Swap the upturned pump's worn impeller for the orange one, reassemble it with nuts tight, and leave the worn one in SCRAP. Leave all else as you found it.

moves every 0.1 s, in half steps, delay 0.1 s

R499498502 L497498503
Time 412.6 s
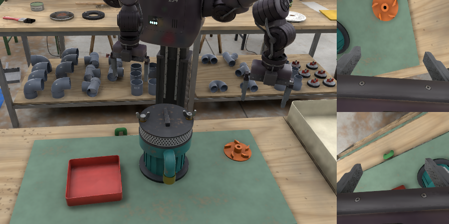C537 R469656513500600500597500474110e431538563 L576642458500600500597500474110e604560527

L497488503
L497472503e481476505
R499500504 L497460503e475468508
L499452504
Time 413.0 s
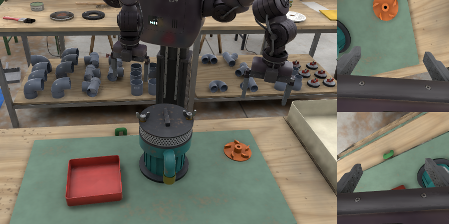C537 R470656513500600500597500474110e431538563 L576639457500600500596500474110e602557528

L499464504
L500484503
L499496502
hold
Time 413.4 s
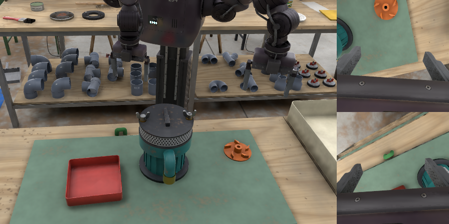C537 R469656513500600500597500474110e431538563 L576633458500600500597500474110e600554529

hold
hold
hold
L498496506
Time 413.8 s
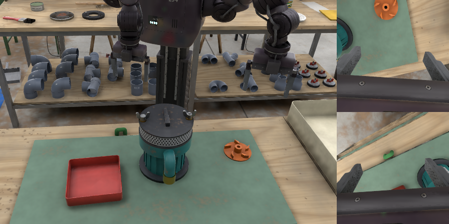C537 R469656513500600500597500474110e431538563 L576633458500600500597500474110e600554529

L497496507
hold
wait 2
L500498503
L503496503
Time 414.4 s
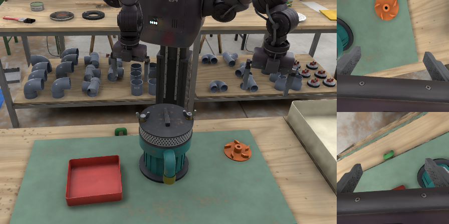C537 R470656513500600500597500474110e431538563 L576633458500600500597500474110e600553530

L506494505499498502500
L511492506497496503500
L516492505496496502500
L519490505496496502500e507498511
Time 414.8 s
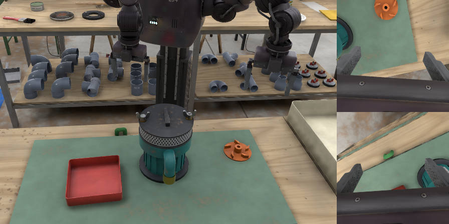C537 R469656513500600500597500474110e431538563 L577632458499600499597501475110e601554531

L522488508496494505500e509498515
L525488507496494505500e513502519
L528488510495494506500e518506519
L531488512495494506500e521506522
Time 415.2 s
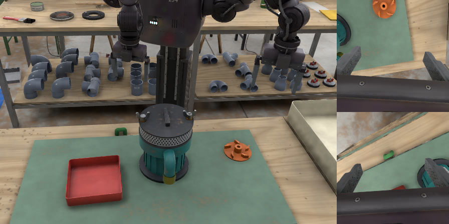C537 R469656513500600500597500474110e431538563 L582630459496600496598503479110e605554535

L533490514495492509500e524508525
L533492514494492511500e525512526
L531494512494492511500e527516527
L529496516494494511500e527518527
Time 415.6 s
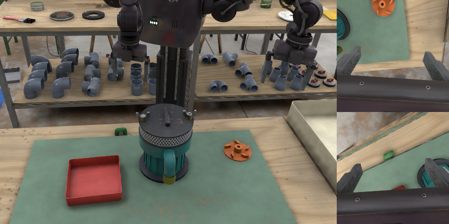C537 R470656513500600500597500474110e431538563 L590628461489599492598509484110e611556542

L527500517494494513500e530524530
L525504517495494516500e531528528
L519508518495494516500e530532527
L513510516495496516500e529536524
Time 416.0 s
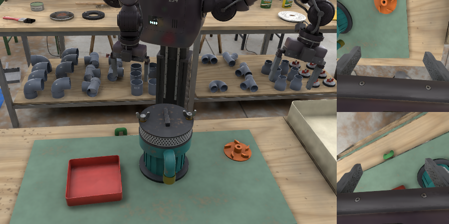C537 R469656513500600500597500474110e431538563 L596628464479597487597519488110e618562549

L504514514493498518500e529542521
L497516513494500521500
L488518511494502521500
L479520506494504521500
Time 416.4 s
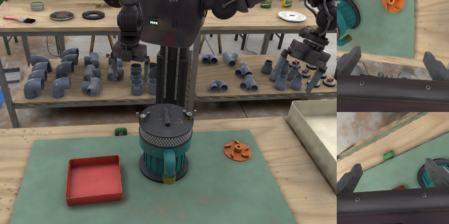C537 R470656513500600500597500474110e431538563 L598632467466592482594532489110e624571556

L469522506495508522500e520554501
L458522504495512522500e519560495
L449522502494514521500e514558489
L439520502493518518500e511558480
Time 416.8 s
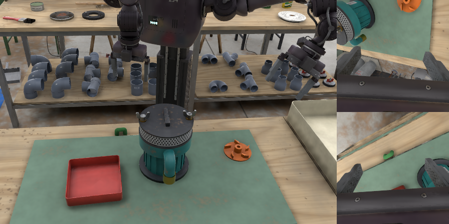C537 R470656513500600500597500474110e431539563 L592637467450584480586547482110e629583557

L427518505493522518500e507556475
L418518506492526516500e502554468
L411514508490530515500e496552461
L404508510490534512500e492544452
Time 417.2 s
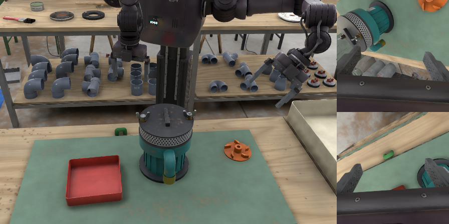C537 R470656513500600500597500474110e431538563 L577641467436576485575556466110e631594553

L402504513490536510500
L402500516488538508500
L404496520487540507500e479524444
Re503500493 L407492525485540503500e476508444
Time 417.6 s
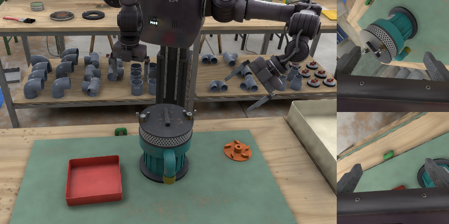C537 R469656513500600500597500474110e431538563 L555643469428570498558558443110e628602542

L412488526484538500500e473498447
L416486530484540497500e473488442
L426486530484540495500e469480444
L436486531481538492500e469472452
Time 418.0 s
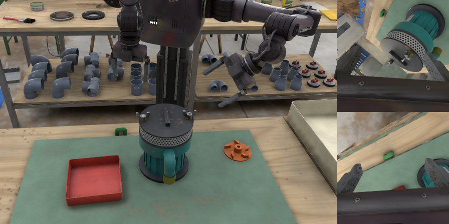C537 R470656513500600500597500474110e431538563 L536641474429570512537551422110e623602531

L446488531482536490500e468466456
L455490530482534488500e466462459
L464492528480532486500e467456468
L475494524481530485500e469450475
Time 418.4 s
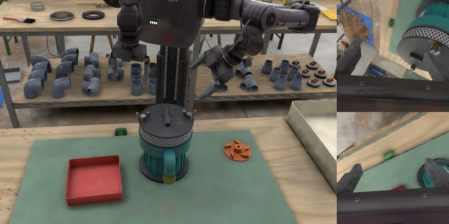C537 R469656513500600500597500474110e431538563 L524639480440577521516537408110e616595521

L484494520483528483500e468446479
L490494518483526483500e469444485
L499494514481524482500e471444492
L505494509482520481500e471442497
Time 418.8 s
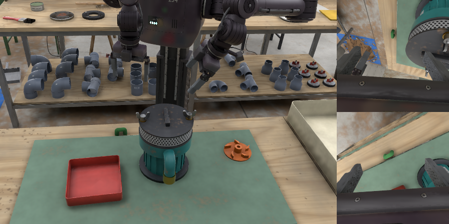C537 R469656513500600500597500474110e431538563 L520638484454586521499523403110e610584517

L512494507485518480500e473446501
L515492504485516480500e475448505
L519494502485514480500e475450508
L523492500487512481500e478452511
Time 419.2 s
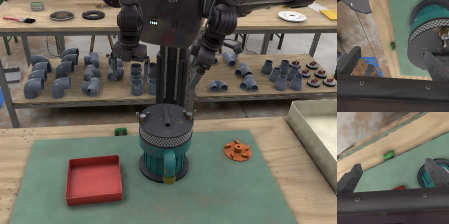C537 R469656513500600500597500474110e431539563 L523637485470594515487512402110e605572518

L526492500488512483500e480456515
L527492499488510483500e480460515
L528492497490508484500e482464516
L525490497491508485500e483466515
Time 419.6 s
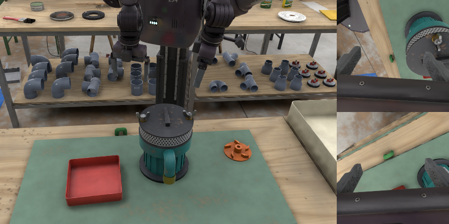C537 R469656513500600500597500474110e431539563 L529636484485598508480505402110e601563522

L524490499493506487500e485470516
L524490499493504489500e486474514
L521492499495504491500e488478511
L516492500495502491500e488482508
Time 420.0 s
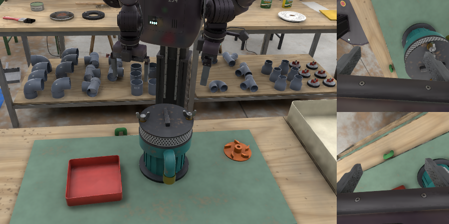C537 R469656513500600500597500474110e431538563 L534634483494600503476502403110e599556526

L513494500495502493500e489488507
L509496502498502496500e493492505
L503496503
L500496503498500499500
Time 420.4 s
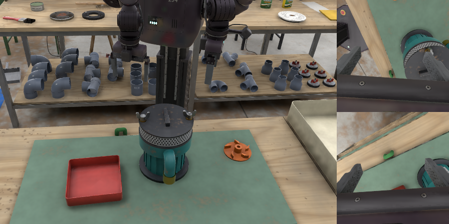C537 R469656513500600500597500474110e431539563 L538633483499600500474500404110e598553528

L499498502
hold
hold
hold
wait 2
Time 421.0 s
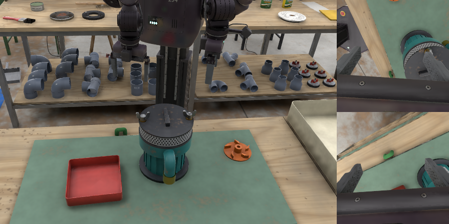C537 R469656513500600500597500474110e431538563 L538633483500600500474500404110e598553528

L500500503
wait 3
R497470503e480502509
R497440503e461502520
R497420503e459500528
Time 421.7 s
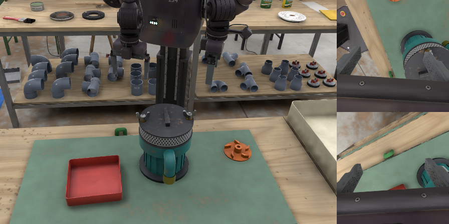C537 R469652513500600500597500474110e429539564 L538633482500600500474500404110e598553528

R499412504e467500528
R500424503e483496525
R500444503
R499470502
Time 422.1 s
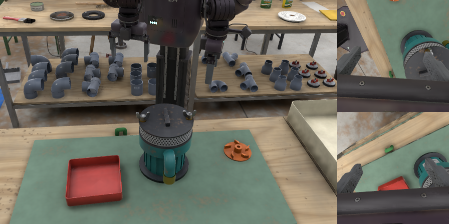C537 R469635513500600500597500474110e422538571 L538633483500600500474500404110e598553528

hold
hold
hold
hold
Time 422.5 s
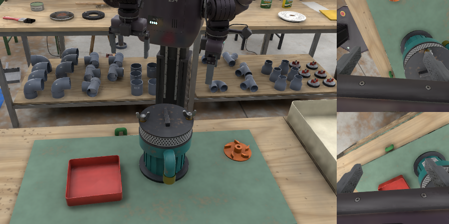C537 R469633513500600500597500474110e422537573 L538633482500600500474500404110e598553528

hold
R499498504
R498498506
hold
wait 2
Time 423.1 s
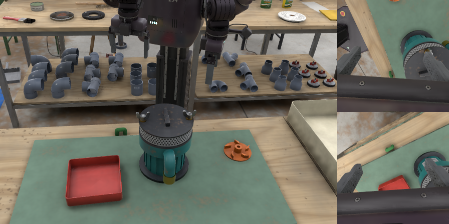C537 R469633514500600500597500474110e422537573 L538633483500600500474500404110e598553528

B501498504
B503494516
B506488532
L496498502 B509482548
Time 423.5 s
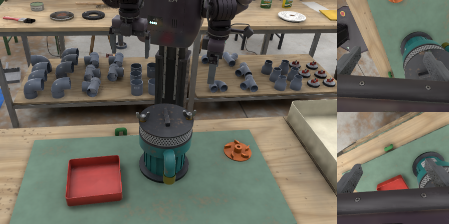C537 R470633512500600500597500477110e421537571 L540633483500600500477500403110e598553529

R496500502 B512478559
B513475565
B514475567
B513476564
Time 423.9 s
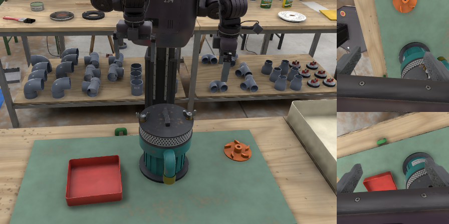C537 R475633504500600500600500495110e417537554 L549633488500600500495500400110e598553543

B511480555
B508484543
B505490528
B502496512
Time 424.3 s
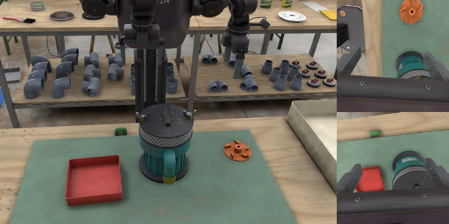C537 R481633497500600500599500511110e416537537 L557633493500600500510500401110e596553557

hold
hold
hold
hold
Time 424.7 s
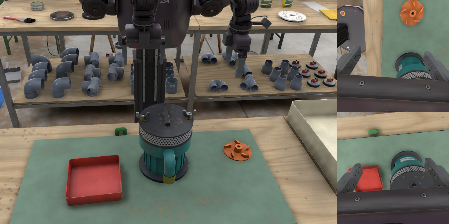C537 R482633498500600500599500512110e416537535 L558633494500600500511500401110e596553559

hold
hold
hold
hold
R498500490501544498460 L482500488499500502460
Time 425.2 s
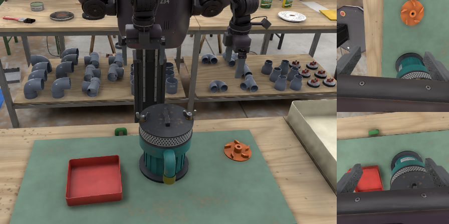C537 R482633497500600500599500512110e416537535 L558633494500600500511500401110e596553558

R498500477500588497460e487528453 L464500468499500504460
R496500471500604497460e485534449 L446500449499500507460
R496500471503604497500e492528462 L435500440499500507500
R497500475503602497500e496522471 L431500439498500509500
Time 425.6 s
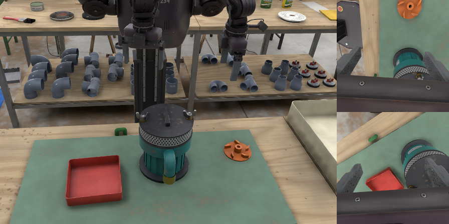C537 R482633493501600500592499460110e414542528 L551633487497600500512500401110e592552552

R499498476503604497460e496520473 L431498439497498510500
R499498476503604497460 L431498439497498510460
R499500476504604498460 L432500437500500510460
R499500473505604497460 L437500441498500509460
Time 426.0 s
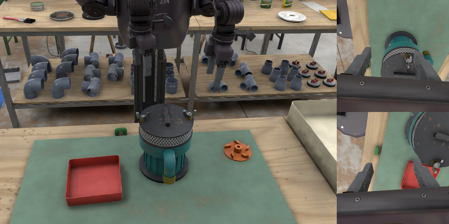C537 R482633487504600501536499407070e412546522 L536633473490600499512500401067e582552539

R499500473505604497460 L442500445497500507460
R499500476507604498460e503514484 L453498459499500504462
R499498476507604498463e506510487 L467498474
R499498476506604499500 L484498487
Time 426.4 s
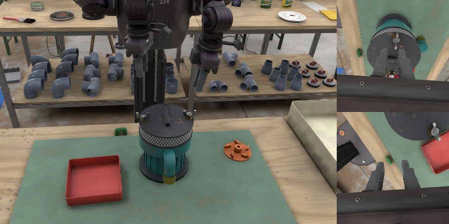C537 R482633480507600502460504409022e411551517 L524634461485599499512501401009e572555530

R502500476507604498500
R503500474510604498500e504520480 L500500503
R501500473510604498500e507514485
R500500474508602499500e511504493
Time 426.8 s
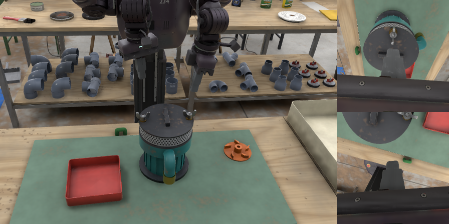C537 R482633474510600502407509465000e411555513 L522634459485599498512500401000e569555528

R499500476511602499500e510506490 L500498503
R499498476511604499500e510506490
R499498473511604499500e510508490
R499500473513604497500e510510488
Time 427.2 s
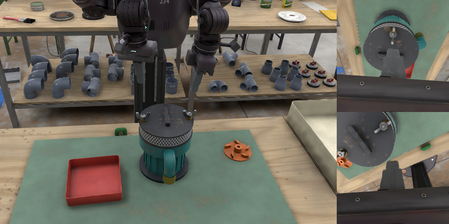C537 R482633468512599502410510542000e412556512 L522634459485599498512500401000e570555528

R500500474514602499500e512508489
R499500473514598499500e514512486
R500500472511588499500e517512485
R501500464508554499500e529502490
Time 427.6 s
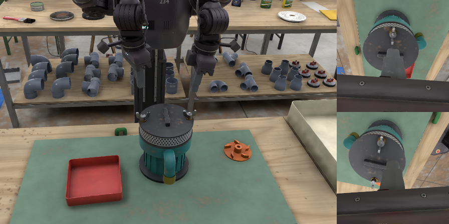C537 R482634461514599502464503593000e414558510 L522634459485599498512500401000e570555528

R500498459503520500500e538498492
R500496474
R499498494
hold
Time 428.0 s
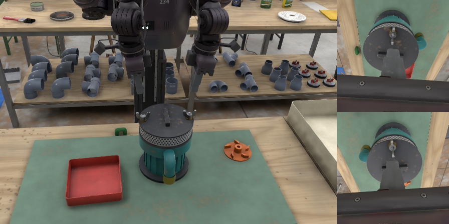C537 R482634454515599502488500599000e419558508 L522634458485599498512500401000e570555528

hold
hold
hold
R503500503 L503500503
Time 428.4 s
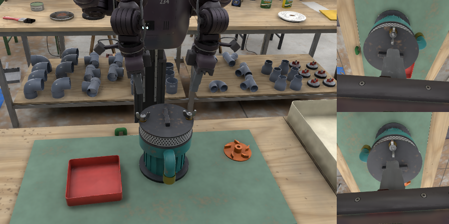C537 R482633454515599502488500599000e419558509 L522633459485599498512500401000e570555528

hold
hold
hold
hold
R507518495 L490518512
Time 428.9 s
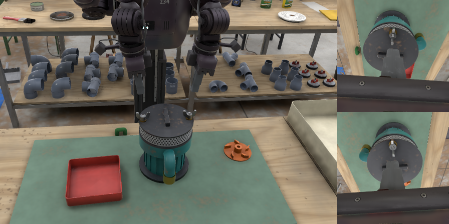C537 R483634454515599502488500599000e419558508 L522634459485599498512500401000e570555528

R517540485 L482542522
R524562480 L480564525e510522485
R525574479 L478574524
R514574489 L486572517
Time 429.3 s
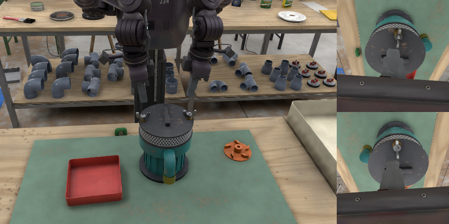C537 R486642451515599502488500599000e422562505 L519642462485599498512500401000e572558527

R506562499 L492560507
R506534512 L490534497
R512508523 L484510487
R513496529 L485498480
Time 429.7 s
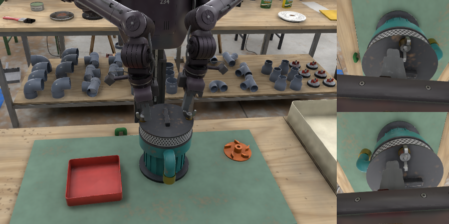C537 R488655450515599502488500599000e424569501 L517655463485599499512500401000e573564523

R509498528 L491496480
R504498521 L495498483
hold
hold
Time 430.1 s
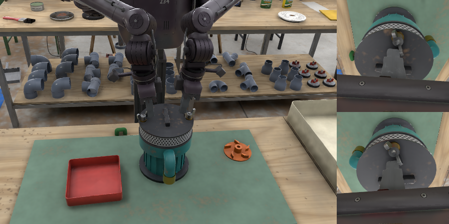C537 R490655454515599501488500599000e422569501 L514655459485599499512501401000e569564520

hold
R490500522e488494506 L510498482
R478500539 L521498465
R463500537 L534498471497502500500
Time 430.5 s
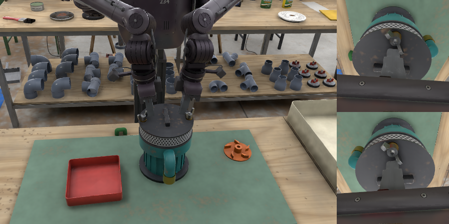C537 R490655456515599502488500599000e421568502 L515655457485599499512500401000e568565520

R452498518 L546498488
R453498495 L548498511e532508508
R461498476 L543500530
R480498461 L526500544
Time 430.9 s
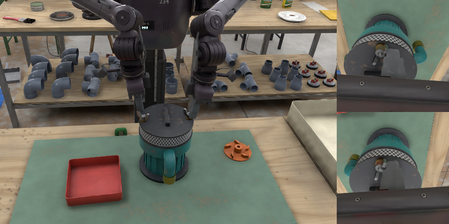C537 R481655459515599502488500599000e412567504 L523655454485599498511499401000e571566521

R501498454 L504498549
R520500460 L481498546
R536498472 L461498535
R545498493 L453498513
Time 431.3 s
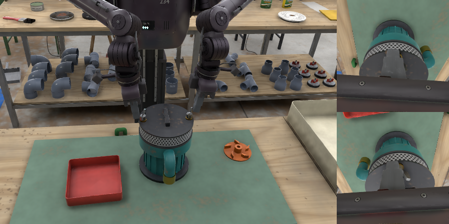C537 R480655450515599502488500599000e417568502 L525655463485599497511499401000e579565525

R547498515 L451500494
R538498533 L460498473
R519498546e495494503 L477498458
R495498550 L501498454
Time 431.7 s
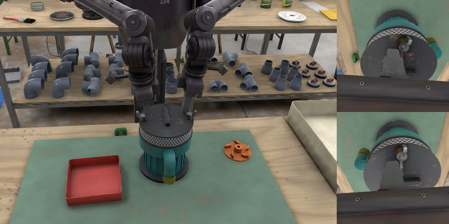C537 R489654452515599502488500599000e423569501 L516655461485599498511500401000e572566521

R477498548 L521498458
R460500530 L541498474
R453500511 L549498493
R455500489 L547498515e527494517
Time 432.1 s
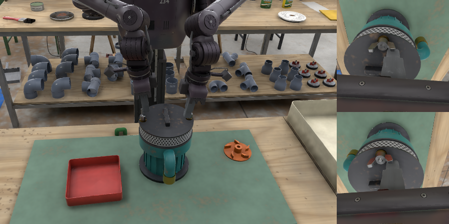C537 R485654460515599501488501599000e415567503 L519654453485599498511500401000e569567519

R463498470 L538500536
R486498457 L517498549
R505498455 L497498552
R526498462 L474500541
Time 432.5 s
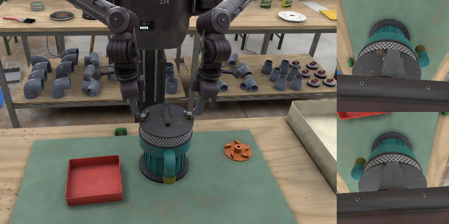C537 R478654454515599502488500599000e413568503 L526654459485599497511499401000e577565524

R542498477 L459498526
R547500499e546500491 L451498507
R545498521 L452498487
R531496541 L464498468
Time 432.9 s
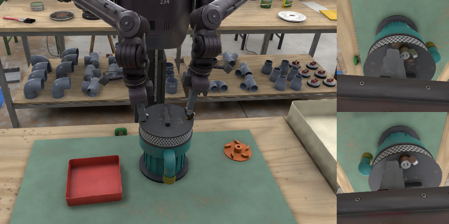C537 R486654449515599502488500599000e422569501 L519654464485599497512499401000e576565523

R511498550 L484498456
R488498550 L508496455
R470500543 L529498461
R457500522 L544498481e502498501
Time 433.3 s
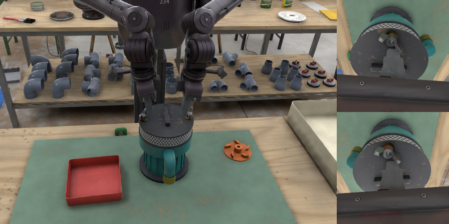C537 R489654457515599501488500599000e419568502 L516654456485599498511500401000e569567519

R452498502 L550498502
R455498482 L545498524
R471498463 L531500541
R495498455 L509500549
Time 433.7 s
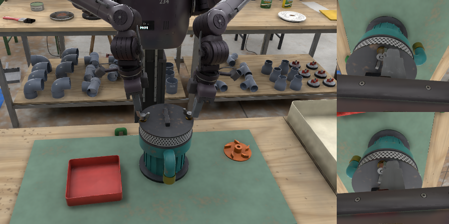C537 R479654458515599502488500599000e411568504 L525654455485599498511499401000e573566522

R513498456 L490500551
R532498467 L468498539
R545500485 L455498520
R546498509e540500492 L450498498
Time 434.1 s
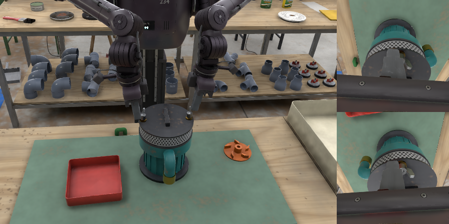C537 R481654449515599502488500599000e419569501 L523654464485599497512499401000e578565525

R540498527e523496498 L455498479
R523498542 L473498463
R502498551 L493498455
R482498547 L516498459
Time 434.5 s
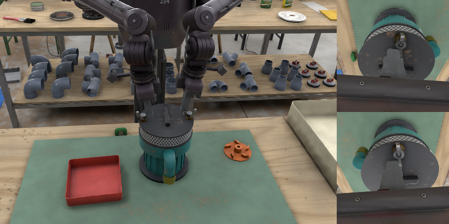C537 R490654453515599502488500599000e422568501 L515654460485599498511500401000e571566520

R464498535 L535500469
R456498516 L546498491e509498505
R455498495 L548498511
R465498474 L538496533
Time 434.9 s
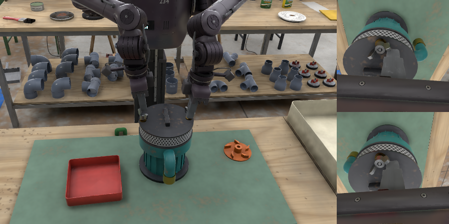C537 R483654460515599502488500599000e413568503 L521654453485599498511500401000e570566520

R476498463 L524498543
R489500476 L513498529
L504500511
hold
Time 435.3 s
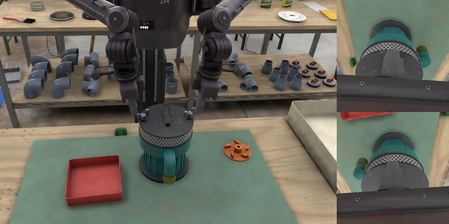C537 R478654454515599502488500599000e412568503 L527654459485599497511499401000e577565524

hold
hold
hold
R499478507 L503480497
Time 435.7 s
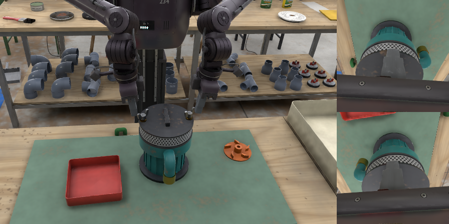C537 R477654454515599502488500599000e412568503 L527654459485599498511499401000e577565524

R500462513499494502534 L509462495
R517470511495464503500e531472507 L536460501498510499500
R539486509491432505500e557472503 L565470509497526497540e520492519
R550494505489416507500e570476500 L577480513492558494540e525498517
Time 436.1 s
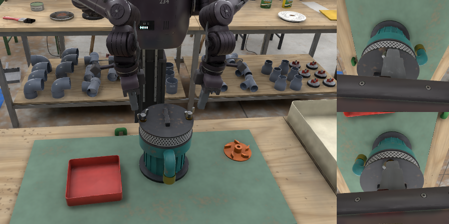C537 R478649455514599502477502597005e414564505 L530648458486599498508499400000e578562526

R553496504489414507500e573480502 L572488512490588490540e514494514
R549494503491414508500 L568494511492602488540e507494511
R545494505492412507500 L562496512492604488540e506492512
R545494505495412506500 L561496514493604489540e508494512
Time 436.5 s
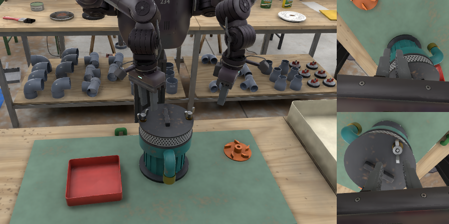C537 R490648456507600501423505563034e429559506 L547645461491600499452494412016e583561531

R545494505495414506500 L561496514494604488540e504492511
R542494506495424506500 L557498513498592490533e505498507
R533496504498436506500e552506503 L545498511499576492500e503500503
R519498502500462503500 L523498506499544494500
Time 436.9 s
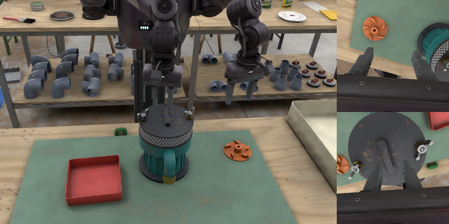C537 R500647456501600500400501505034e444555510 L560645463498600499405498469074e585559535

R503500503500488500500 L506498502500516497500
L496498502
hold
R497498503
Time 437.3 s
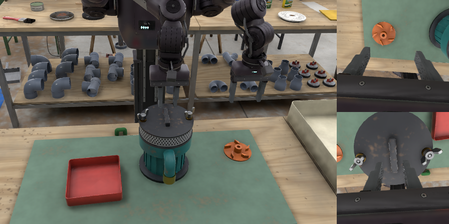C537 R503647456500600500401500488034e447556510 L564645463500600500401500489078e586559535

hold
R499508502
R497524503
R496538502
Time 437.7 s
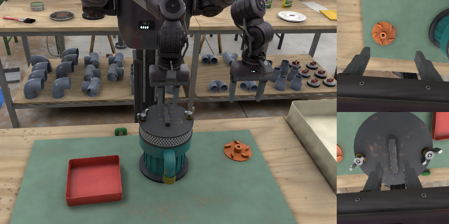C537 R503647456500600500401500488034e447556510 L564645464500600499401500488078e586559536

R496546502
R497544503
R497534503e499530479
R497522503e497528482
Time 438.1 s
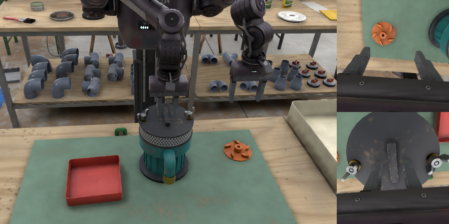C537 R503657456500600500401500488034e447561506 L563645464500600499401500488078e586559536

hold
hold
hold
R497498503500498500466
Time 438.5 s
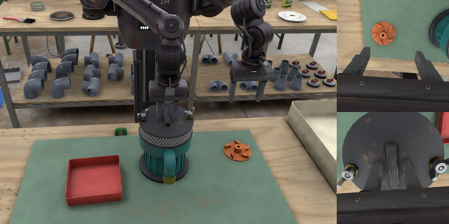C537 R502660456500600500401500488034e446564504 L563645464500600499401500488078e586559536

R497500503
hold
hold
hold
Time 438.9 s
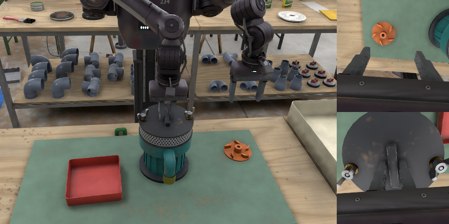C537 R502660456500600500401500488014e446564504 L564645464500600499401500488078e586559536

hold
R497496503
R497490503
R499486502
R499488502
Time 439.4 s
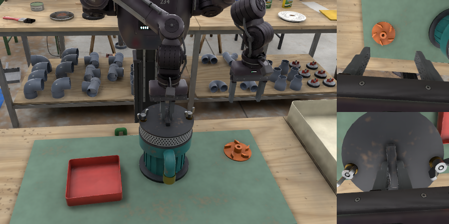C537 R503659457500600500401500488013e446563505 L563645464500600500401500488078e586559536

R497492503
hold
hold
hold
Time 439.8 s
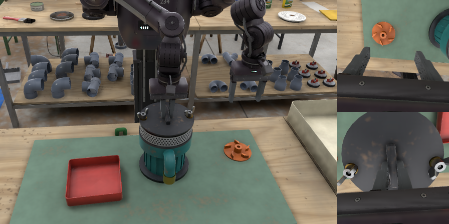C537 R503658457500600500401500488013e446563505 L563645464500600499401500488078e586559536

R496484502
R497472503
R497468503
R497468503 L493498502
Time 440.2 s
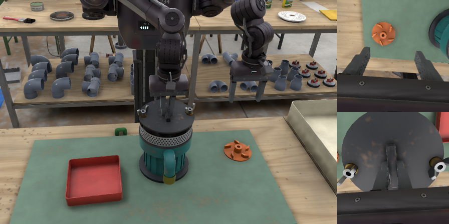C537 R503654457500600500401500488013e446561506 L564645464500600500401500488078e586559536

R497468503 L474500500
R492468504 L450502498
R466468511 L427502495
R435468520 L411502492
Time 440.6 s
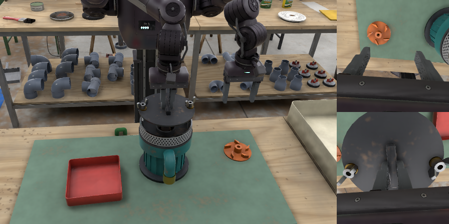C537 R502648457500600500401500487013e445559508 L557645463500600500401500488078e584559534

R410482528 L401502492
R398496533 L400502493
R395502534e404498510 L403504493
R398502533e405508513 L404504491
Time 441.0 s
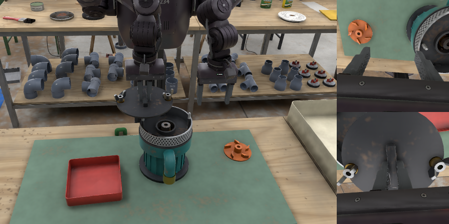C537 R482645462500600500401500488013e428553511 L536646460500600500401500488078e574560526

R400504535e403518514 L404504491
R400510535 L405504493
R405526531 L411504495
R416548527e429538512 L421504495
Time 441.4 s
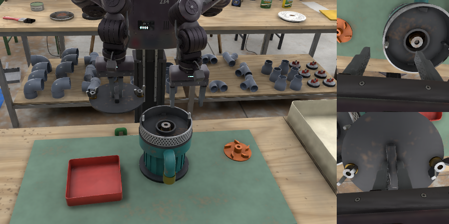C537 R460648469500600500401500488013e405556515 L515647458500600500401500488078e560561519

R433570523e437554498 L440502495
R445582520e449564490 L458502497
R452588518e455570489 L480500499500498503500
R455590517e457574493
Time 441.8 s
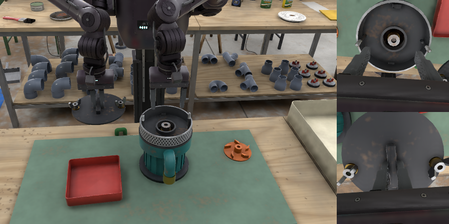C537 R445664473500600500401500488013e391567516 L502648456500600500401500488078e549563516

R455588517e460568498
R456588519e463572501
R463592514e470576499
R473596511e485576493
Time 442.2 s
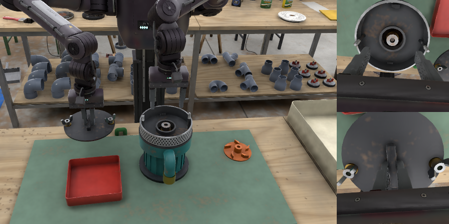C537 R435685476500600500401500488013e381583516 L502648456499600500401499488078e549564516

R487592507e496572489 L503500503
R497582503e503562487
R500562503
R503544503498500499521
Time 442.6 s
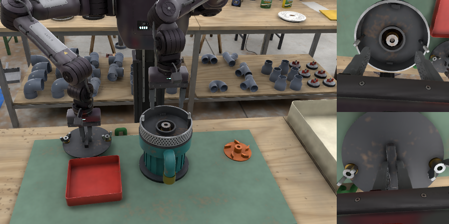C537 R431705477500600500401500488013e379598514 L502648456499600500401499488078e549564516

R502522504
hold
hold
hold
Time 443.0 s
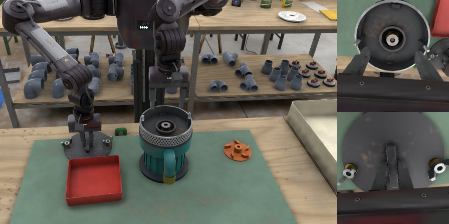C537 R432710477500600500401500488023e380601513 L502648456499600500401499488078e549564516

R502498501
hold
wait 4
R504496501 L505498504
hold
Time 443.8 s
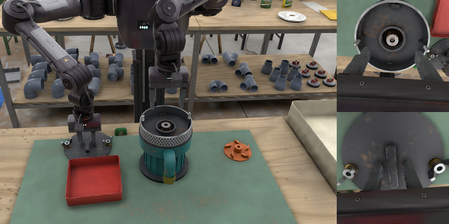C537 R432709477500600500401500488034e380601514 L502648456499600500401499488078e549564516

hold
hold
L500526503
L500554503500502497500
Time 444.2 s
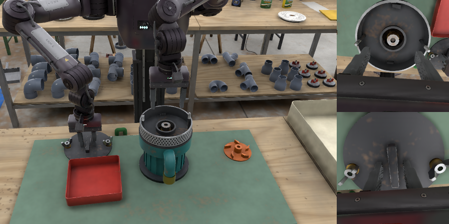C537 R432709477500600500401500488034e380601513 L502648456499600500401499488078e549564516

L503574503
L503580503500500500500e498538480
L502570504
L502550504
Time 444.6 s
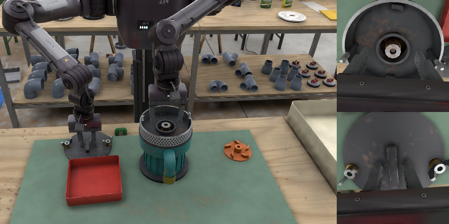C537 R432709477500600500401500488034e380601513 L502665456501600500401501488078e549570512

L502526504
hold
hold
L503496503499500502460
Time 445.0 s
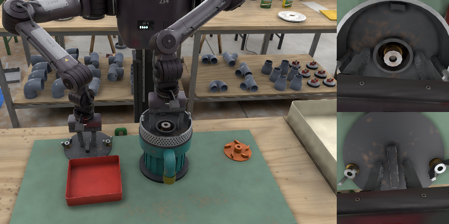C537 R432709477500600500401500488034e380601513 L502670456500600500401500488078e549574511

L503498503500500500460
L502498501500500500460
hold
hold
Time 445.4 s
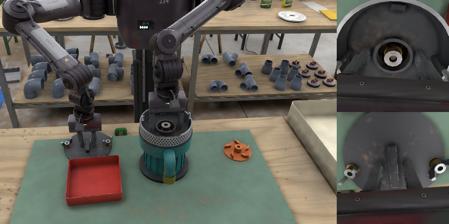C537 R432709477500600500401500488034e380601513 L502670456500600500401500488074e549574511

L502498504500500500460
L502498504500500500490
L502498504500500500490
L502498504500500500490
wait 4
R503470503 L502480504
R504440501500506500500 L502458504
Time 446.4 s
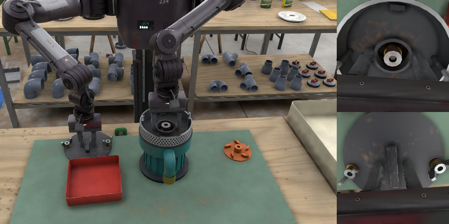C537 R432709477500600500401500488034e380601513 L502670456500600500401500488066e550574511

R514414499500534500500 L502430501
R527400499500564500506 L502406504
R539398496500582500500e523460485 L502406504
R549402491502588501500e539436475 L506418502
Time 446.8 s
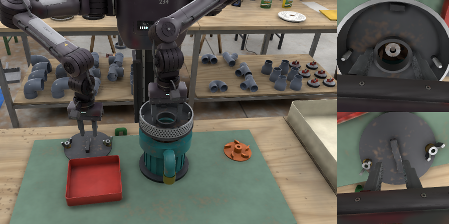C537 R435693476501600500401501513034e378596516 L502659456500600500401501489066e550568513

R553402486502592501500e547420477 L526434493
R554402484502594501500e551420482 L555446483
R554404487500592500500e553426489 L583466474
R556404489500592500500e555428493 L596484470
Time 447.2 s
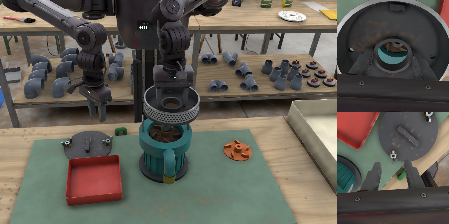C537 R445671473500600500431500573040e386580512 L508646454500600500401500489066e551562517

R560410487500592500500e563432492 L601494468
R568420483500592500500e576436489 L598496469
R582446479500592500500e589456479 L596496470
R595468474500592500500e599476470 L596496470
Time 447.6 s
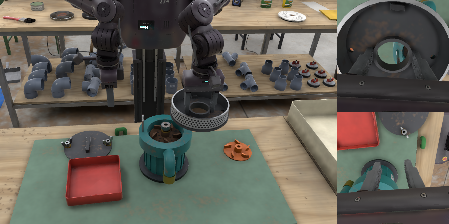C537 R459652469500600500494500600040e399565512 L529645447500600500401500489066e557562518

R604486474500592500500e606492465 L595506469
R605494472500592500500e608500469 L585524474e510542478
R605496472498592499500e611508474 L555554486e517558473
R601500474498588499500e610516481 L525580497
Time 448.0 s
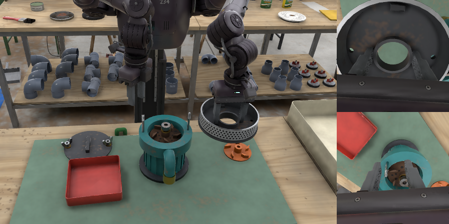C537 R481648462499600500559500581040e421561506 L549649439500600500401500489066e562567516

R587520478498566499500e598530481 L505592504
R565542483498540499500e579544479 L497592507e507574475
R535550492498518499500e546544481 L489592507
R508546499e520534485 L492596507
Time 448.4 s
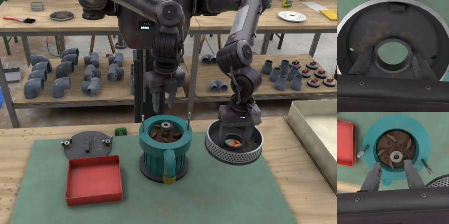C537 R501652457499600500591501542040e441566502 L554670438500600500401500488066e567581512

R497526503 L493592505e490580481
R496508505 L495588506
L498584509
L497574507
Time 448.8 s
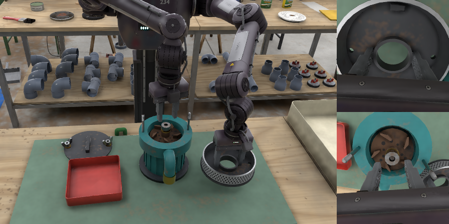C537 R503659456500600500591500540040e443570500 L553693438500600500401500488066e567597508

L496552505e472556493
L496540505500502500514e470550496
L496516505
L497496507
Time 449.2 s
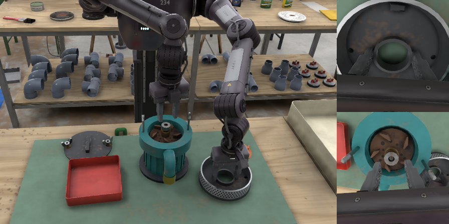C537 R503659456500600500591500541040e443570500 L553709438500600500401500489066e563608507

hold
L499502507
hold
hold
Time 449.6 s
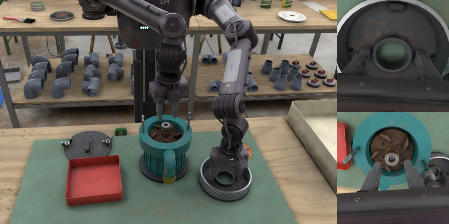C537 R503659457500600500591500541040e443570500 L553709438500600500401500489080e563608507

hold
hold
hold
hold
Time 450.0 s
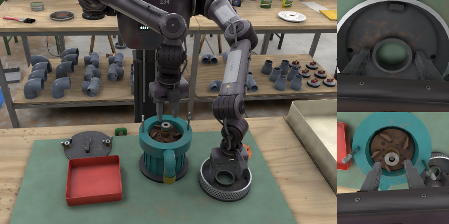C537 R503659456500600500591500541040e443570500 L553709438500600500401500489080e563609507

R496498502 L498498506
R493498502 L495498506
hold
L498496506
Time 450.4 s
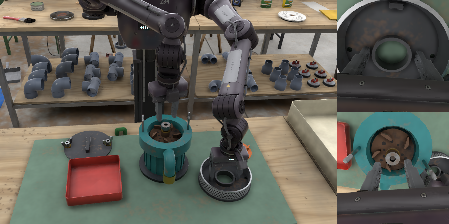C537 R502659456500600500591500541040e443570500 L553709438500600500401500489080e563609507

hold
hold
R499522504
R499544504501502498500
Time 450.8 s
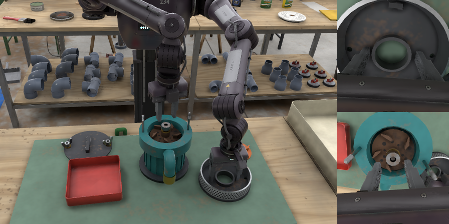C537 R502659456500600499591500541040e443570500 L553709438500600500401500489080e563608507

R497548503
R497540500
R497522503
hold
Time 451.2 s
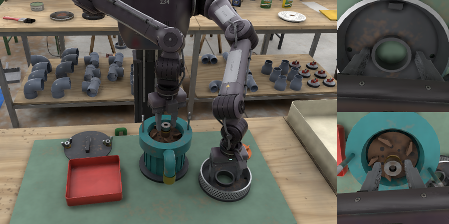C537 R502669456500600500592500540040e442575498 L553709438500600500401500489080e563608507

hold
R497498503500500500460
hold
hold
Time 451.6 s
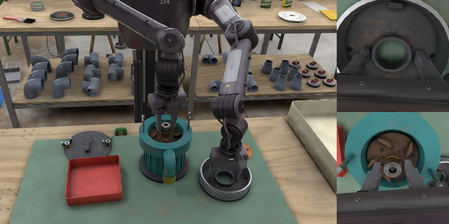C537 R502669457500600500592500540040e442576498 L553709438500600500401500489080e563608507

hold
hold
hold
R497498503500492500500
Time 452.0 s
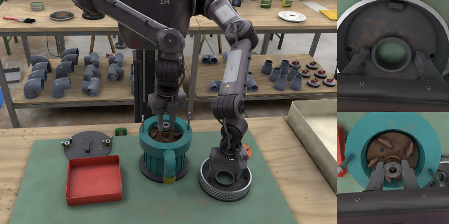C537 R502669456500600500592500540028e442576498 L553709438500600500401500489080e563608507

R497498503500454500500e513488506
R497498503500414500500
R497498503500396500500
R497498503498394499500
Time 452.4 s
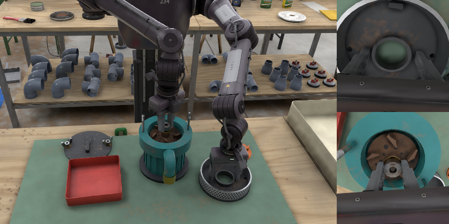C537 R502669456500600500566500575028e444573499 L553709438500600500401500489080e563608507

R497500503498394499500
R497500503500400500500e510498503
R499500504500436500500
hold
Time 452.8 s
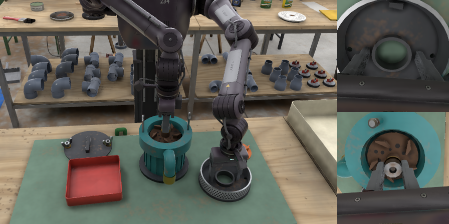C537 R502669456500600500498500600028e446569501 L553709438500600500401500489080e563608507

hold
hold
R499500504500500500512
hold
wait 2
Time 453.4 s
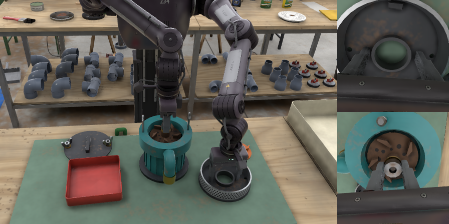C537 R502669456500600500493500600031e446569501 L553709438500600500401500489080e563608507

hold
R497498500
R488498493 L498484506
R470498480e488514493 L498458506
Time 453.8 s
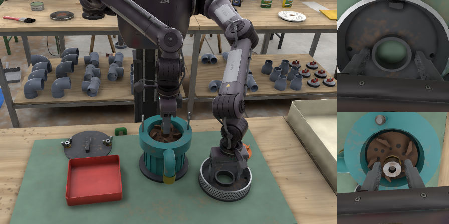C537 R502669456500600500493500600040e446569501 L553709438500600500401500489080e563608507

R467498471e489522488 L506436515
R476498463e500528487 L515424535
R498498455e522532489 L529438557500498500460
R525498463e542530496 L543470577500498500460
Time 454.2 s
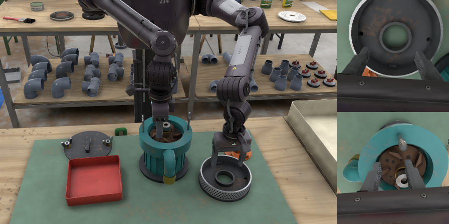C537 R497669450500600501494499600040e443573499 L554694443500600499401500489080e571599510

R542500483e548532498 L554490593500500500460
R554500503e548530501 L554494598
R548500523 L548500596502500501462
R532498536 L543510589
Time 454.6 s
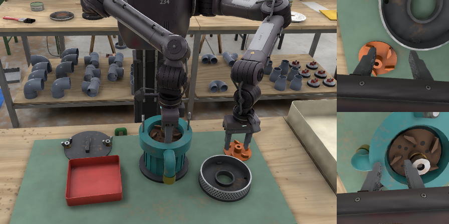C537 R505669445500600500494500600039e451578499 L566692462500600499401500488050e593593523

R513500547 L531520569
R487500548 L516530541
R466498532 L503528518
R450500514 L499514504
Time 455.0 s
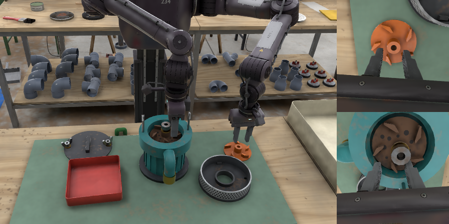C537 R508669454500600500493500600040e450577499 L572698475500600500401500488033e603595534

R447500496
R455500482
R471498469
R490498456
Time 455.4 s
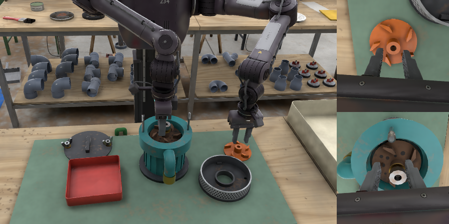C537 R498669454500600501493499600042e441575498 L572699475500600500401500488033e603596534

R517500460
R536500475
R551500495
R553500517
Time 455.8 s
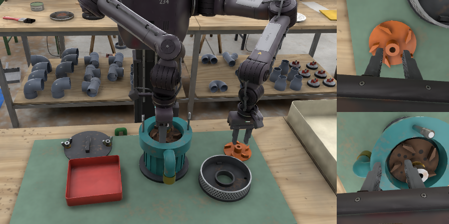C537 R501669445500600501494499600040e448578498 L572699474500600500401500488033e603596533

R539500532
R522500546
R494500549
R473500537
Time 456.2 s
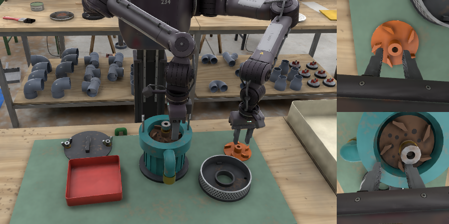C537 R509669451500600500493500600040e452578499 L573699475500600500401500488033e603596534

R454500522e464488497 L494498501
R443500503
R452500487
R466500472
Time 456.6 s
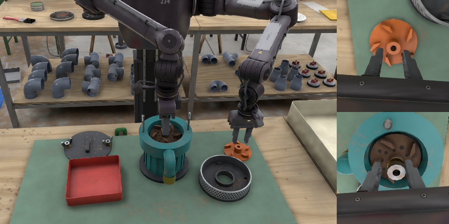C537 R500669455500600501494499600041e443576498 L572699475500600500401500488033e603596534

R483500461
R508500458
R530500473
R546498491
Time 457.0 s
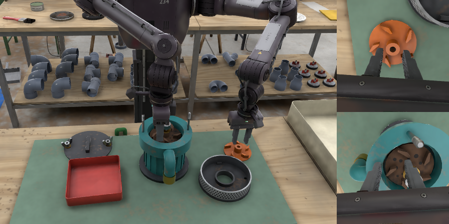C537 R498669446500600501494499600040e444577498 L572699474500600500401500488033e603596533

R550498512
R540498527
R523498539
R499498546
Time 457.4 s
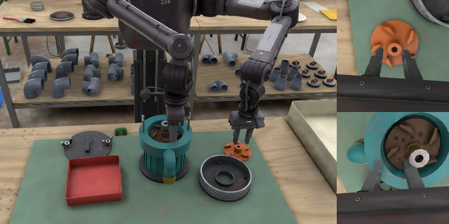C537 R508669448500600500493500600040e453579499 L573699475500600500401500488033e603596534

R478496539
R459500534
R460500521
R480500512
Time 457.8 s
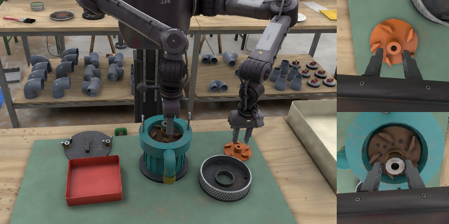C537 R503669456500600500494500600040e445577498 L572699475500600500401500488033e603596534

hold
hold
hold
hold
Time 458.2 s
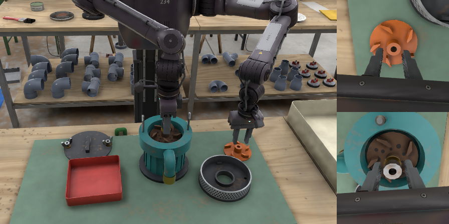C537 R503669457500600500494500600040e443576497 L572699475500600500401500488033e603596534

hold
R493498502 L494496498
hold
hold
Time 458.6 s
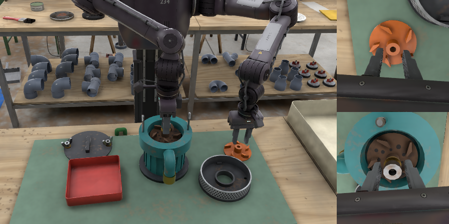C537 R502669456500600500494500600040e442576497 L572699474500600500401500488033e603596533

hold
R499508504e510502500 L499518504
R500516503 L498536506
R499512502 L498540506
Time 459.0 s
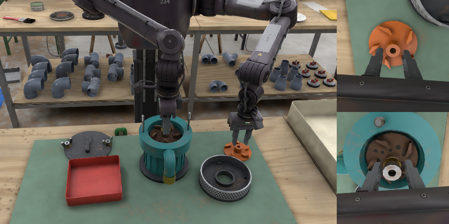C537 R502671457500600500494500600040e443576498 L572702475500600500401500488033e603597533

L497532503
L497518503
L497504503
hold
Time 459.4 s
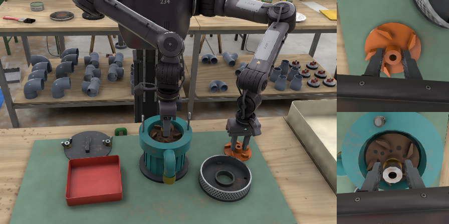C537 R502672456500600500494500600040e443577497 L572708475500600500401500488033e602600532

R497498503498500499460 L499498502500500500467
L499498502
R499498502500500500500
hold
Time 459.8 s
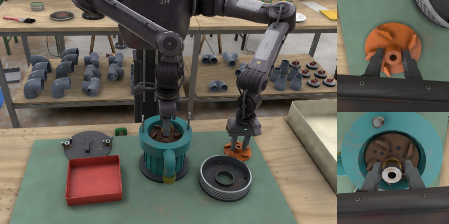C537 R502672457500600500494500600040e442577497 L572708475500600500401500488033e602600532

hold
hold
hold
R496492502
R496486502
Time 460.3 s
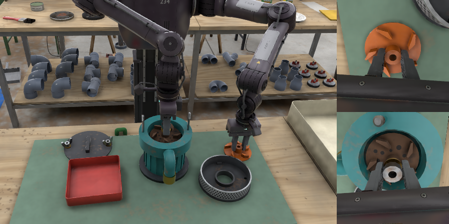C537 R502671457500600500494500600030e443577497 L572708475500600500401500488027e602600532

R497486503
hold
R497496503
R497496503
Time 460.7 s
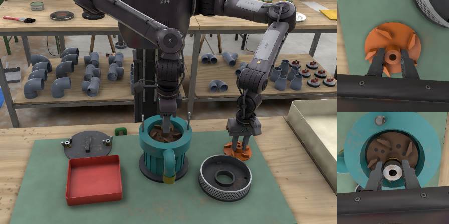C537 R502669457500600500494500600030e443576498 L572708475500600500401500488027e602600532

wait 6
L500498503
hold
hold
hold
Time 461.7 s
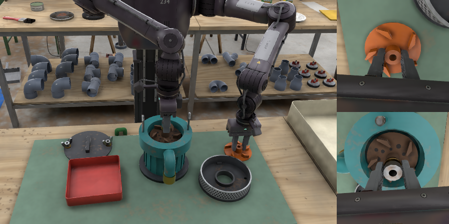C537 R502669457500600500494500600030e443575498 L572708475500600500401500488027e602600532

R499486504 L497474503
R499472504 L497448503
R497462503 L496424502
R495462506 L494408501e502460510
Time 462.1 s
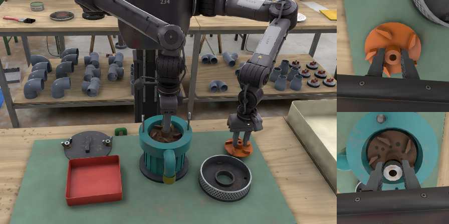C537 R503666457500600500494500600030e442574498 L572701475500600500401500488027e603598533

R494468526 L488402498e498456506
R492478548 L484402497e493460502
R489494571 L478402498e487452500
R489512584 L474402497e480442496
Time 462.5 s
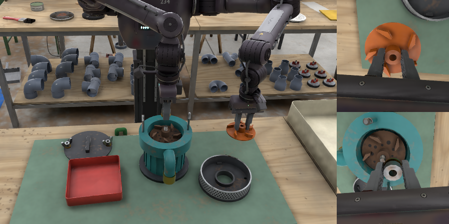C537 R502660464500600500494500600030e439570500 L570680474500600500401500488027e604589536

R491534565 L474402497e474434497
R494550536 L477404497e470432499
R497550516 L478412495e465432502
R499536504 L478420495e463438504
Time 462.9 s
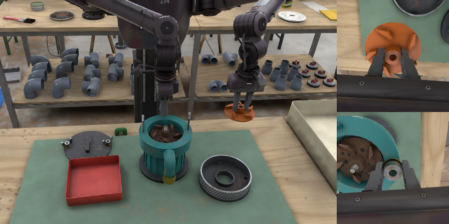C537 R500668475500600500494500600030e433572498 L565659473500600500401500488027e600575537

R497518503 L483434499e472456503
L487452500e481474498
L493476502
L496492502
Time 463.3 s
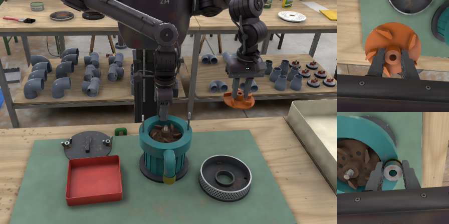C537 R500672475500600500494500600030e434574497 L562646472500600500401500488027e594565539

hold
hold
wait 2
R497500503500500500510
hold
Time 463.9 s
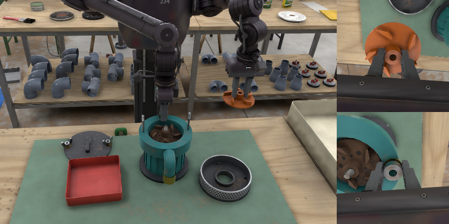C537 R500672475500600500494500600030e434574497 L562646472500600500401500488027e594564539

hold
hold
hold
hold
R497486500
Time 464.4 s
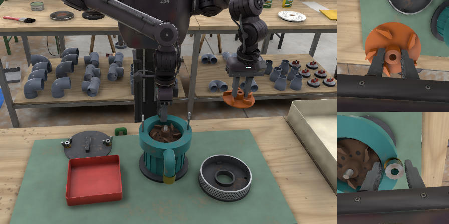C537 R500672475500600500494500600040e434575497 L562646472500600500401500488027e594564539

R499466502
R500452490
R500450469
R503464446500500500493
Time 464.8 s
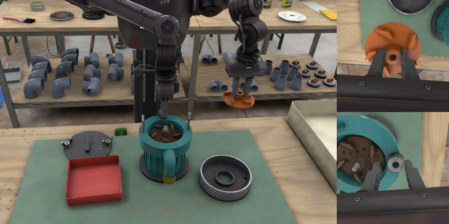C537 R501665473500600500494500600040e434572499 L562646472500600500401500488027e594564539

R506488433e542500503
R505502437
R503502448 L499498502
R501502470
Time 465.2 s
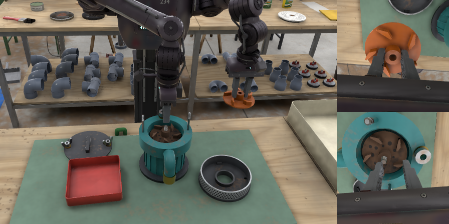C537 R502662459500600501494499600034e440571499 L562646472500600500401500488027e594565539

R498500490
hold
hold
hold
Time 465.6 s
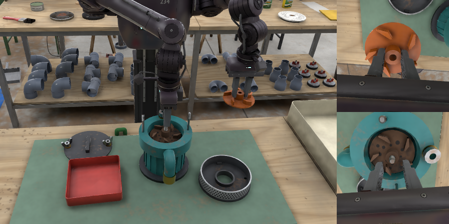C537 R502662457500600500494500600034e443572499 L562646472500600500401500488027e594564539

R499524502
R497550500
R496556502
R496544502
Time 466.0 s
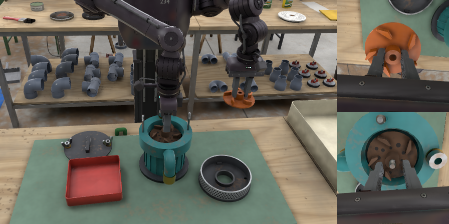C537 R502669456500600500494500600034e443575498 L562646472500600500401500488027e594565539

R497524503
hold
R497498503
R497498503498500499466
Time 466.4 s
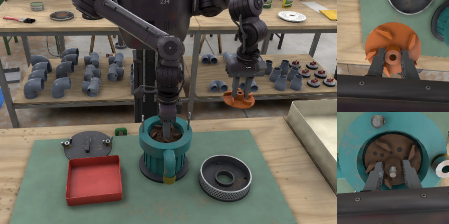C537 R502674456500600500494500600034e443579497 L562646472500600500401500488027e594564539

hold
hold
hold
hold
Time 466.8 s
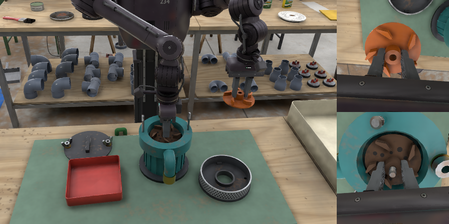C537 R502674456500600500494500600027e443579497 L562646472500600500401500488027e594565539

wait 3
R497480503
R497460503 L496498502
R497450503
R497446503 L493496502
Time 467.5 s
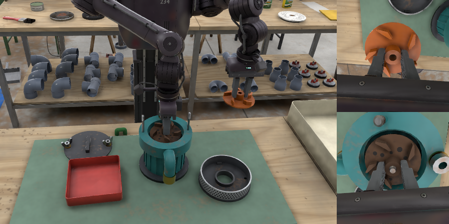C537 R502670456500600499494501600027e442576497 L562646472500600500401500488027e594564539

R496430502e509464518 L474496497e479490485
R492416501 L451498491e462480477
R468420492500496500500 L427498485e449484464
R441432481500490500500 L410498481e444494455
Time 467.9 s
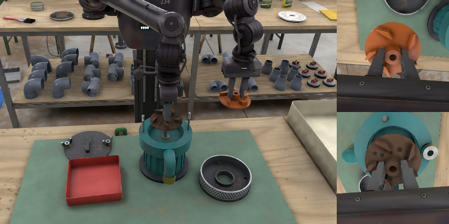C537 R502656456500600499494501600027e442568501 L557646471500600500401500488027e590562537

R417460469500480500500 L402498477e438498452
R405486464500474500500 L401498476
R401500463502470501500 L401498476
R401500463500470500500 L402498477
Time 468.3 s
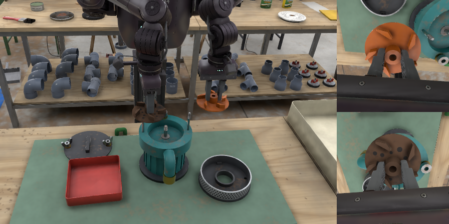C537 R486646450501600500480500598027e433562504 L536646466500600500401500488027e577561527

R404502466500470500500 L404498479
R407512468499470502500 L406498480
R417536472499470502500e469528488 L407506481
R435564475500470500500e471550476 L413516481
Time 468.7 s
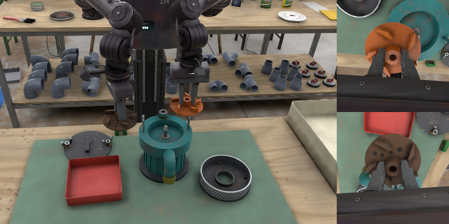C537 R465648441500600500458500591027e423562505 L515646460500600500401500488027e561562519

R453586482500470500500e474564471 L442542486
R464594487499470502500e480566474 L475564495
R472594490499470502500e485570475 L497562500
R475592493499470502500e488572477 L505544504
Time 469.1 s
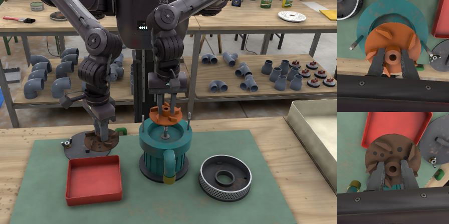C537 R453666436500600500439500579027e416574500 L501655456501600500401501488027e549568513

R474590494498472499500e491574480 L505522504
R474582494498476499500e498568483
R477564494498480499500e504550488
R485546496500484500500e510538490
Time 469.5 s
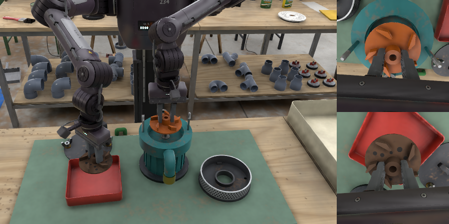C537 R447686434500600500423500564027e413588496 L502662456500600500401500488027e550572512

R494522501
hold
hold
hold
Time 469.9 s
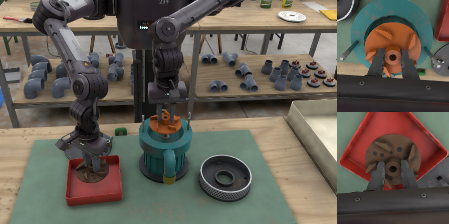C537 R445692433500600500419500559027e413593495 L502661456500600500401500488027e550571512

R500498503
hold
L505500504
hold
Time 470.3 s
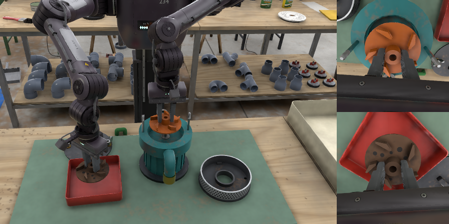C537 R445692433500600500419500559027e413593495 L502661456500600500401500488027e550572512

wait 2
L502498504
hold
L503500503
L503506503
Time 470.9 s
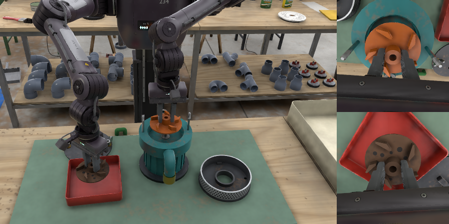C537 R445692433500600500419500559027e413593495 L502662456500600500401500488027e550572512

L503514503
L502520504
L502518504
hold
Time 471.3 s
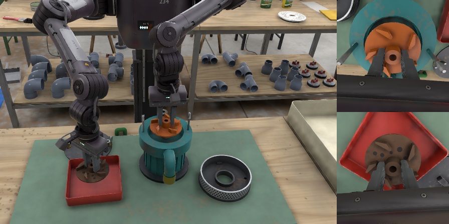C537 R445692433500600500419500559027e413593495 L502665456500600500401500488027e551573511

L503500503
hold
hold
R502516504
R503536503 L502502504
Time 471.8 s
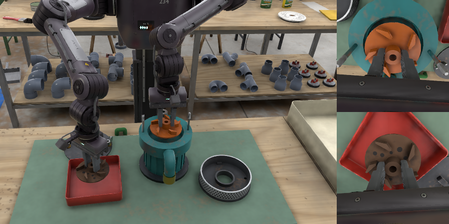C537 R445692433500600500419500559027e413593495 L502666456500600500401500488027e551574511

R503550503499500502500e515544491 L500518503
R502550501e513550493 L502532501
R502542504e515540497 L503536503
R502528504498500499510e511524496 L502532504499500502510
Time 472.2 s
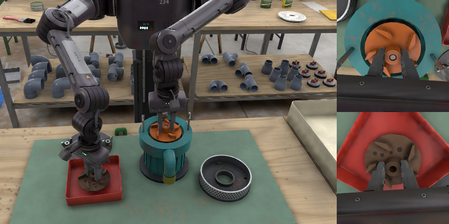C537 R445703433500600500419500559027e415600494 L502671456500600500401500488027e551576510

R502514504498498499507 L502518504499500502507
L503504505500500500500
hold
hold
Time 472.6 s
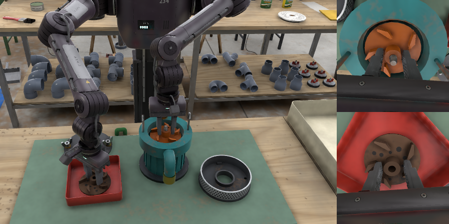C537 R445707433500600499419501558037e415603494 L502674456500600500401500488037e551578509

hold
hold
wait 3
R505496504
hold
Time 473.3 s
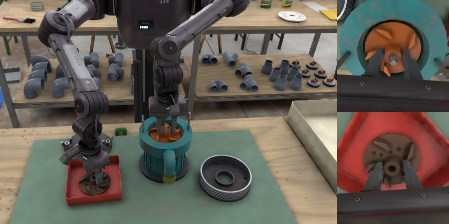C537 R445706433500600500419501558034e415603494 L502674456500600500401500488034e551578509

hold
hold
R502470504 L502472501
R503440505500498500500 L502440501
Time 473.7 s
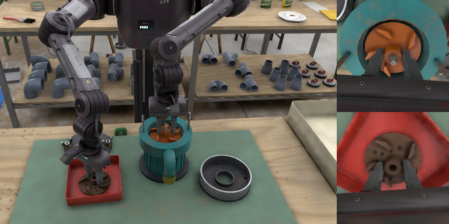C537 R446706433500600500419500558034e415603494 L502674456500600500401500488034e551578509

R508412509500478500500 L502414504
R515398517502454501508 L509402505500500500540
R522392520499440502500 L536410493500500500540e501456524
R527396524500436500500e507430513 L566434479500500500540
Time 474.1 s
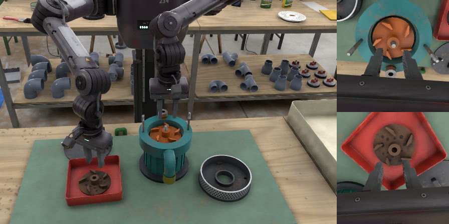C537 R448686435500600500407500538034e412592495 L503655456500600500401500489034e551570513

R531396525502434501500 L588464471500500500540
R534394525502434501500 L600488465500500500540
R535398526500434500500 L606500465500500500540
R537402530500434500500 L605500466
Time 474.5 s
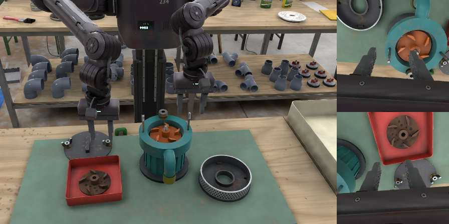C537 R455664440500600499401500489042e412577500 L523648449500600500401500488064e557565516

R550420543502436501500 L602500467
R568444555502436501500 L599504467
R582470564500434500500 L590526472
R585488567500434500500 L573554477
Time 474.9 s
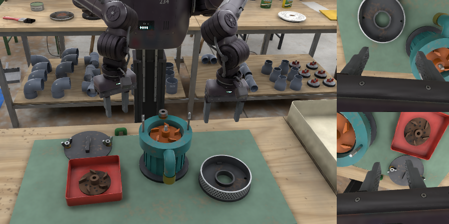C537 R467648449500600499418499442042e416565504 L545650441500600500401500489082e562567516

R587496568500434500500e543480504 L543584486
R588498569501436498500e550480505 L515600497e513572474
R588498569501436498500e553484502 L502606504e512578476
R582502567500440500500 L499606504e505578478
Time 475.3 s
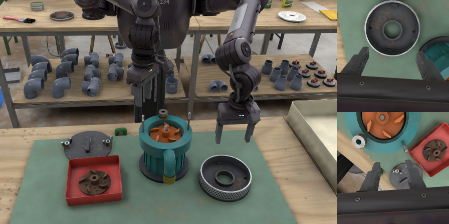C537 R486648464500600499456499410042e423560506 L553669438500600500401500489082e566578512

R570524557500460500500 L497600503e495574481
R554548544500482500500 L497594503e490572484
R529556524 L496574502e489564488
R508548509501500498500 L497552503e488548493
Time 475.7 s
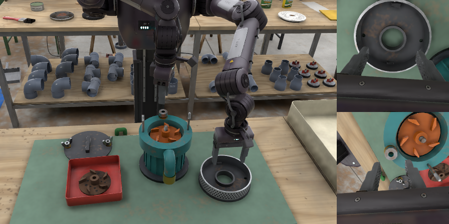C537 R501655475499600499481499402042e434560505 L553691438500600500401500489082e567593509

R497526503 L497524503
R495508503 L496506505
hold
hold
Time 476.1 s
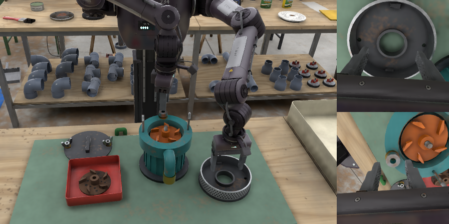C537 R501660475500600500480500402042e435564503 L553696438500600500401500489082e567599508

hold
hold
R497500500
R496500499 L497496503
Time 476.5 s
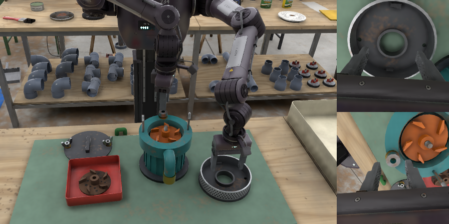C537 R501660475500600500480500402042e435564503 L553696438500600500401500488082e567599508

hold
L497498503
hold
hold
R497524503 L502514504
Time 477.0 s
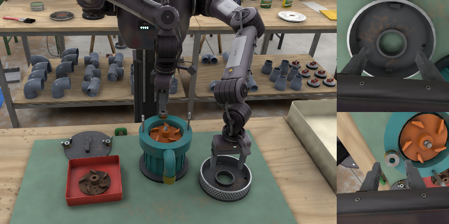C537 R500660475500600500480500402042e434564503 L553696438500600500401500489082e566599508

R496550505 L502532504
R496558505 L502544501
R497548503 L500546500
R500526503 L497540503e477546494
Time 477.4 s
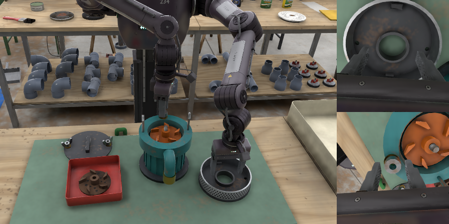C537 R500668475500600500480500402042e435568500 L553702438500600500401500488082e565603508

R500508503 L499530507500500500500
L499514507
R497500503 L499502504
hold
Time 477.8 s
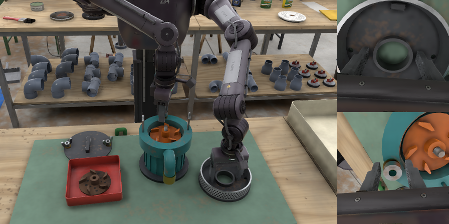C537 R500672475500600499480499402042e436570499 L553709438500600500401500489082e563609507

R497500503500500500460 L499498504500500500460
R497500503500500500460 L499498504500500500460
R497500503500500500460 L499498504500500500460
L499498504500500500460
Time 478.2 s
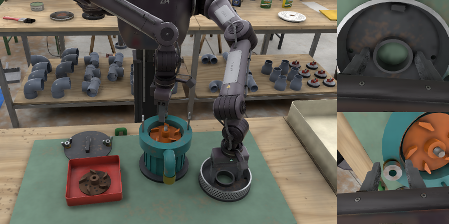C537 R500672475500600499480499402042e436570499 L553709438500600500401500489071e563609507

L499498504500500500460
R499500504503500500470 L499498504500500500490
L499498504500500500490
R497500503500500500500 L499498504500500500490
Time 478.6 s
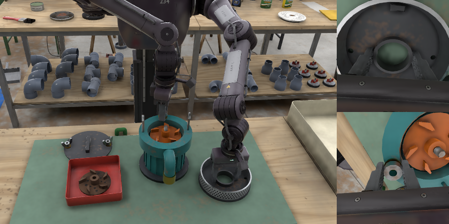C537 R500672475500600500480500402030e436570499 L553709438500600500401500489066e562609507

hold
hold
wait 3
R499482502
R499464502
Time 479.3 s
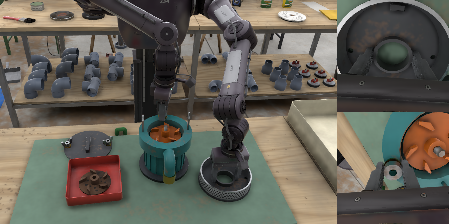C537 R500672475500600499480499402030e436570499 L553709438500600500401500489066e562609507

R499454502
R498454499
R502462476
R506472451
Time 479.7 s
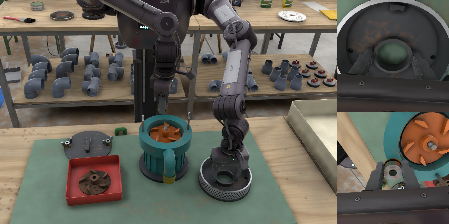C537 R500663475500600500480500402030e435566502 L553709438500600500401500489066e562609507

R507486431
R506500425
R505514443
R501522467
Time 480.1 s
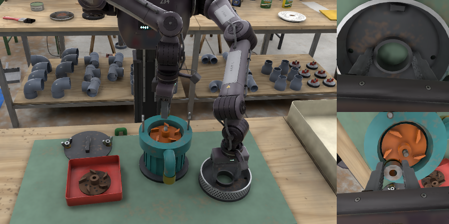C537 R502660461500600500480500402030e441567502 L553709438500600500401500489066e562609507

R497522487
R498520499
R500520503
R499520502
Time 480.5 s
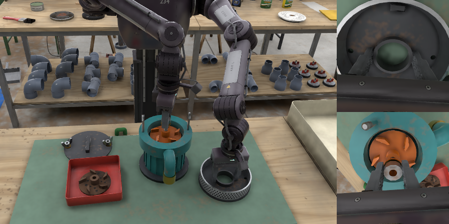C537 R503665456500600500480500402030e444570500 L553709438500600500401500489066e562609507

R497512503
hold
hold
hold
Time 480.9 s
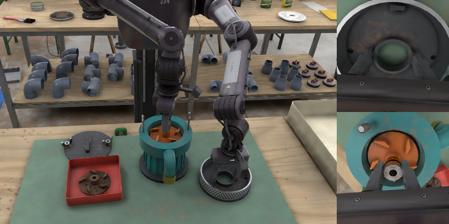C537 R503668456500600500480500402030e444572499 L553709438500600500401500489066e562609507

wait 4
R498508506
R498520506500500500510
R498516506
R498506506
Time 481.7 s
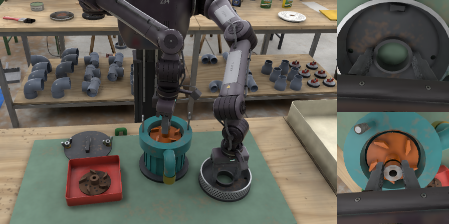C537 R502671456500600499480499402030e444573499 L553709438500600500401500489066e562609507

hold
hold
hold
R499498502 L499494504
R498492496 L499472504
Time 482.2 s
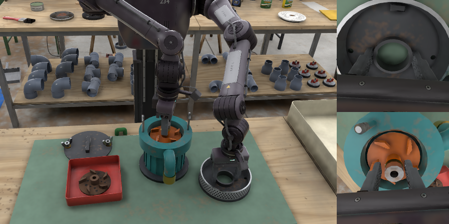C537 R502671457500600500480500402040e444573499 L553709438500600500401500489066e562609507

R498484490 L499446504
R511486486 L500418503
R524492483 L501398508498500499500
R520492470 L503398513
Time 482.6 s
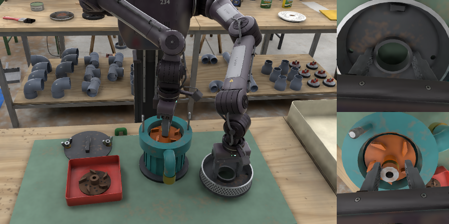C537 R504670455500600501481500402041e446573499 L554701438500600500401500489066e566604508

R503494461 L508408512
R481498464 L510414513
R465500477e493518492 L509412515
R451498497 L511410522
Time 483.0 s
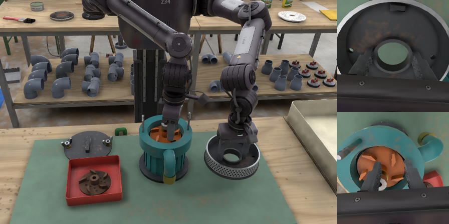C537 R507669447500600500480500402040e452576500 L556683440500600500401500489066e572592511

R443498513 L512410523e507448516
R452498533 L510410523e501452514
R469498544 L512412523e496452515
R495498550 L515414523e490448515
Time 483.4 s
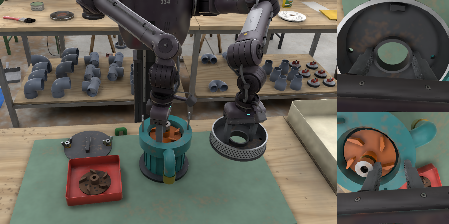C537 R497669446500600499479499402038e443575498 L559666443500600500401500489066e577581515

R516496544 L519416521e486450514
R534498531 L516428515e483460512
R549498516 L510446510e482472506
R552496493 L506470505e484488500
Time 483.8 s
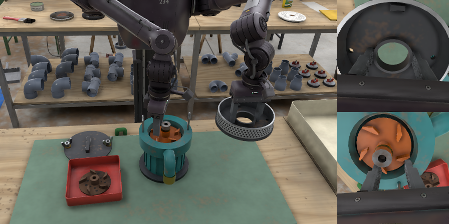C537 R497669455499600500480500402041e441573498 L562650447500600500401500489066e577570521

R542498480 L503486503e488498496
R521500471 L497492503e489502494
R501498464 Le489502494
R479498472
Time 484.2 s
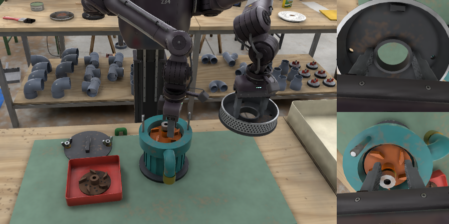C537 R508669451499600500481500402040e451576499 L564648447500600500401500489066e576569521

R467498484
R454496496
R444496511
R452496533
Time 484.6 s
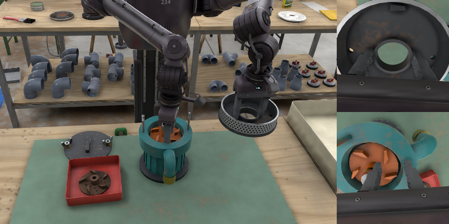C537 R503669445500600499480499402039e449576498 L564648446500600500401500489066e577568521

R468496543
R492496551
R516496547
R533496532
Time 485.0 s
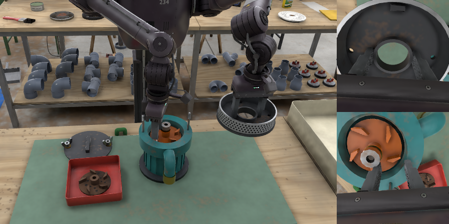C537 R495669451500600499480499402039e439573498 L562647446500600500401500489066e577568522

R546496519
R536496509
R514500511
R498498512
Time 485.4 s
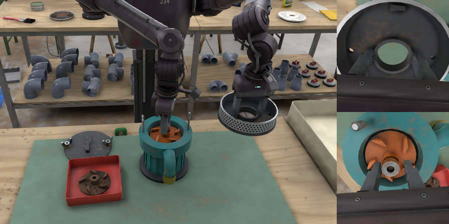C537 R503669456499600500481499402040e444574499 L563648447500600500401500489066e576569521

hold
hold
R498498506500500500460
hold
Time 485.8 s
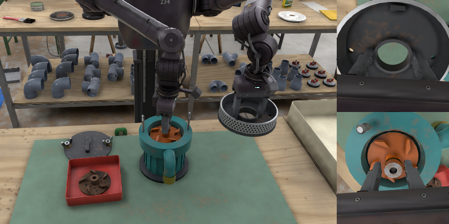C537 R502669456500600500480500402040e443574499 L563648447500600500401500489066e576568521

hold
hold
hold
hold
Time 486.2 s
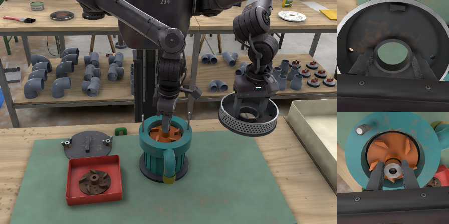C537 R503669456499600500480500402028e444574499 L563648447500600500401500489066e576569521

hold
hold
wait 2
L495488509
hold
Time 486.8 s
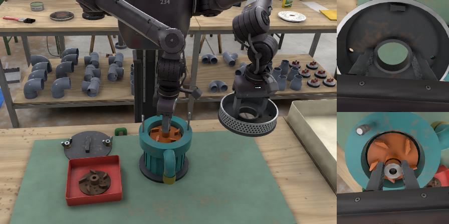C537 R503669456499600500480500402028e444574499 L563648447500600500401500489066e577569521

hold
hold
R495498506500540500500
R495498506498582499500
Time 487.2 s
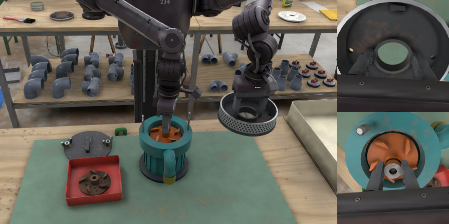C537 R503669456499600500477500403028e444574499 L563648447500600500401500489066e577568522

R497498507498598499500
R497498507500600500500
R497498507500600500500e507518495
R498498509500600500500e507504501
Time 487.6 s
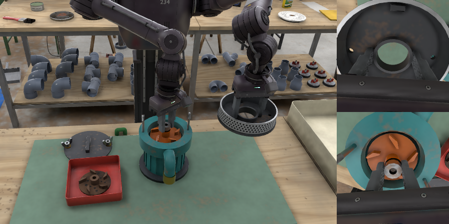C537 R503669456500600500418499443028e442579496 L563648447500600500401500489066e577568522

R498498509500602500500e510504500
R498498509500600500500e510504500
R500498510500600500500e508506499
R500498510498600499500e508506499
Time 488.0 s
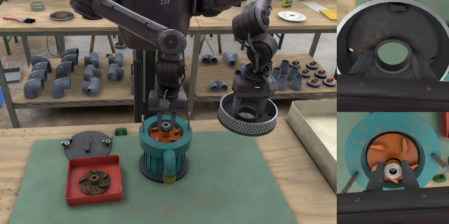C537 R502669456499600500401499514028e442579496 L563648447500600500401500489066e577568522

R500498510500600497500e508504499
R501498508501600498500e507510498
R501498508501600498500e508506499
R504498508500600497500e508506499
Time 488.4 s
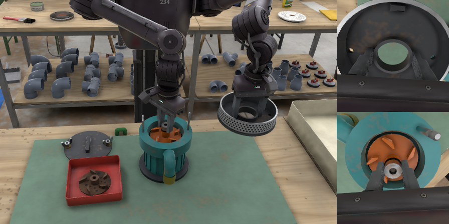C537 R502669456499600500438500578028e441579496 L563648447500600500401500489066e577568522

R504496508500600497500e508504499
R502496507500600497500e508504499
R503496505498600499500e507508498
R503496505498592499500e508504499
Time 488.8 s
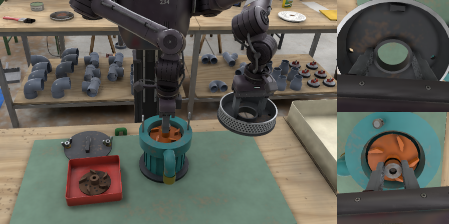C537 R502669456499600500507500600028e441579496 L563648447500600500401500489066e577569522

R503496505498558499500
R503496505498522499500
hold
hold
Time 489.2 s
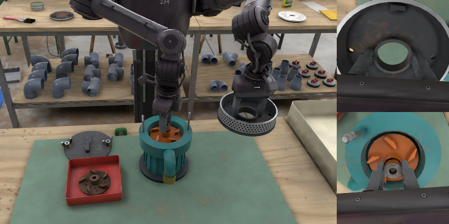C537 R502669457499600500541500591028e441579496 L563648447500600500401500489066e577568522

R503496505498524499500
R505496504498550499500e508508499
R503496503498560499500e509500502
R502496504498558499500
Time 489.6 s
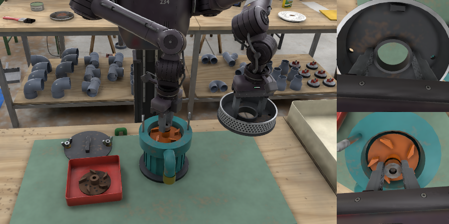C537 R502669457499600500560500580029e441579496 L562648447500600500401500489066e577568522

R498498506500490500500
hold
hold
hold
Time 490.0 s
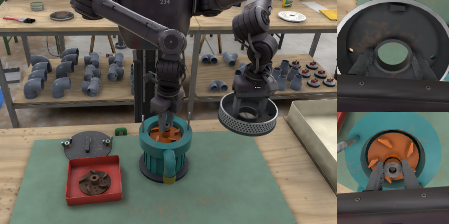C537 R502669456499600500562500578029e442579496 L563648447500600500401500489066e577568522

hold
R498498506500532500500e510504500
R498498506500564500500
R498498506498580499500e505510497 L496488505
R498498506498576499511e508502499 L496488505
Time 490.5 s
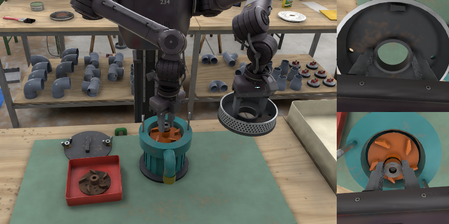C537 R502669456499600500578501563029e442579496 L563648447500600500401500489066e577569522

R498498506500548500500
R498498506500520500500
hold
hold
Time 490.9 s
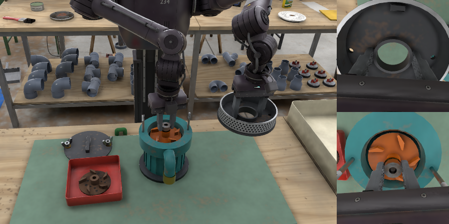C537 R502669456499600500595501532029e442579496 L563648447500600500401500489066e577568522

hold
R495492503
R495470503500498500500
R495442503500490500494e510470513 L492488507
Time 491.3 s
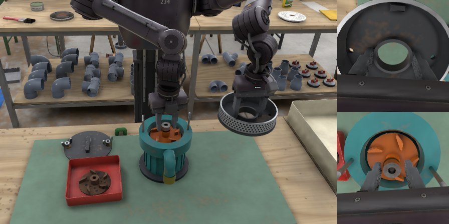C537 R503669457499600500595501531040e441579496 L563648447500600500401500489066e577568522

R489418507500460500500e507436529 L474488510e481496495
R474408513500428500500e497424536 L447486514e474490494
R441428522500412500500e461436533 L422484519e469490490
R409460529501410498500e427458523 L404486520e463496485
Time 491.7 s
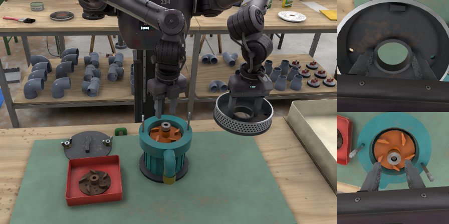C537 R501653457499600500582501558040e440566502 L558648448500600500401500488066e575567522

R394484532501410498500 L397486519e454490486
R392496531500408500500 L397486519e448486488
R395500534500408500500 L401486520e446490487
R399502536502408501500e419494530 L403486521e446496484
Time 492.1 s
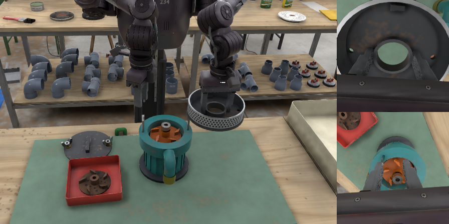C537 R479648463500600500526500596034e421557509 L536647451500600500401500488066e568565520

R403516534502410501500e415516519 L403486521e441498483
R408536531500410500500e420534513 L404488520e434492490
R422562527500408500500e432548501 L408492518e434494493
R438582522500408500500e446560490 L419496517e441502491
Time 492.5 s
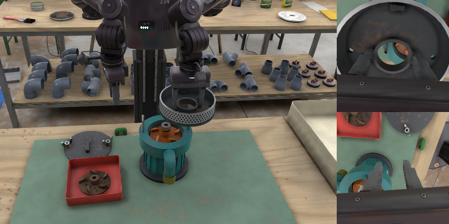C537 R458653469500600500459500591034e401559515 L515646454500600500401500488066e556563517

R448590520499408502500e456568485 L447510511e460512488
R454590519499408502500e456576487 L477520507e478516490
R455590517500408500500e459578493 L496512505e489512494
R454590519500412500500e462576500 Le493506497
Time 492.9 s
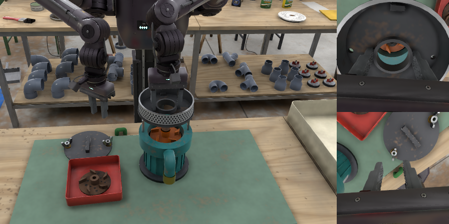C537 R445672473500600500410500544034e389574513 L501650456500600500401500489066e549565515

R454586519497428500500e466572503
R455580517497448500500e471564507
R466564513500472500500e481550505
R477544510e490538502
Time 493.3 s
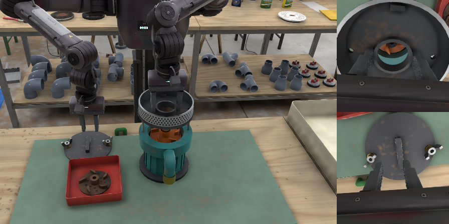C537 R435692476500600500400500491034e380589515 L501651456500600500401500489066e549565515

R491520505e493522502 L505490504
R499504504e498508499 L506490505500498500500
L503488505
R502498504
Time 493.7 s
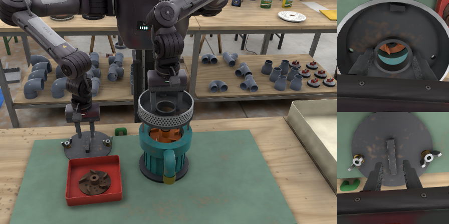C537 R431698477500600500401500487034e378594516 L502651456500600500401500488066e549565515

hold
hold
L505490504
R505496504 L506490502
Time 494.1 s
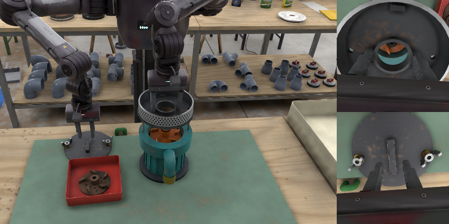C537 R431698477500600500401500487034e378594516 L501651456500600500401500488066e549565515

hold
hold
L503490505
hold
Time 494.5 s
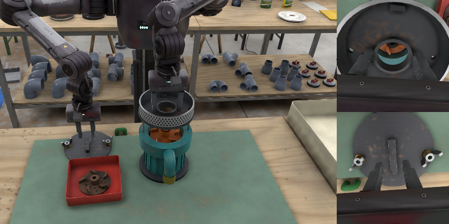C537 R432698477500600500401500487034e378594516 L502651456500600500401500488066e549565515

L503492505
L503498505
L503506505499500502500
L503510505
L501508506
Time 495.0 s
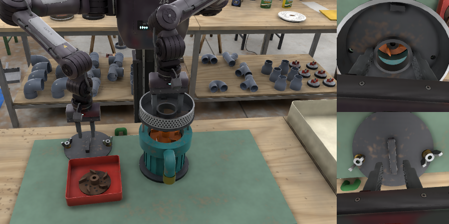C537 R432698477500600500401500487034e378594516 L502653456500600500401500488066e550566514

L501498506
hold
hold
hold
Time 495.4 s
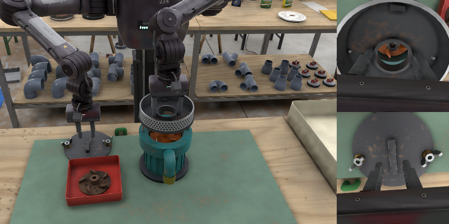C537 R432698477500600500401500487034e378594516 L502655456500600500401500488066e550567514

L502510504
R502502504 L502532504
R500522503e502522494 L503544505
R500544503e506534489 L503542503e492526488
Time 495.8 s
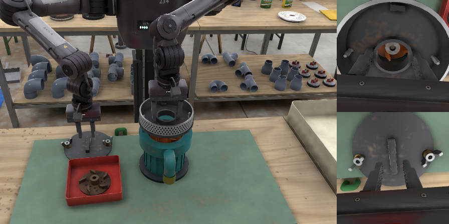C537 R432699477500600500401500487034e378594516 L502661456500600500401500488066e551570513

R499550504 L502534504e488520490
R502542504497500500500 L501522506e489516491
R502522504 L502506504e489510494
L503494505e493506497
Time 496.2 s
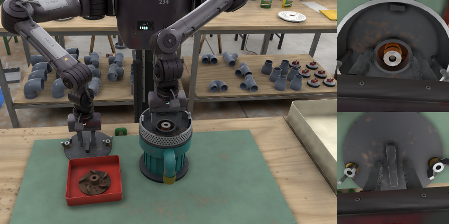C537 R432709477500600500401500487034e379600514 L502670456500600500401500488066e551574511

Le491502498
R500498503500500500466 L502498504500500500512
R500498503
hold
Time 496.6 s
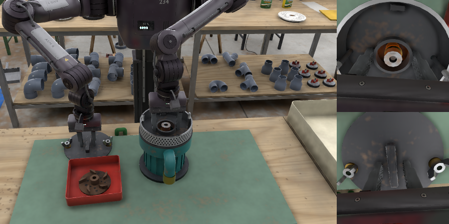C537 R431709477500600500401500487034e380601514 L502670456500600500401500488066e551575510

hold
L502498504
hold
hold
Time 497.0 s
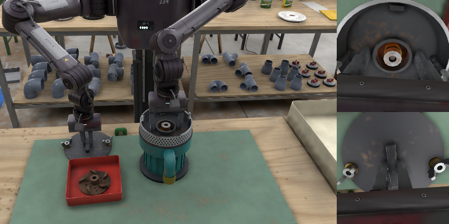C537 R431709477500600500401500487013e380601514 L502670456500600500401500488078e550575510

hold
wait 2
R502470501 L502472504
R502438501 L502444504
R506410502 L503422505
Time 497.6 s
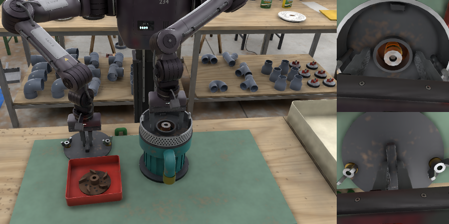C537 R431708477500600500401500487013e379600514 L502668456500600500401500488078e550574511

R510394503 L502416507e488456521
R521388496 L503426505
R532390492e516450493 L502446504
R539394490e530428488 L502472501
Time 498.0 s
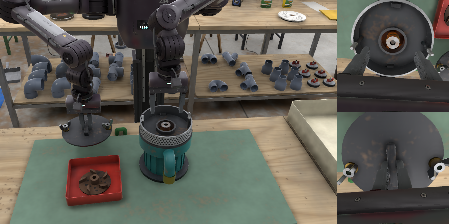C537 R433686477500600499401500488013e377593517 L502651457500600500401500488078e550565515

R540396489e536420491 L503492503
R538406492e537428496
R529422496e533436501
R516454500e522462502
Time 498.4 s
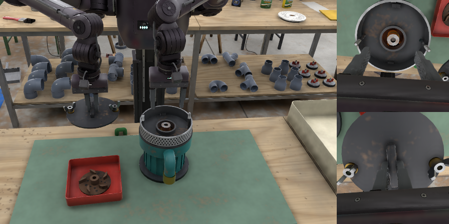C537 R442665474500600500401500487013e383577516 L502648457500600500401500488078e549564516

Re513486497
hold
hold
R503498503
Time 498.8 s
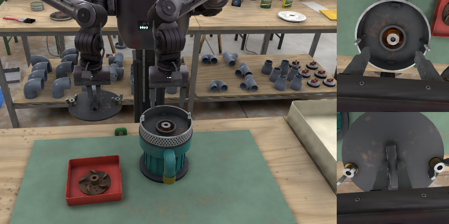C537 R443659474500600500401500488013e386572517 L502648457500600500401500488078e549563516

hold
R505496504 L505498504
hold
R503498503
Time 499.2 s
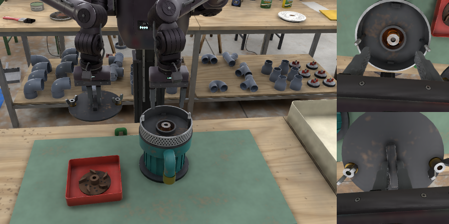C537 R444659474500600500401500487013e386572517 L502648457500600500401500488078e549563516

L503498503
hold
R503496503
R513486500 L515498504
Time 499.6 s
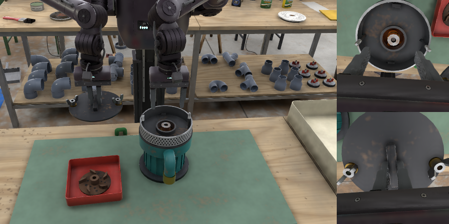C537 R444659474500600500401500487013e386572517 L503648457500600500401500488078e549563516

R527468496e529472493 L536498506
R547450489e549456488 L562498509
R571442483e563458479 L582496513
R586450480e580460475 L594496514
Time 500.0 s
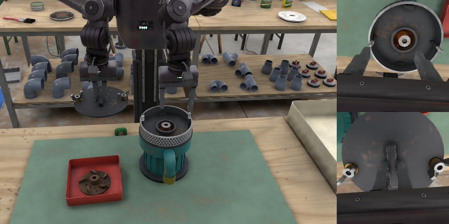C537 R451652472500600500401500487013e391567516 L512648458500600500401500488078e555563518

R594470476e592464472 L598496513
R597486473e596480467 L596494511
R597494473e596496464 L595494513
R600496473e599506467 L594494514
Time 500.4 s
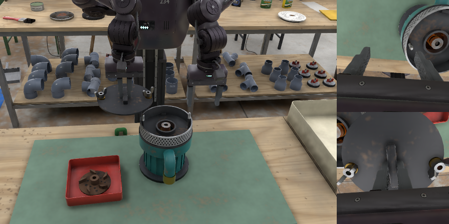C537 R472647466500600500401500487013e410559510 L533647460500600500401500488078e570561523

R601496474e601510474 L595496513
R597500476e602514480 L592496513
R589502477e599518485 L585494513
R572508481 L569494510
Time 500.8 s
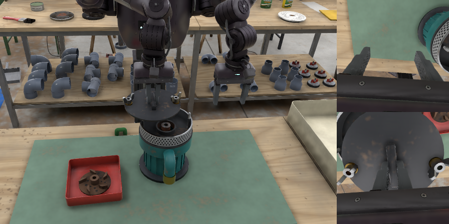C537 R494647460500600500401500487013e431561505 L553646462499600500401499488078e582560531

R546520488 L551496508
R519520495 L529496506
R501508498 L509496505
R496498502
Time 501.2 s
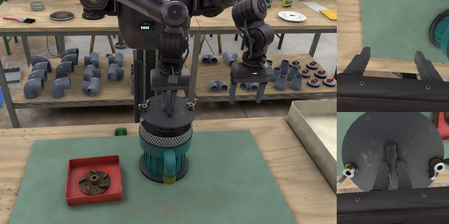C537 R504651457500600500401500487013e443565503 L564646463499600500401499488078e587560535

hold
hold
hold
R496498502
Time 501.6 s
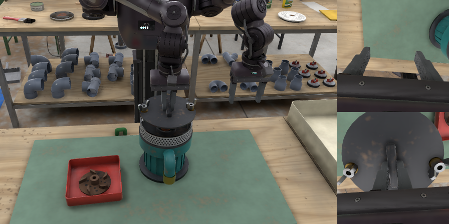C537 R503651457500600500401500487013e443565503 L564646464500600500401500488078e587560535

R492498501 L493500502
R490498502 L492498501
L493498502
hold
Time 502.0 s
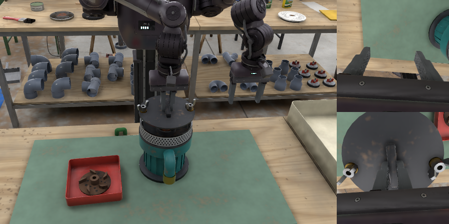C537 R502651457500600500401500487013e443565503 L563646463500600500401500488078e586560535

hold
hold
R499502502
R498508499500498500500
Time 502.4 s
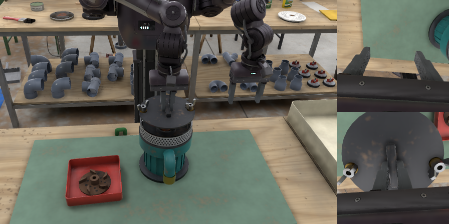C537 R503651457500600500401500487013e443565503 L563646463500600500401500488078e586560535

R497510500
R497508500
R497508503
R497508503
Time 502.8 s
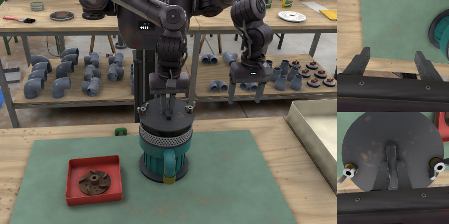C537 R503653457500600500401500487013e444566502 L563646463500600500401500488078e586560535

R499506502
hold
hold
hold
R499502502
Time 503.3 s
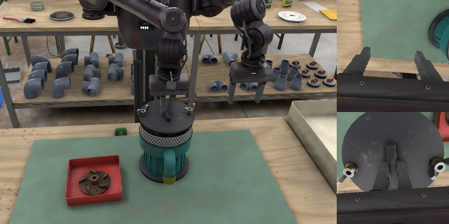C537 R503655457500600500401500487013e444567502 L563646463500600500401500488078e586561535

R499506502
hold
hold
hold
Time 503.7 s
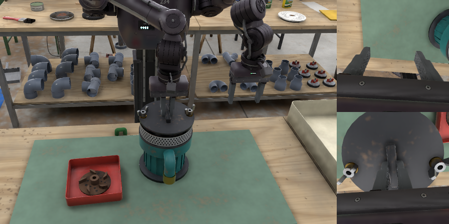C537 R503656457500600500401500487013e444568502 L563646463500600500401500488078e586561535

R499504502
R499512502
R499514502
R499514502498498499521
R499508502
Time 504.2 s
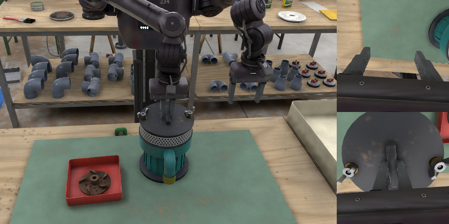C537 R503658457500600500401500487013e444569501 L563646463500600500401500488078e586561535

hold
R499500502500500500500
hold
hold
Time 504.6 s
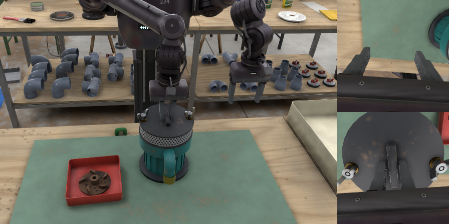C537 R503660457500600500401500487027e443569501 L563646463500600500401500488078e586561535

hold
hold
hold
R496498502
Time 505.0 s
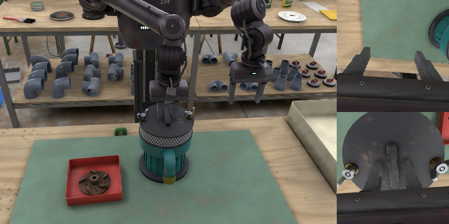C537 R503660457500600500401500486034e443569501 L563646463500600500401500488078e586560535

R496498502
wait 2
R495472503
R492448501500506500500 L493498502500496500460
R487444497501534496500 L471496504500472503460
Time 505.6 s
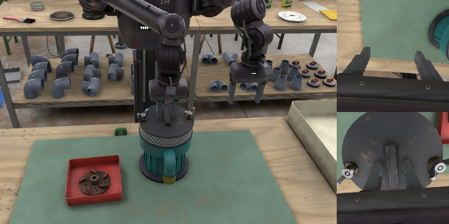C537 R502658457500600500401500486034e443568501 L563646463500600500401500488078e586561535

R479454494502566494466e477492502 L442494505501442506460
R469466490503586493500e472494500 L418494506501416508500
R466476488505596491500e468494502 L405494506502402510460
R466482488506598492500e466502498 L403492506505396509460
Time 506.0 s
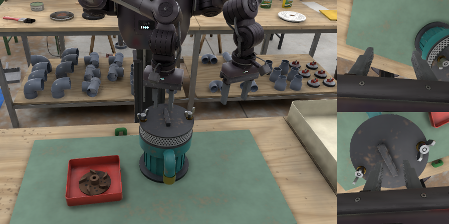C537 R499647455504600500404504529033e437565502 L552645464496600499413496451059e586563532

R464486487509598492500e467506496 L401492507508394512460e476516470
R464490487510600490500e464510497 L404494507508396512462e470506473
R464492487511596493500e466510498 L410494507510402510500e465496479
R463492488509574495500e477504500 L424492505509428508500e467494481
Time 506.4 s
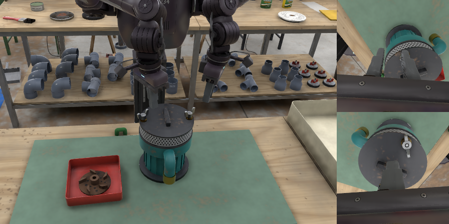C537 R491644451511599501450505587000e428565502 L531644464489599498474495404022e582566527

R466492488508548496500e482502500 L444494506506458505500e474502481
R479494494504524498500 L471498504502480504500e484506487
hold
L503498503
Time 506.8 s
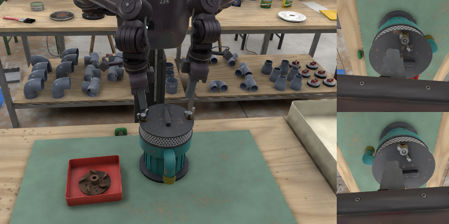C537 R485643448515599502488500599000e423566503 L519643465485599498511500401000e577565524

hold
R500498503
hold
R500508503 L497510503
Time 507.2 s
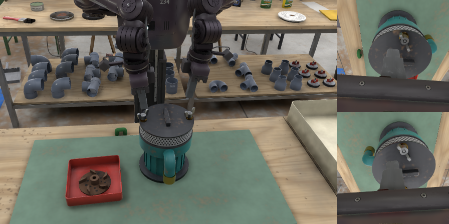C537 R485643448515599502488500599000e423566503 L519643465485599498511499401000e578565525

R502528504 L497528503501500498500
R503544503 L499542502
R502550501 L497550500
R489540504 L507542501
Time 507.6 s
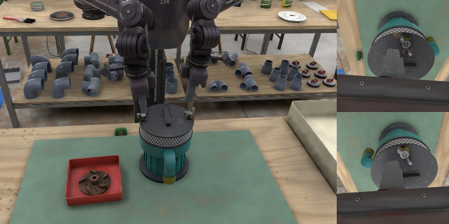C537 R486648448515599502488500599000e423568501 L519649465485599498511500401000e578568523

R470518509 L530518498
R461502520 L540500489
R464498535 L536498475
R480498543 L517498463
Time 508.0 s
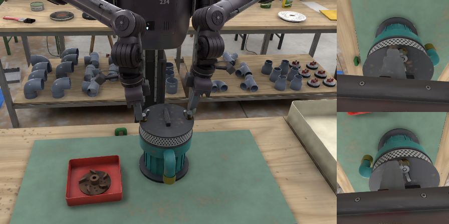C537 R481654450515599502488500599000e416571501 L524654463485599498511500401000e580571523

R498500547e481494508 L500498456
R517500542 L479500460
R534500531 L463500473
R544500515 L455498492
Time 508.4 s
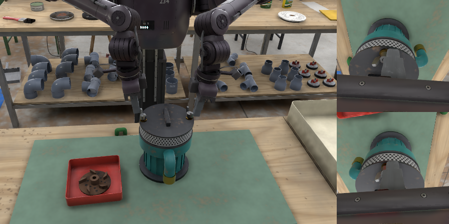C537 R480654458515599501489500599000e411570503 L524654454485599499511500401000e574571519

R549498496 L454498512
R539498477 L463498529e491498498
R525498463 L479500545e508494506
R504498457 L497498549
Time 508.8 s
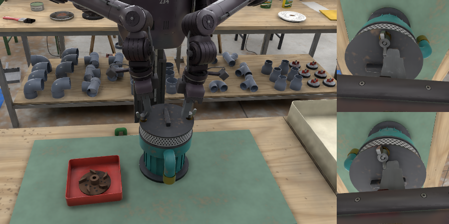C537 R488654458514599502488500599000e419570501 L515654455486599498511500401000e570571517

R483498458 L515498548
R466498469 L532500534
R454500486 L543500517
R452500505 L546500501
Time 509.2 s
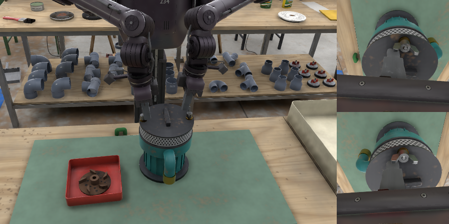C537 R487654449515599502488500599000e422571500 L518654464485599498511499401000e577570521

R457498527 L541500482
R473498540e463494514 L526498465
R492498548e473494511 L507498457
R511500547e489498504 L488498457
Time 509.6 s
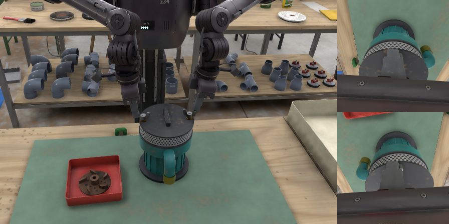C537 R478654453515599501488500599000e413570502 L526655460485599499511500401000e580571522

R530500540e510500498 L469500465
R541500523 L457500483
R547498502 L453498503
R544498484 L458498523
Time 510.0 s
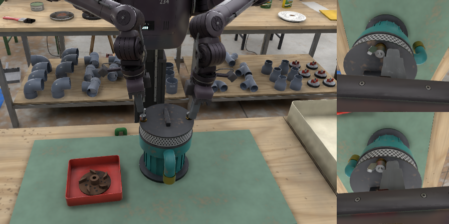C537 R483654460514599501489500599000e413570503 L521655453486599499511500401000e571572517

R534498468 L471500539
R513498459 L489500548e520494511
R493498455 L508500550
R472500464 L526500541
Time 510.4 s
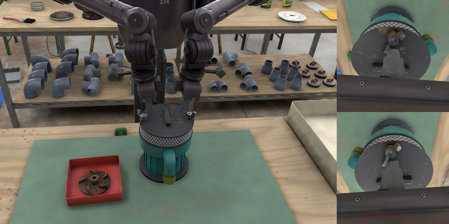C537 R490654454514599502488499599000e422571500 L514655459486599498511499401000e572571518

R458500479 L539498524
R453500498 L545498505
R452500518 L543500488
R465500536 L531500471
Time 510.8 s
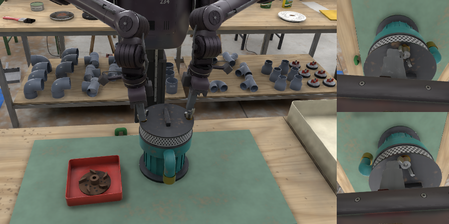C537 R483654449515599502488500599000e419571500 L522655464485599498511500401000e580571522

R483498546e469492513 L516498459
R502498548 L497498456
R524500543 L477498461
R539500529 L462500477
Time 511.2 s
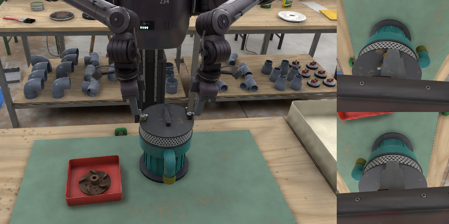C537 R478654457515599501488500599000e411570503 L525655456485599499511500401000e577572520

R546500509 L454500493
R546498491 L453498513
R537498473 L464498532
R520498462 L483498546e514494509
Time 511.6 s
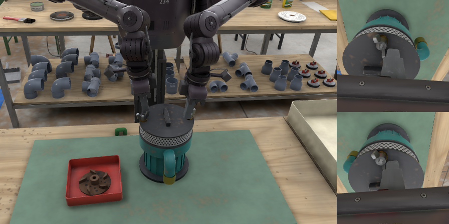C537 R487655459514599502488500599000e417570501 L517655454486599498511500401000e570572516

R501498457 L501498550
R480498461 L517500545
R463500473 L535500533
R464500484 L533500519
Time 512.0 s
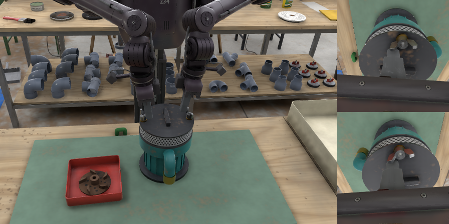C537 R488655450515599502488500599000e423571500 L516655463485599498511500401000e576571520

R477498494 L518500510
R492498501
L500498503
hold
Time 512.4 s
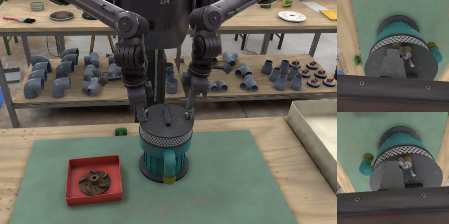C537 R484655448515599502488500599000e420571500 L520655465485599498511500401000e580571522

R500490503498496499532 L499488502500496500532
R505472504497488500500 L495470503502488501500
R505462509496476499500 L494464498504474501500
R502472523493460499500e504474514 L497472485507458501500e479494491
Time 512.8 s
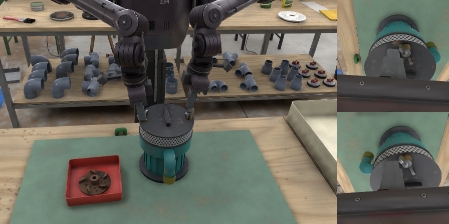C537 R484652448515599501484501599000e421570501 L520652465485599498515501401000e580570522

R498486532493452499500 L500486474507452501500e470490489
R495496532494452501500 L501496473506454499500e473494489
R494502523496466499500 L504502480506466499500e480502489
R498502512498484499500
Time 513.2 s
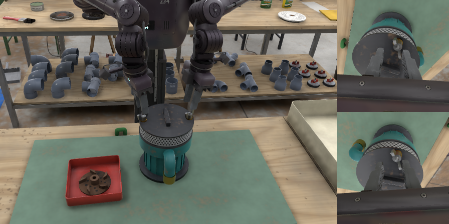C537 R484648453515599501453506588032e419565504 L520649460485599498547505412032e576568521

R501500506 L500500500
hold
hold
hold
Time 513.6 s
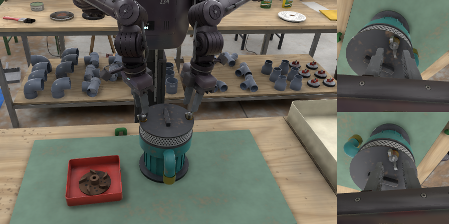C537 R484649454515599502447506585032e418564504 L520649458485599499552507415032e575569520

hold
R500498503
hold
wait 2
R502518501500506500500 L500518503500502500500
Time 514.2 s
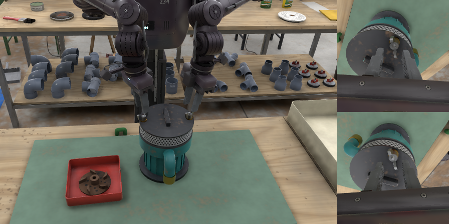C537 R484649454515599502447506585032e418564504 L520649458485599499552507415032e575569520

R502538501500512500500 L500536503497506500500
R500542503500512500500 L500540503499508502500
R502532501497510500500 L500534503500506500500
R500518503 L499518502
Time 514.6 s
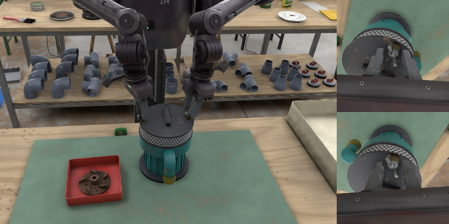C537 R484656454515599501454506588032e417568502 L521656459485599499549507413032e576572519

R499506504500502500500
hold
R497498503500500500468 L500498503500500500468
hold
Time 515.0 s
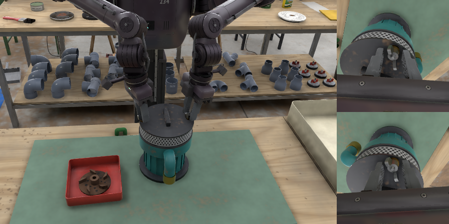C537 R484658454515599500455507589032e417569502 L520658459485599499548506413032e576573519

hold
L500498503
R500498503
hold
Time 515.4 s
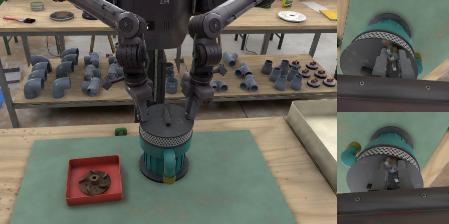C537 R484658454515599500455506589017e417569502 L520658458485599499548506412017e575573519

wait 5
L503496503
hold
hold
R500498503503530500500 L502496504496530499500
R500498503508558499500 L502496504492560501500
R500498503508566499500 L502496504490570500500e487482503
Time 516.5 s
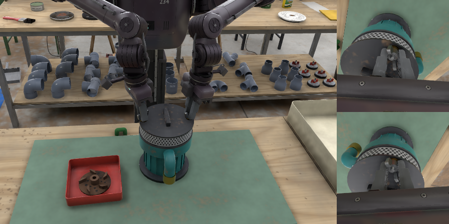C537 R484658454514599500463505593017e417570501 L520658458485599499540505409017e575572519

R500498503508568499500 L503496503488572498500
R500498503510568500500e499514494 L502496504488574498500
R500500503510564500500 L503498503490568500500
R497500503506542499500 L503498503493544499500
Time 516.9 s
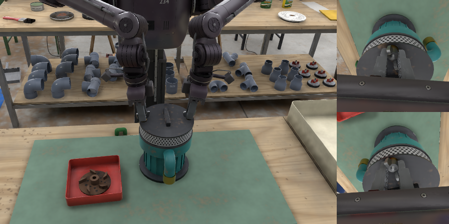C537 R484657454515599500512498599017e416573500 L520658459485599499489497401017e574569520

hold
hold
L500498503500500500500
hold
hold
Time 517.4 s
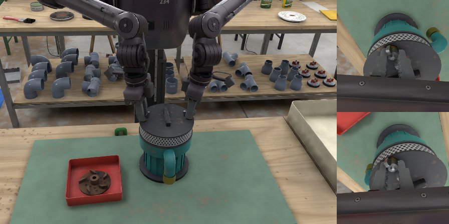C537 R484657454515599500528496596017e415574500 L520658459485599499473495404017e573568520

hold
L500498503500500500500
hold
hold
hold
L500498503500500500519
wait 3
R499500504500504500519 L497498503
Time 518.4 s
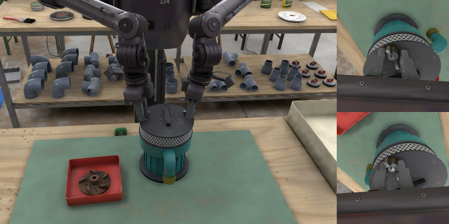C537 R484657454515599500529496596017e415574500 L520658459485599499473495404033e573568520

L502482504498504499500
L508456506498506499500
R495482503 L531442515
R492454504 L562446525
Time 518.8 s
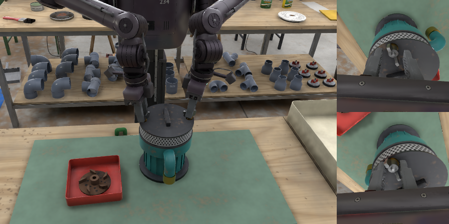C537 R484658454515599500530496595031e415574500 L521653459485599499471495405036e574565522

R471442507500500500500 L586460534
R439446512e464462532 L599476539e556490551
R413460515e443466541 L601486541e555494553
R396474516e432486540 L597488540e552498550
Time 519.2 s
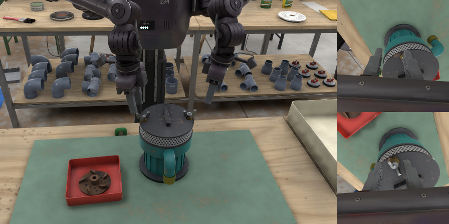C537 R477647455515599500530496595036e409569504 L538645465485599499471494405036e585561533

R391486517e430500539 L584490532e542502544
R392490515e437504539 L569492526e529502534
R406492514e448506535 L545496518
R423492512e462506528 L518498510
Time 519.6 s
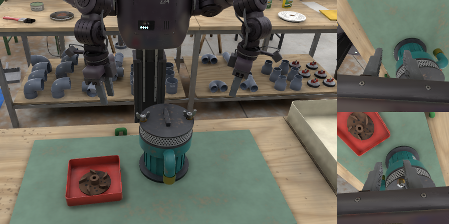C537 R454643458515599500530496595036e393567514 L557642472485599499470494405036e595562544

R451494509e479504516 L503498503500500500500
R479496506
R497498503
hold
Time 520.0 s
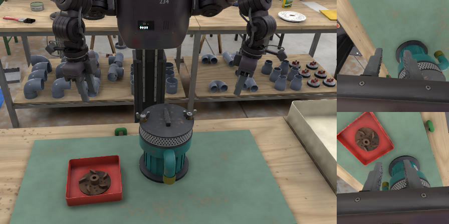C537 R443642460515599500530496595036e386568519 L559642473485599499470494405036e596562545

hold
hold
hold
L497500503
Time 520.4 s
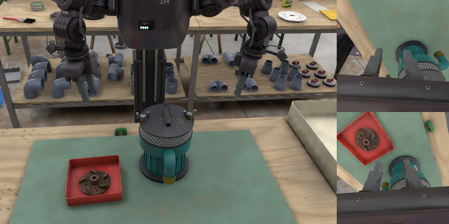C537 R443642460515599500530496595036e386568519 L560642473485599499471494405036e596562545

hold
hold
hold
hold
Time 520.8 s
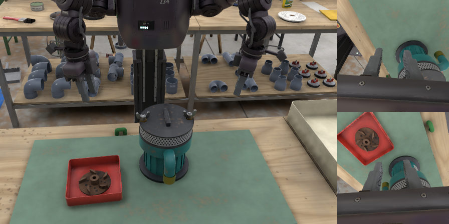C537 R443642460515599500530496595036e386568519 L559642473485599499470494405036e596562545

hold
hold
L500498503
hold
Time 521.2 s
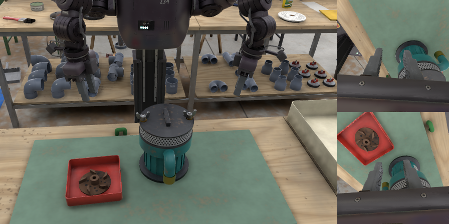C537 R443642460515599500530496595036e386568519 L559642473485599499470494405036e596562545

hold
hold
hold
hold
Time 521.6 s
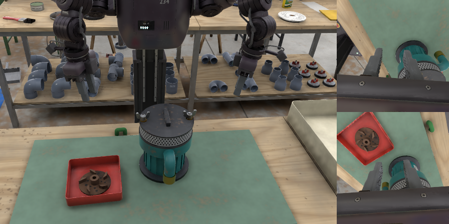C537 R443642460515599500530496595036e386568519 L559642473485599499470494405036e596562545

done
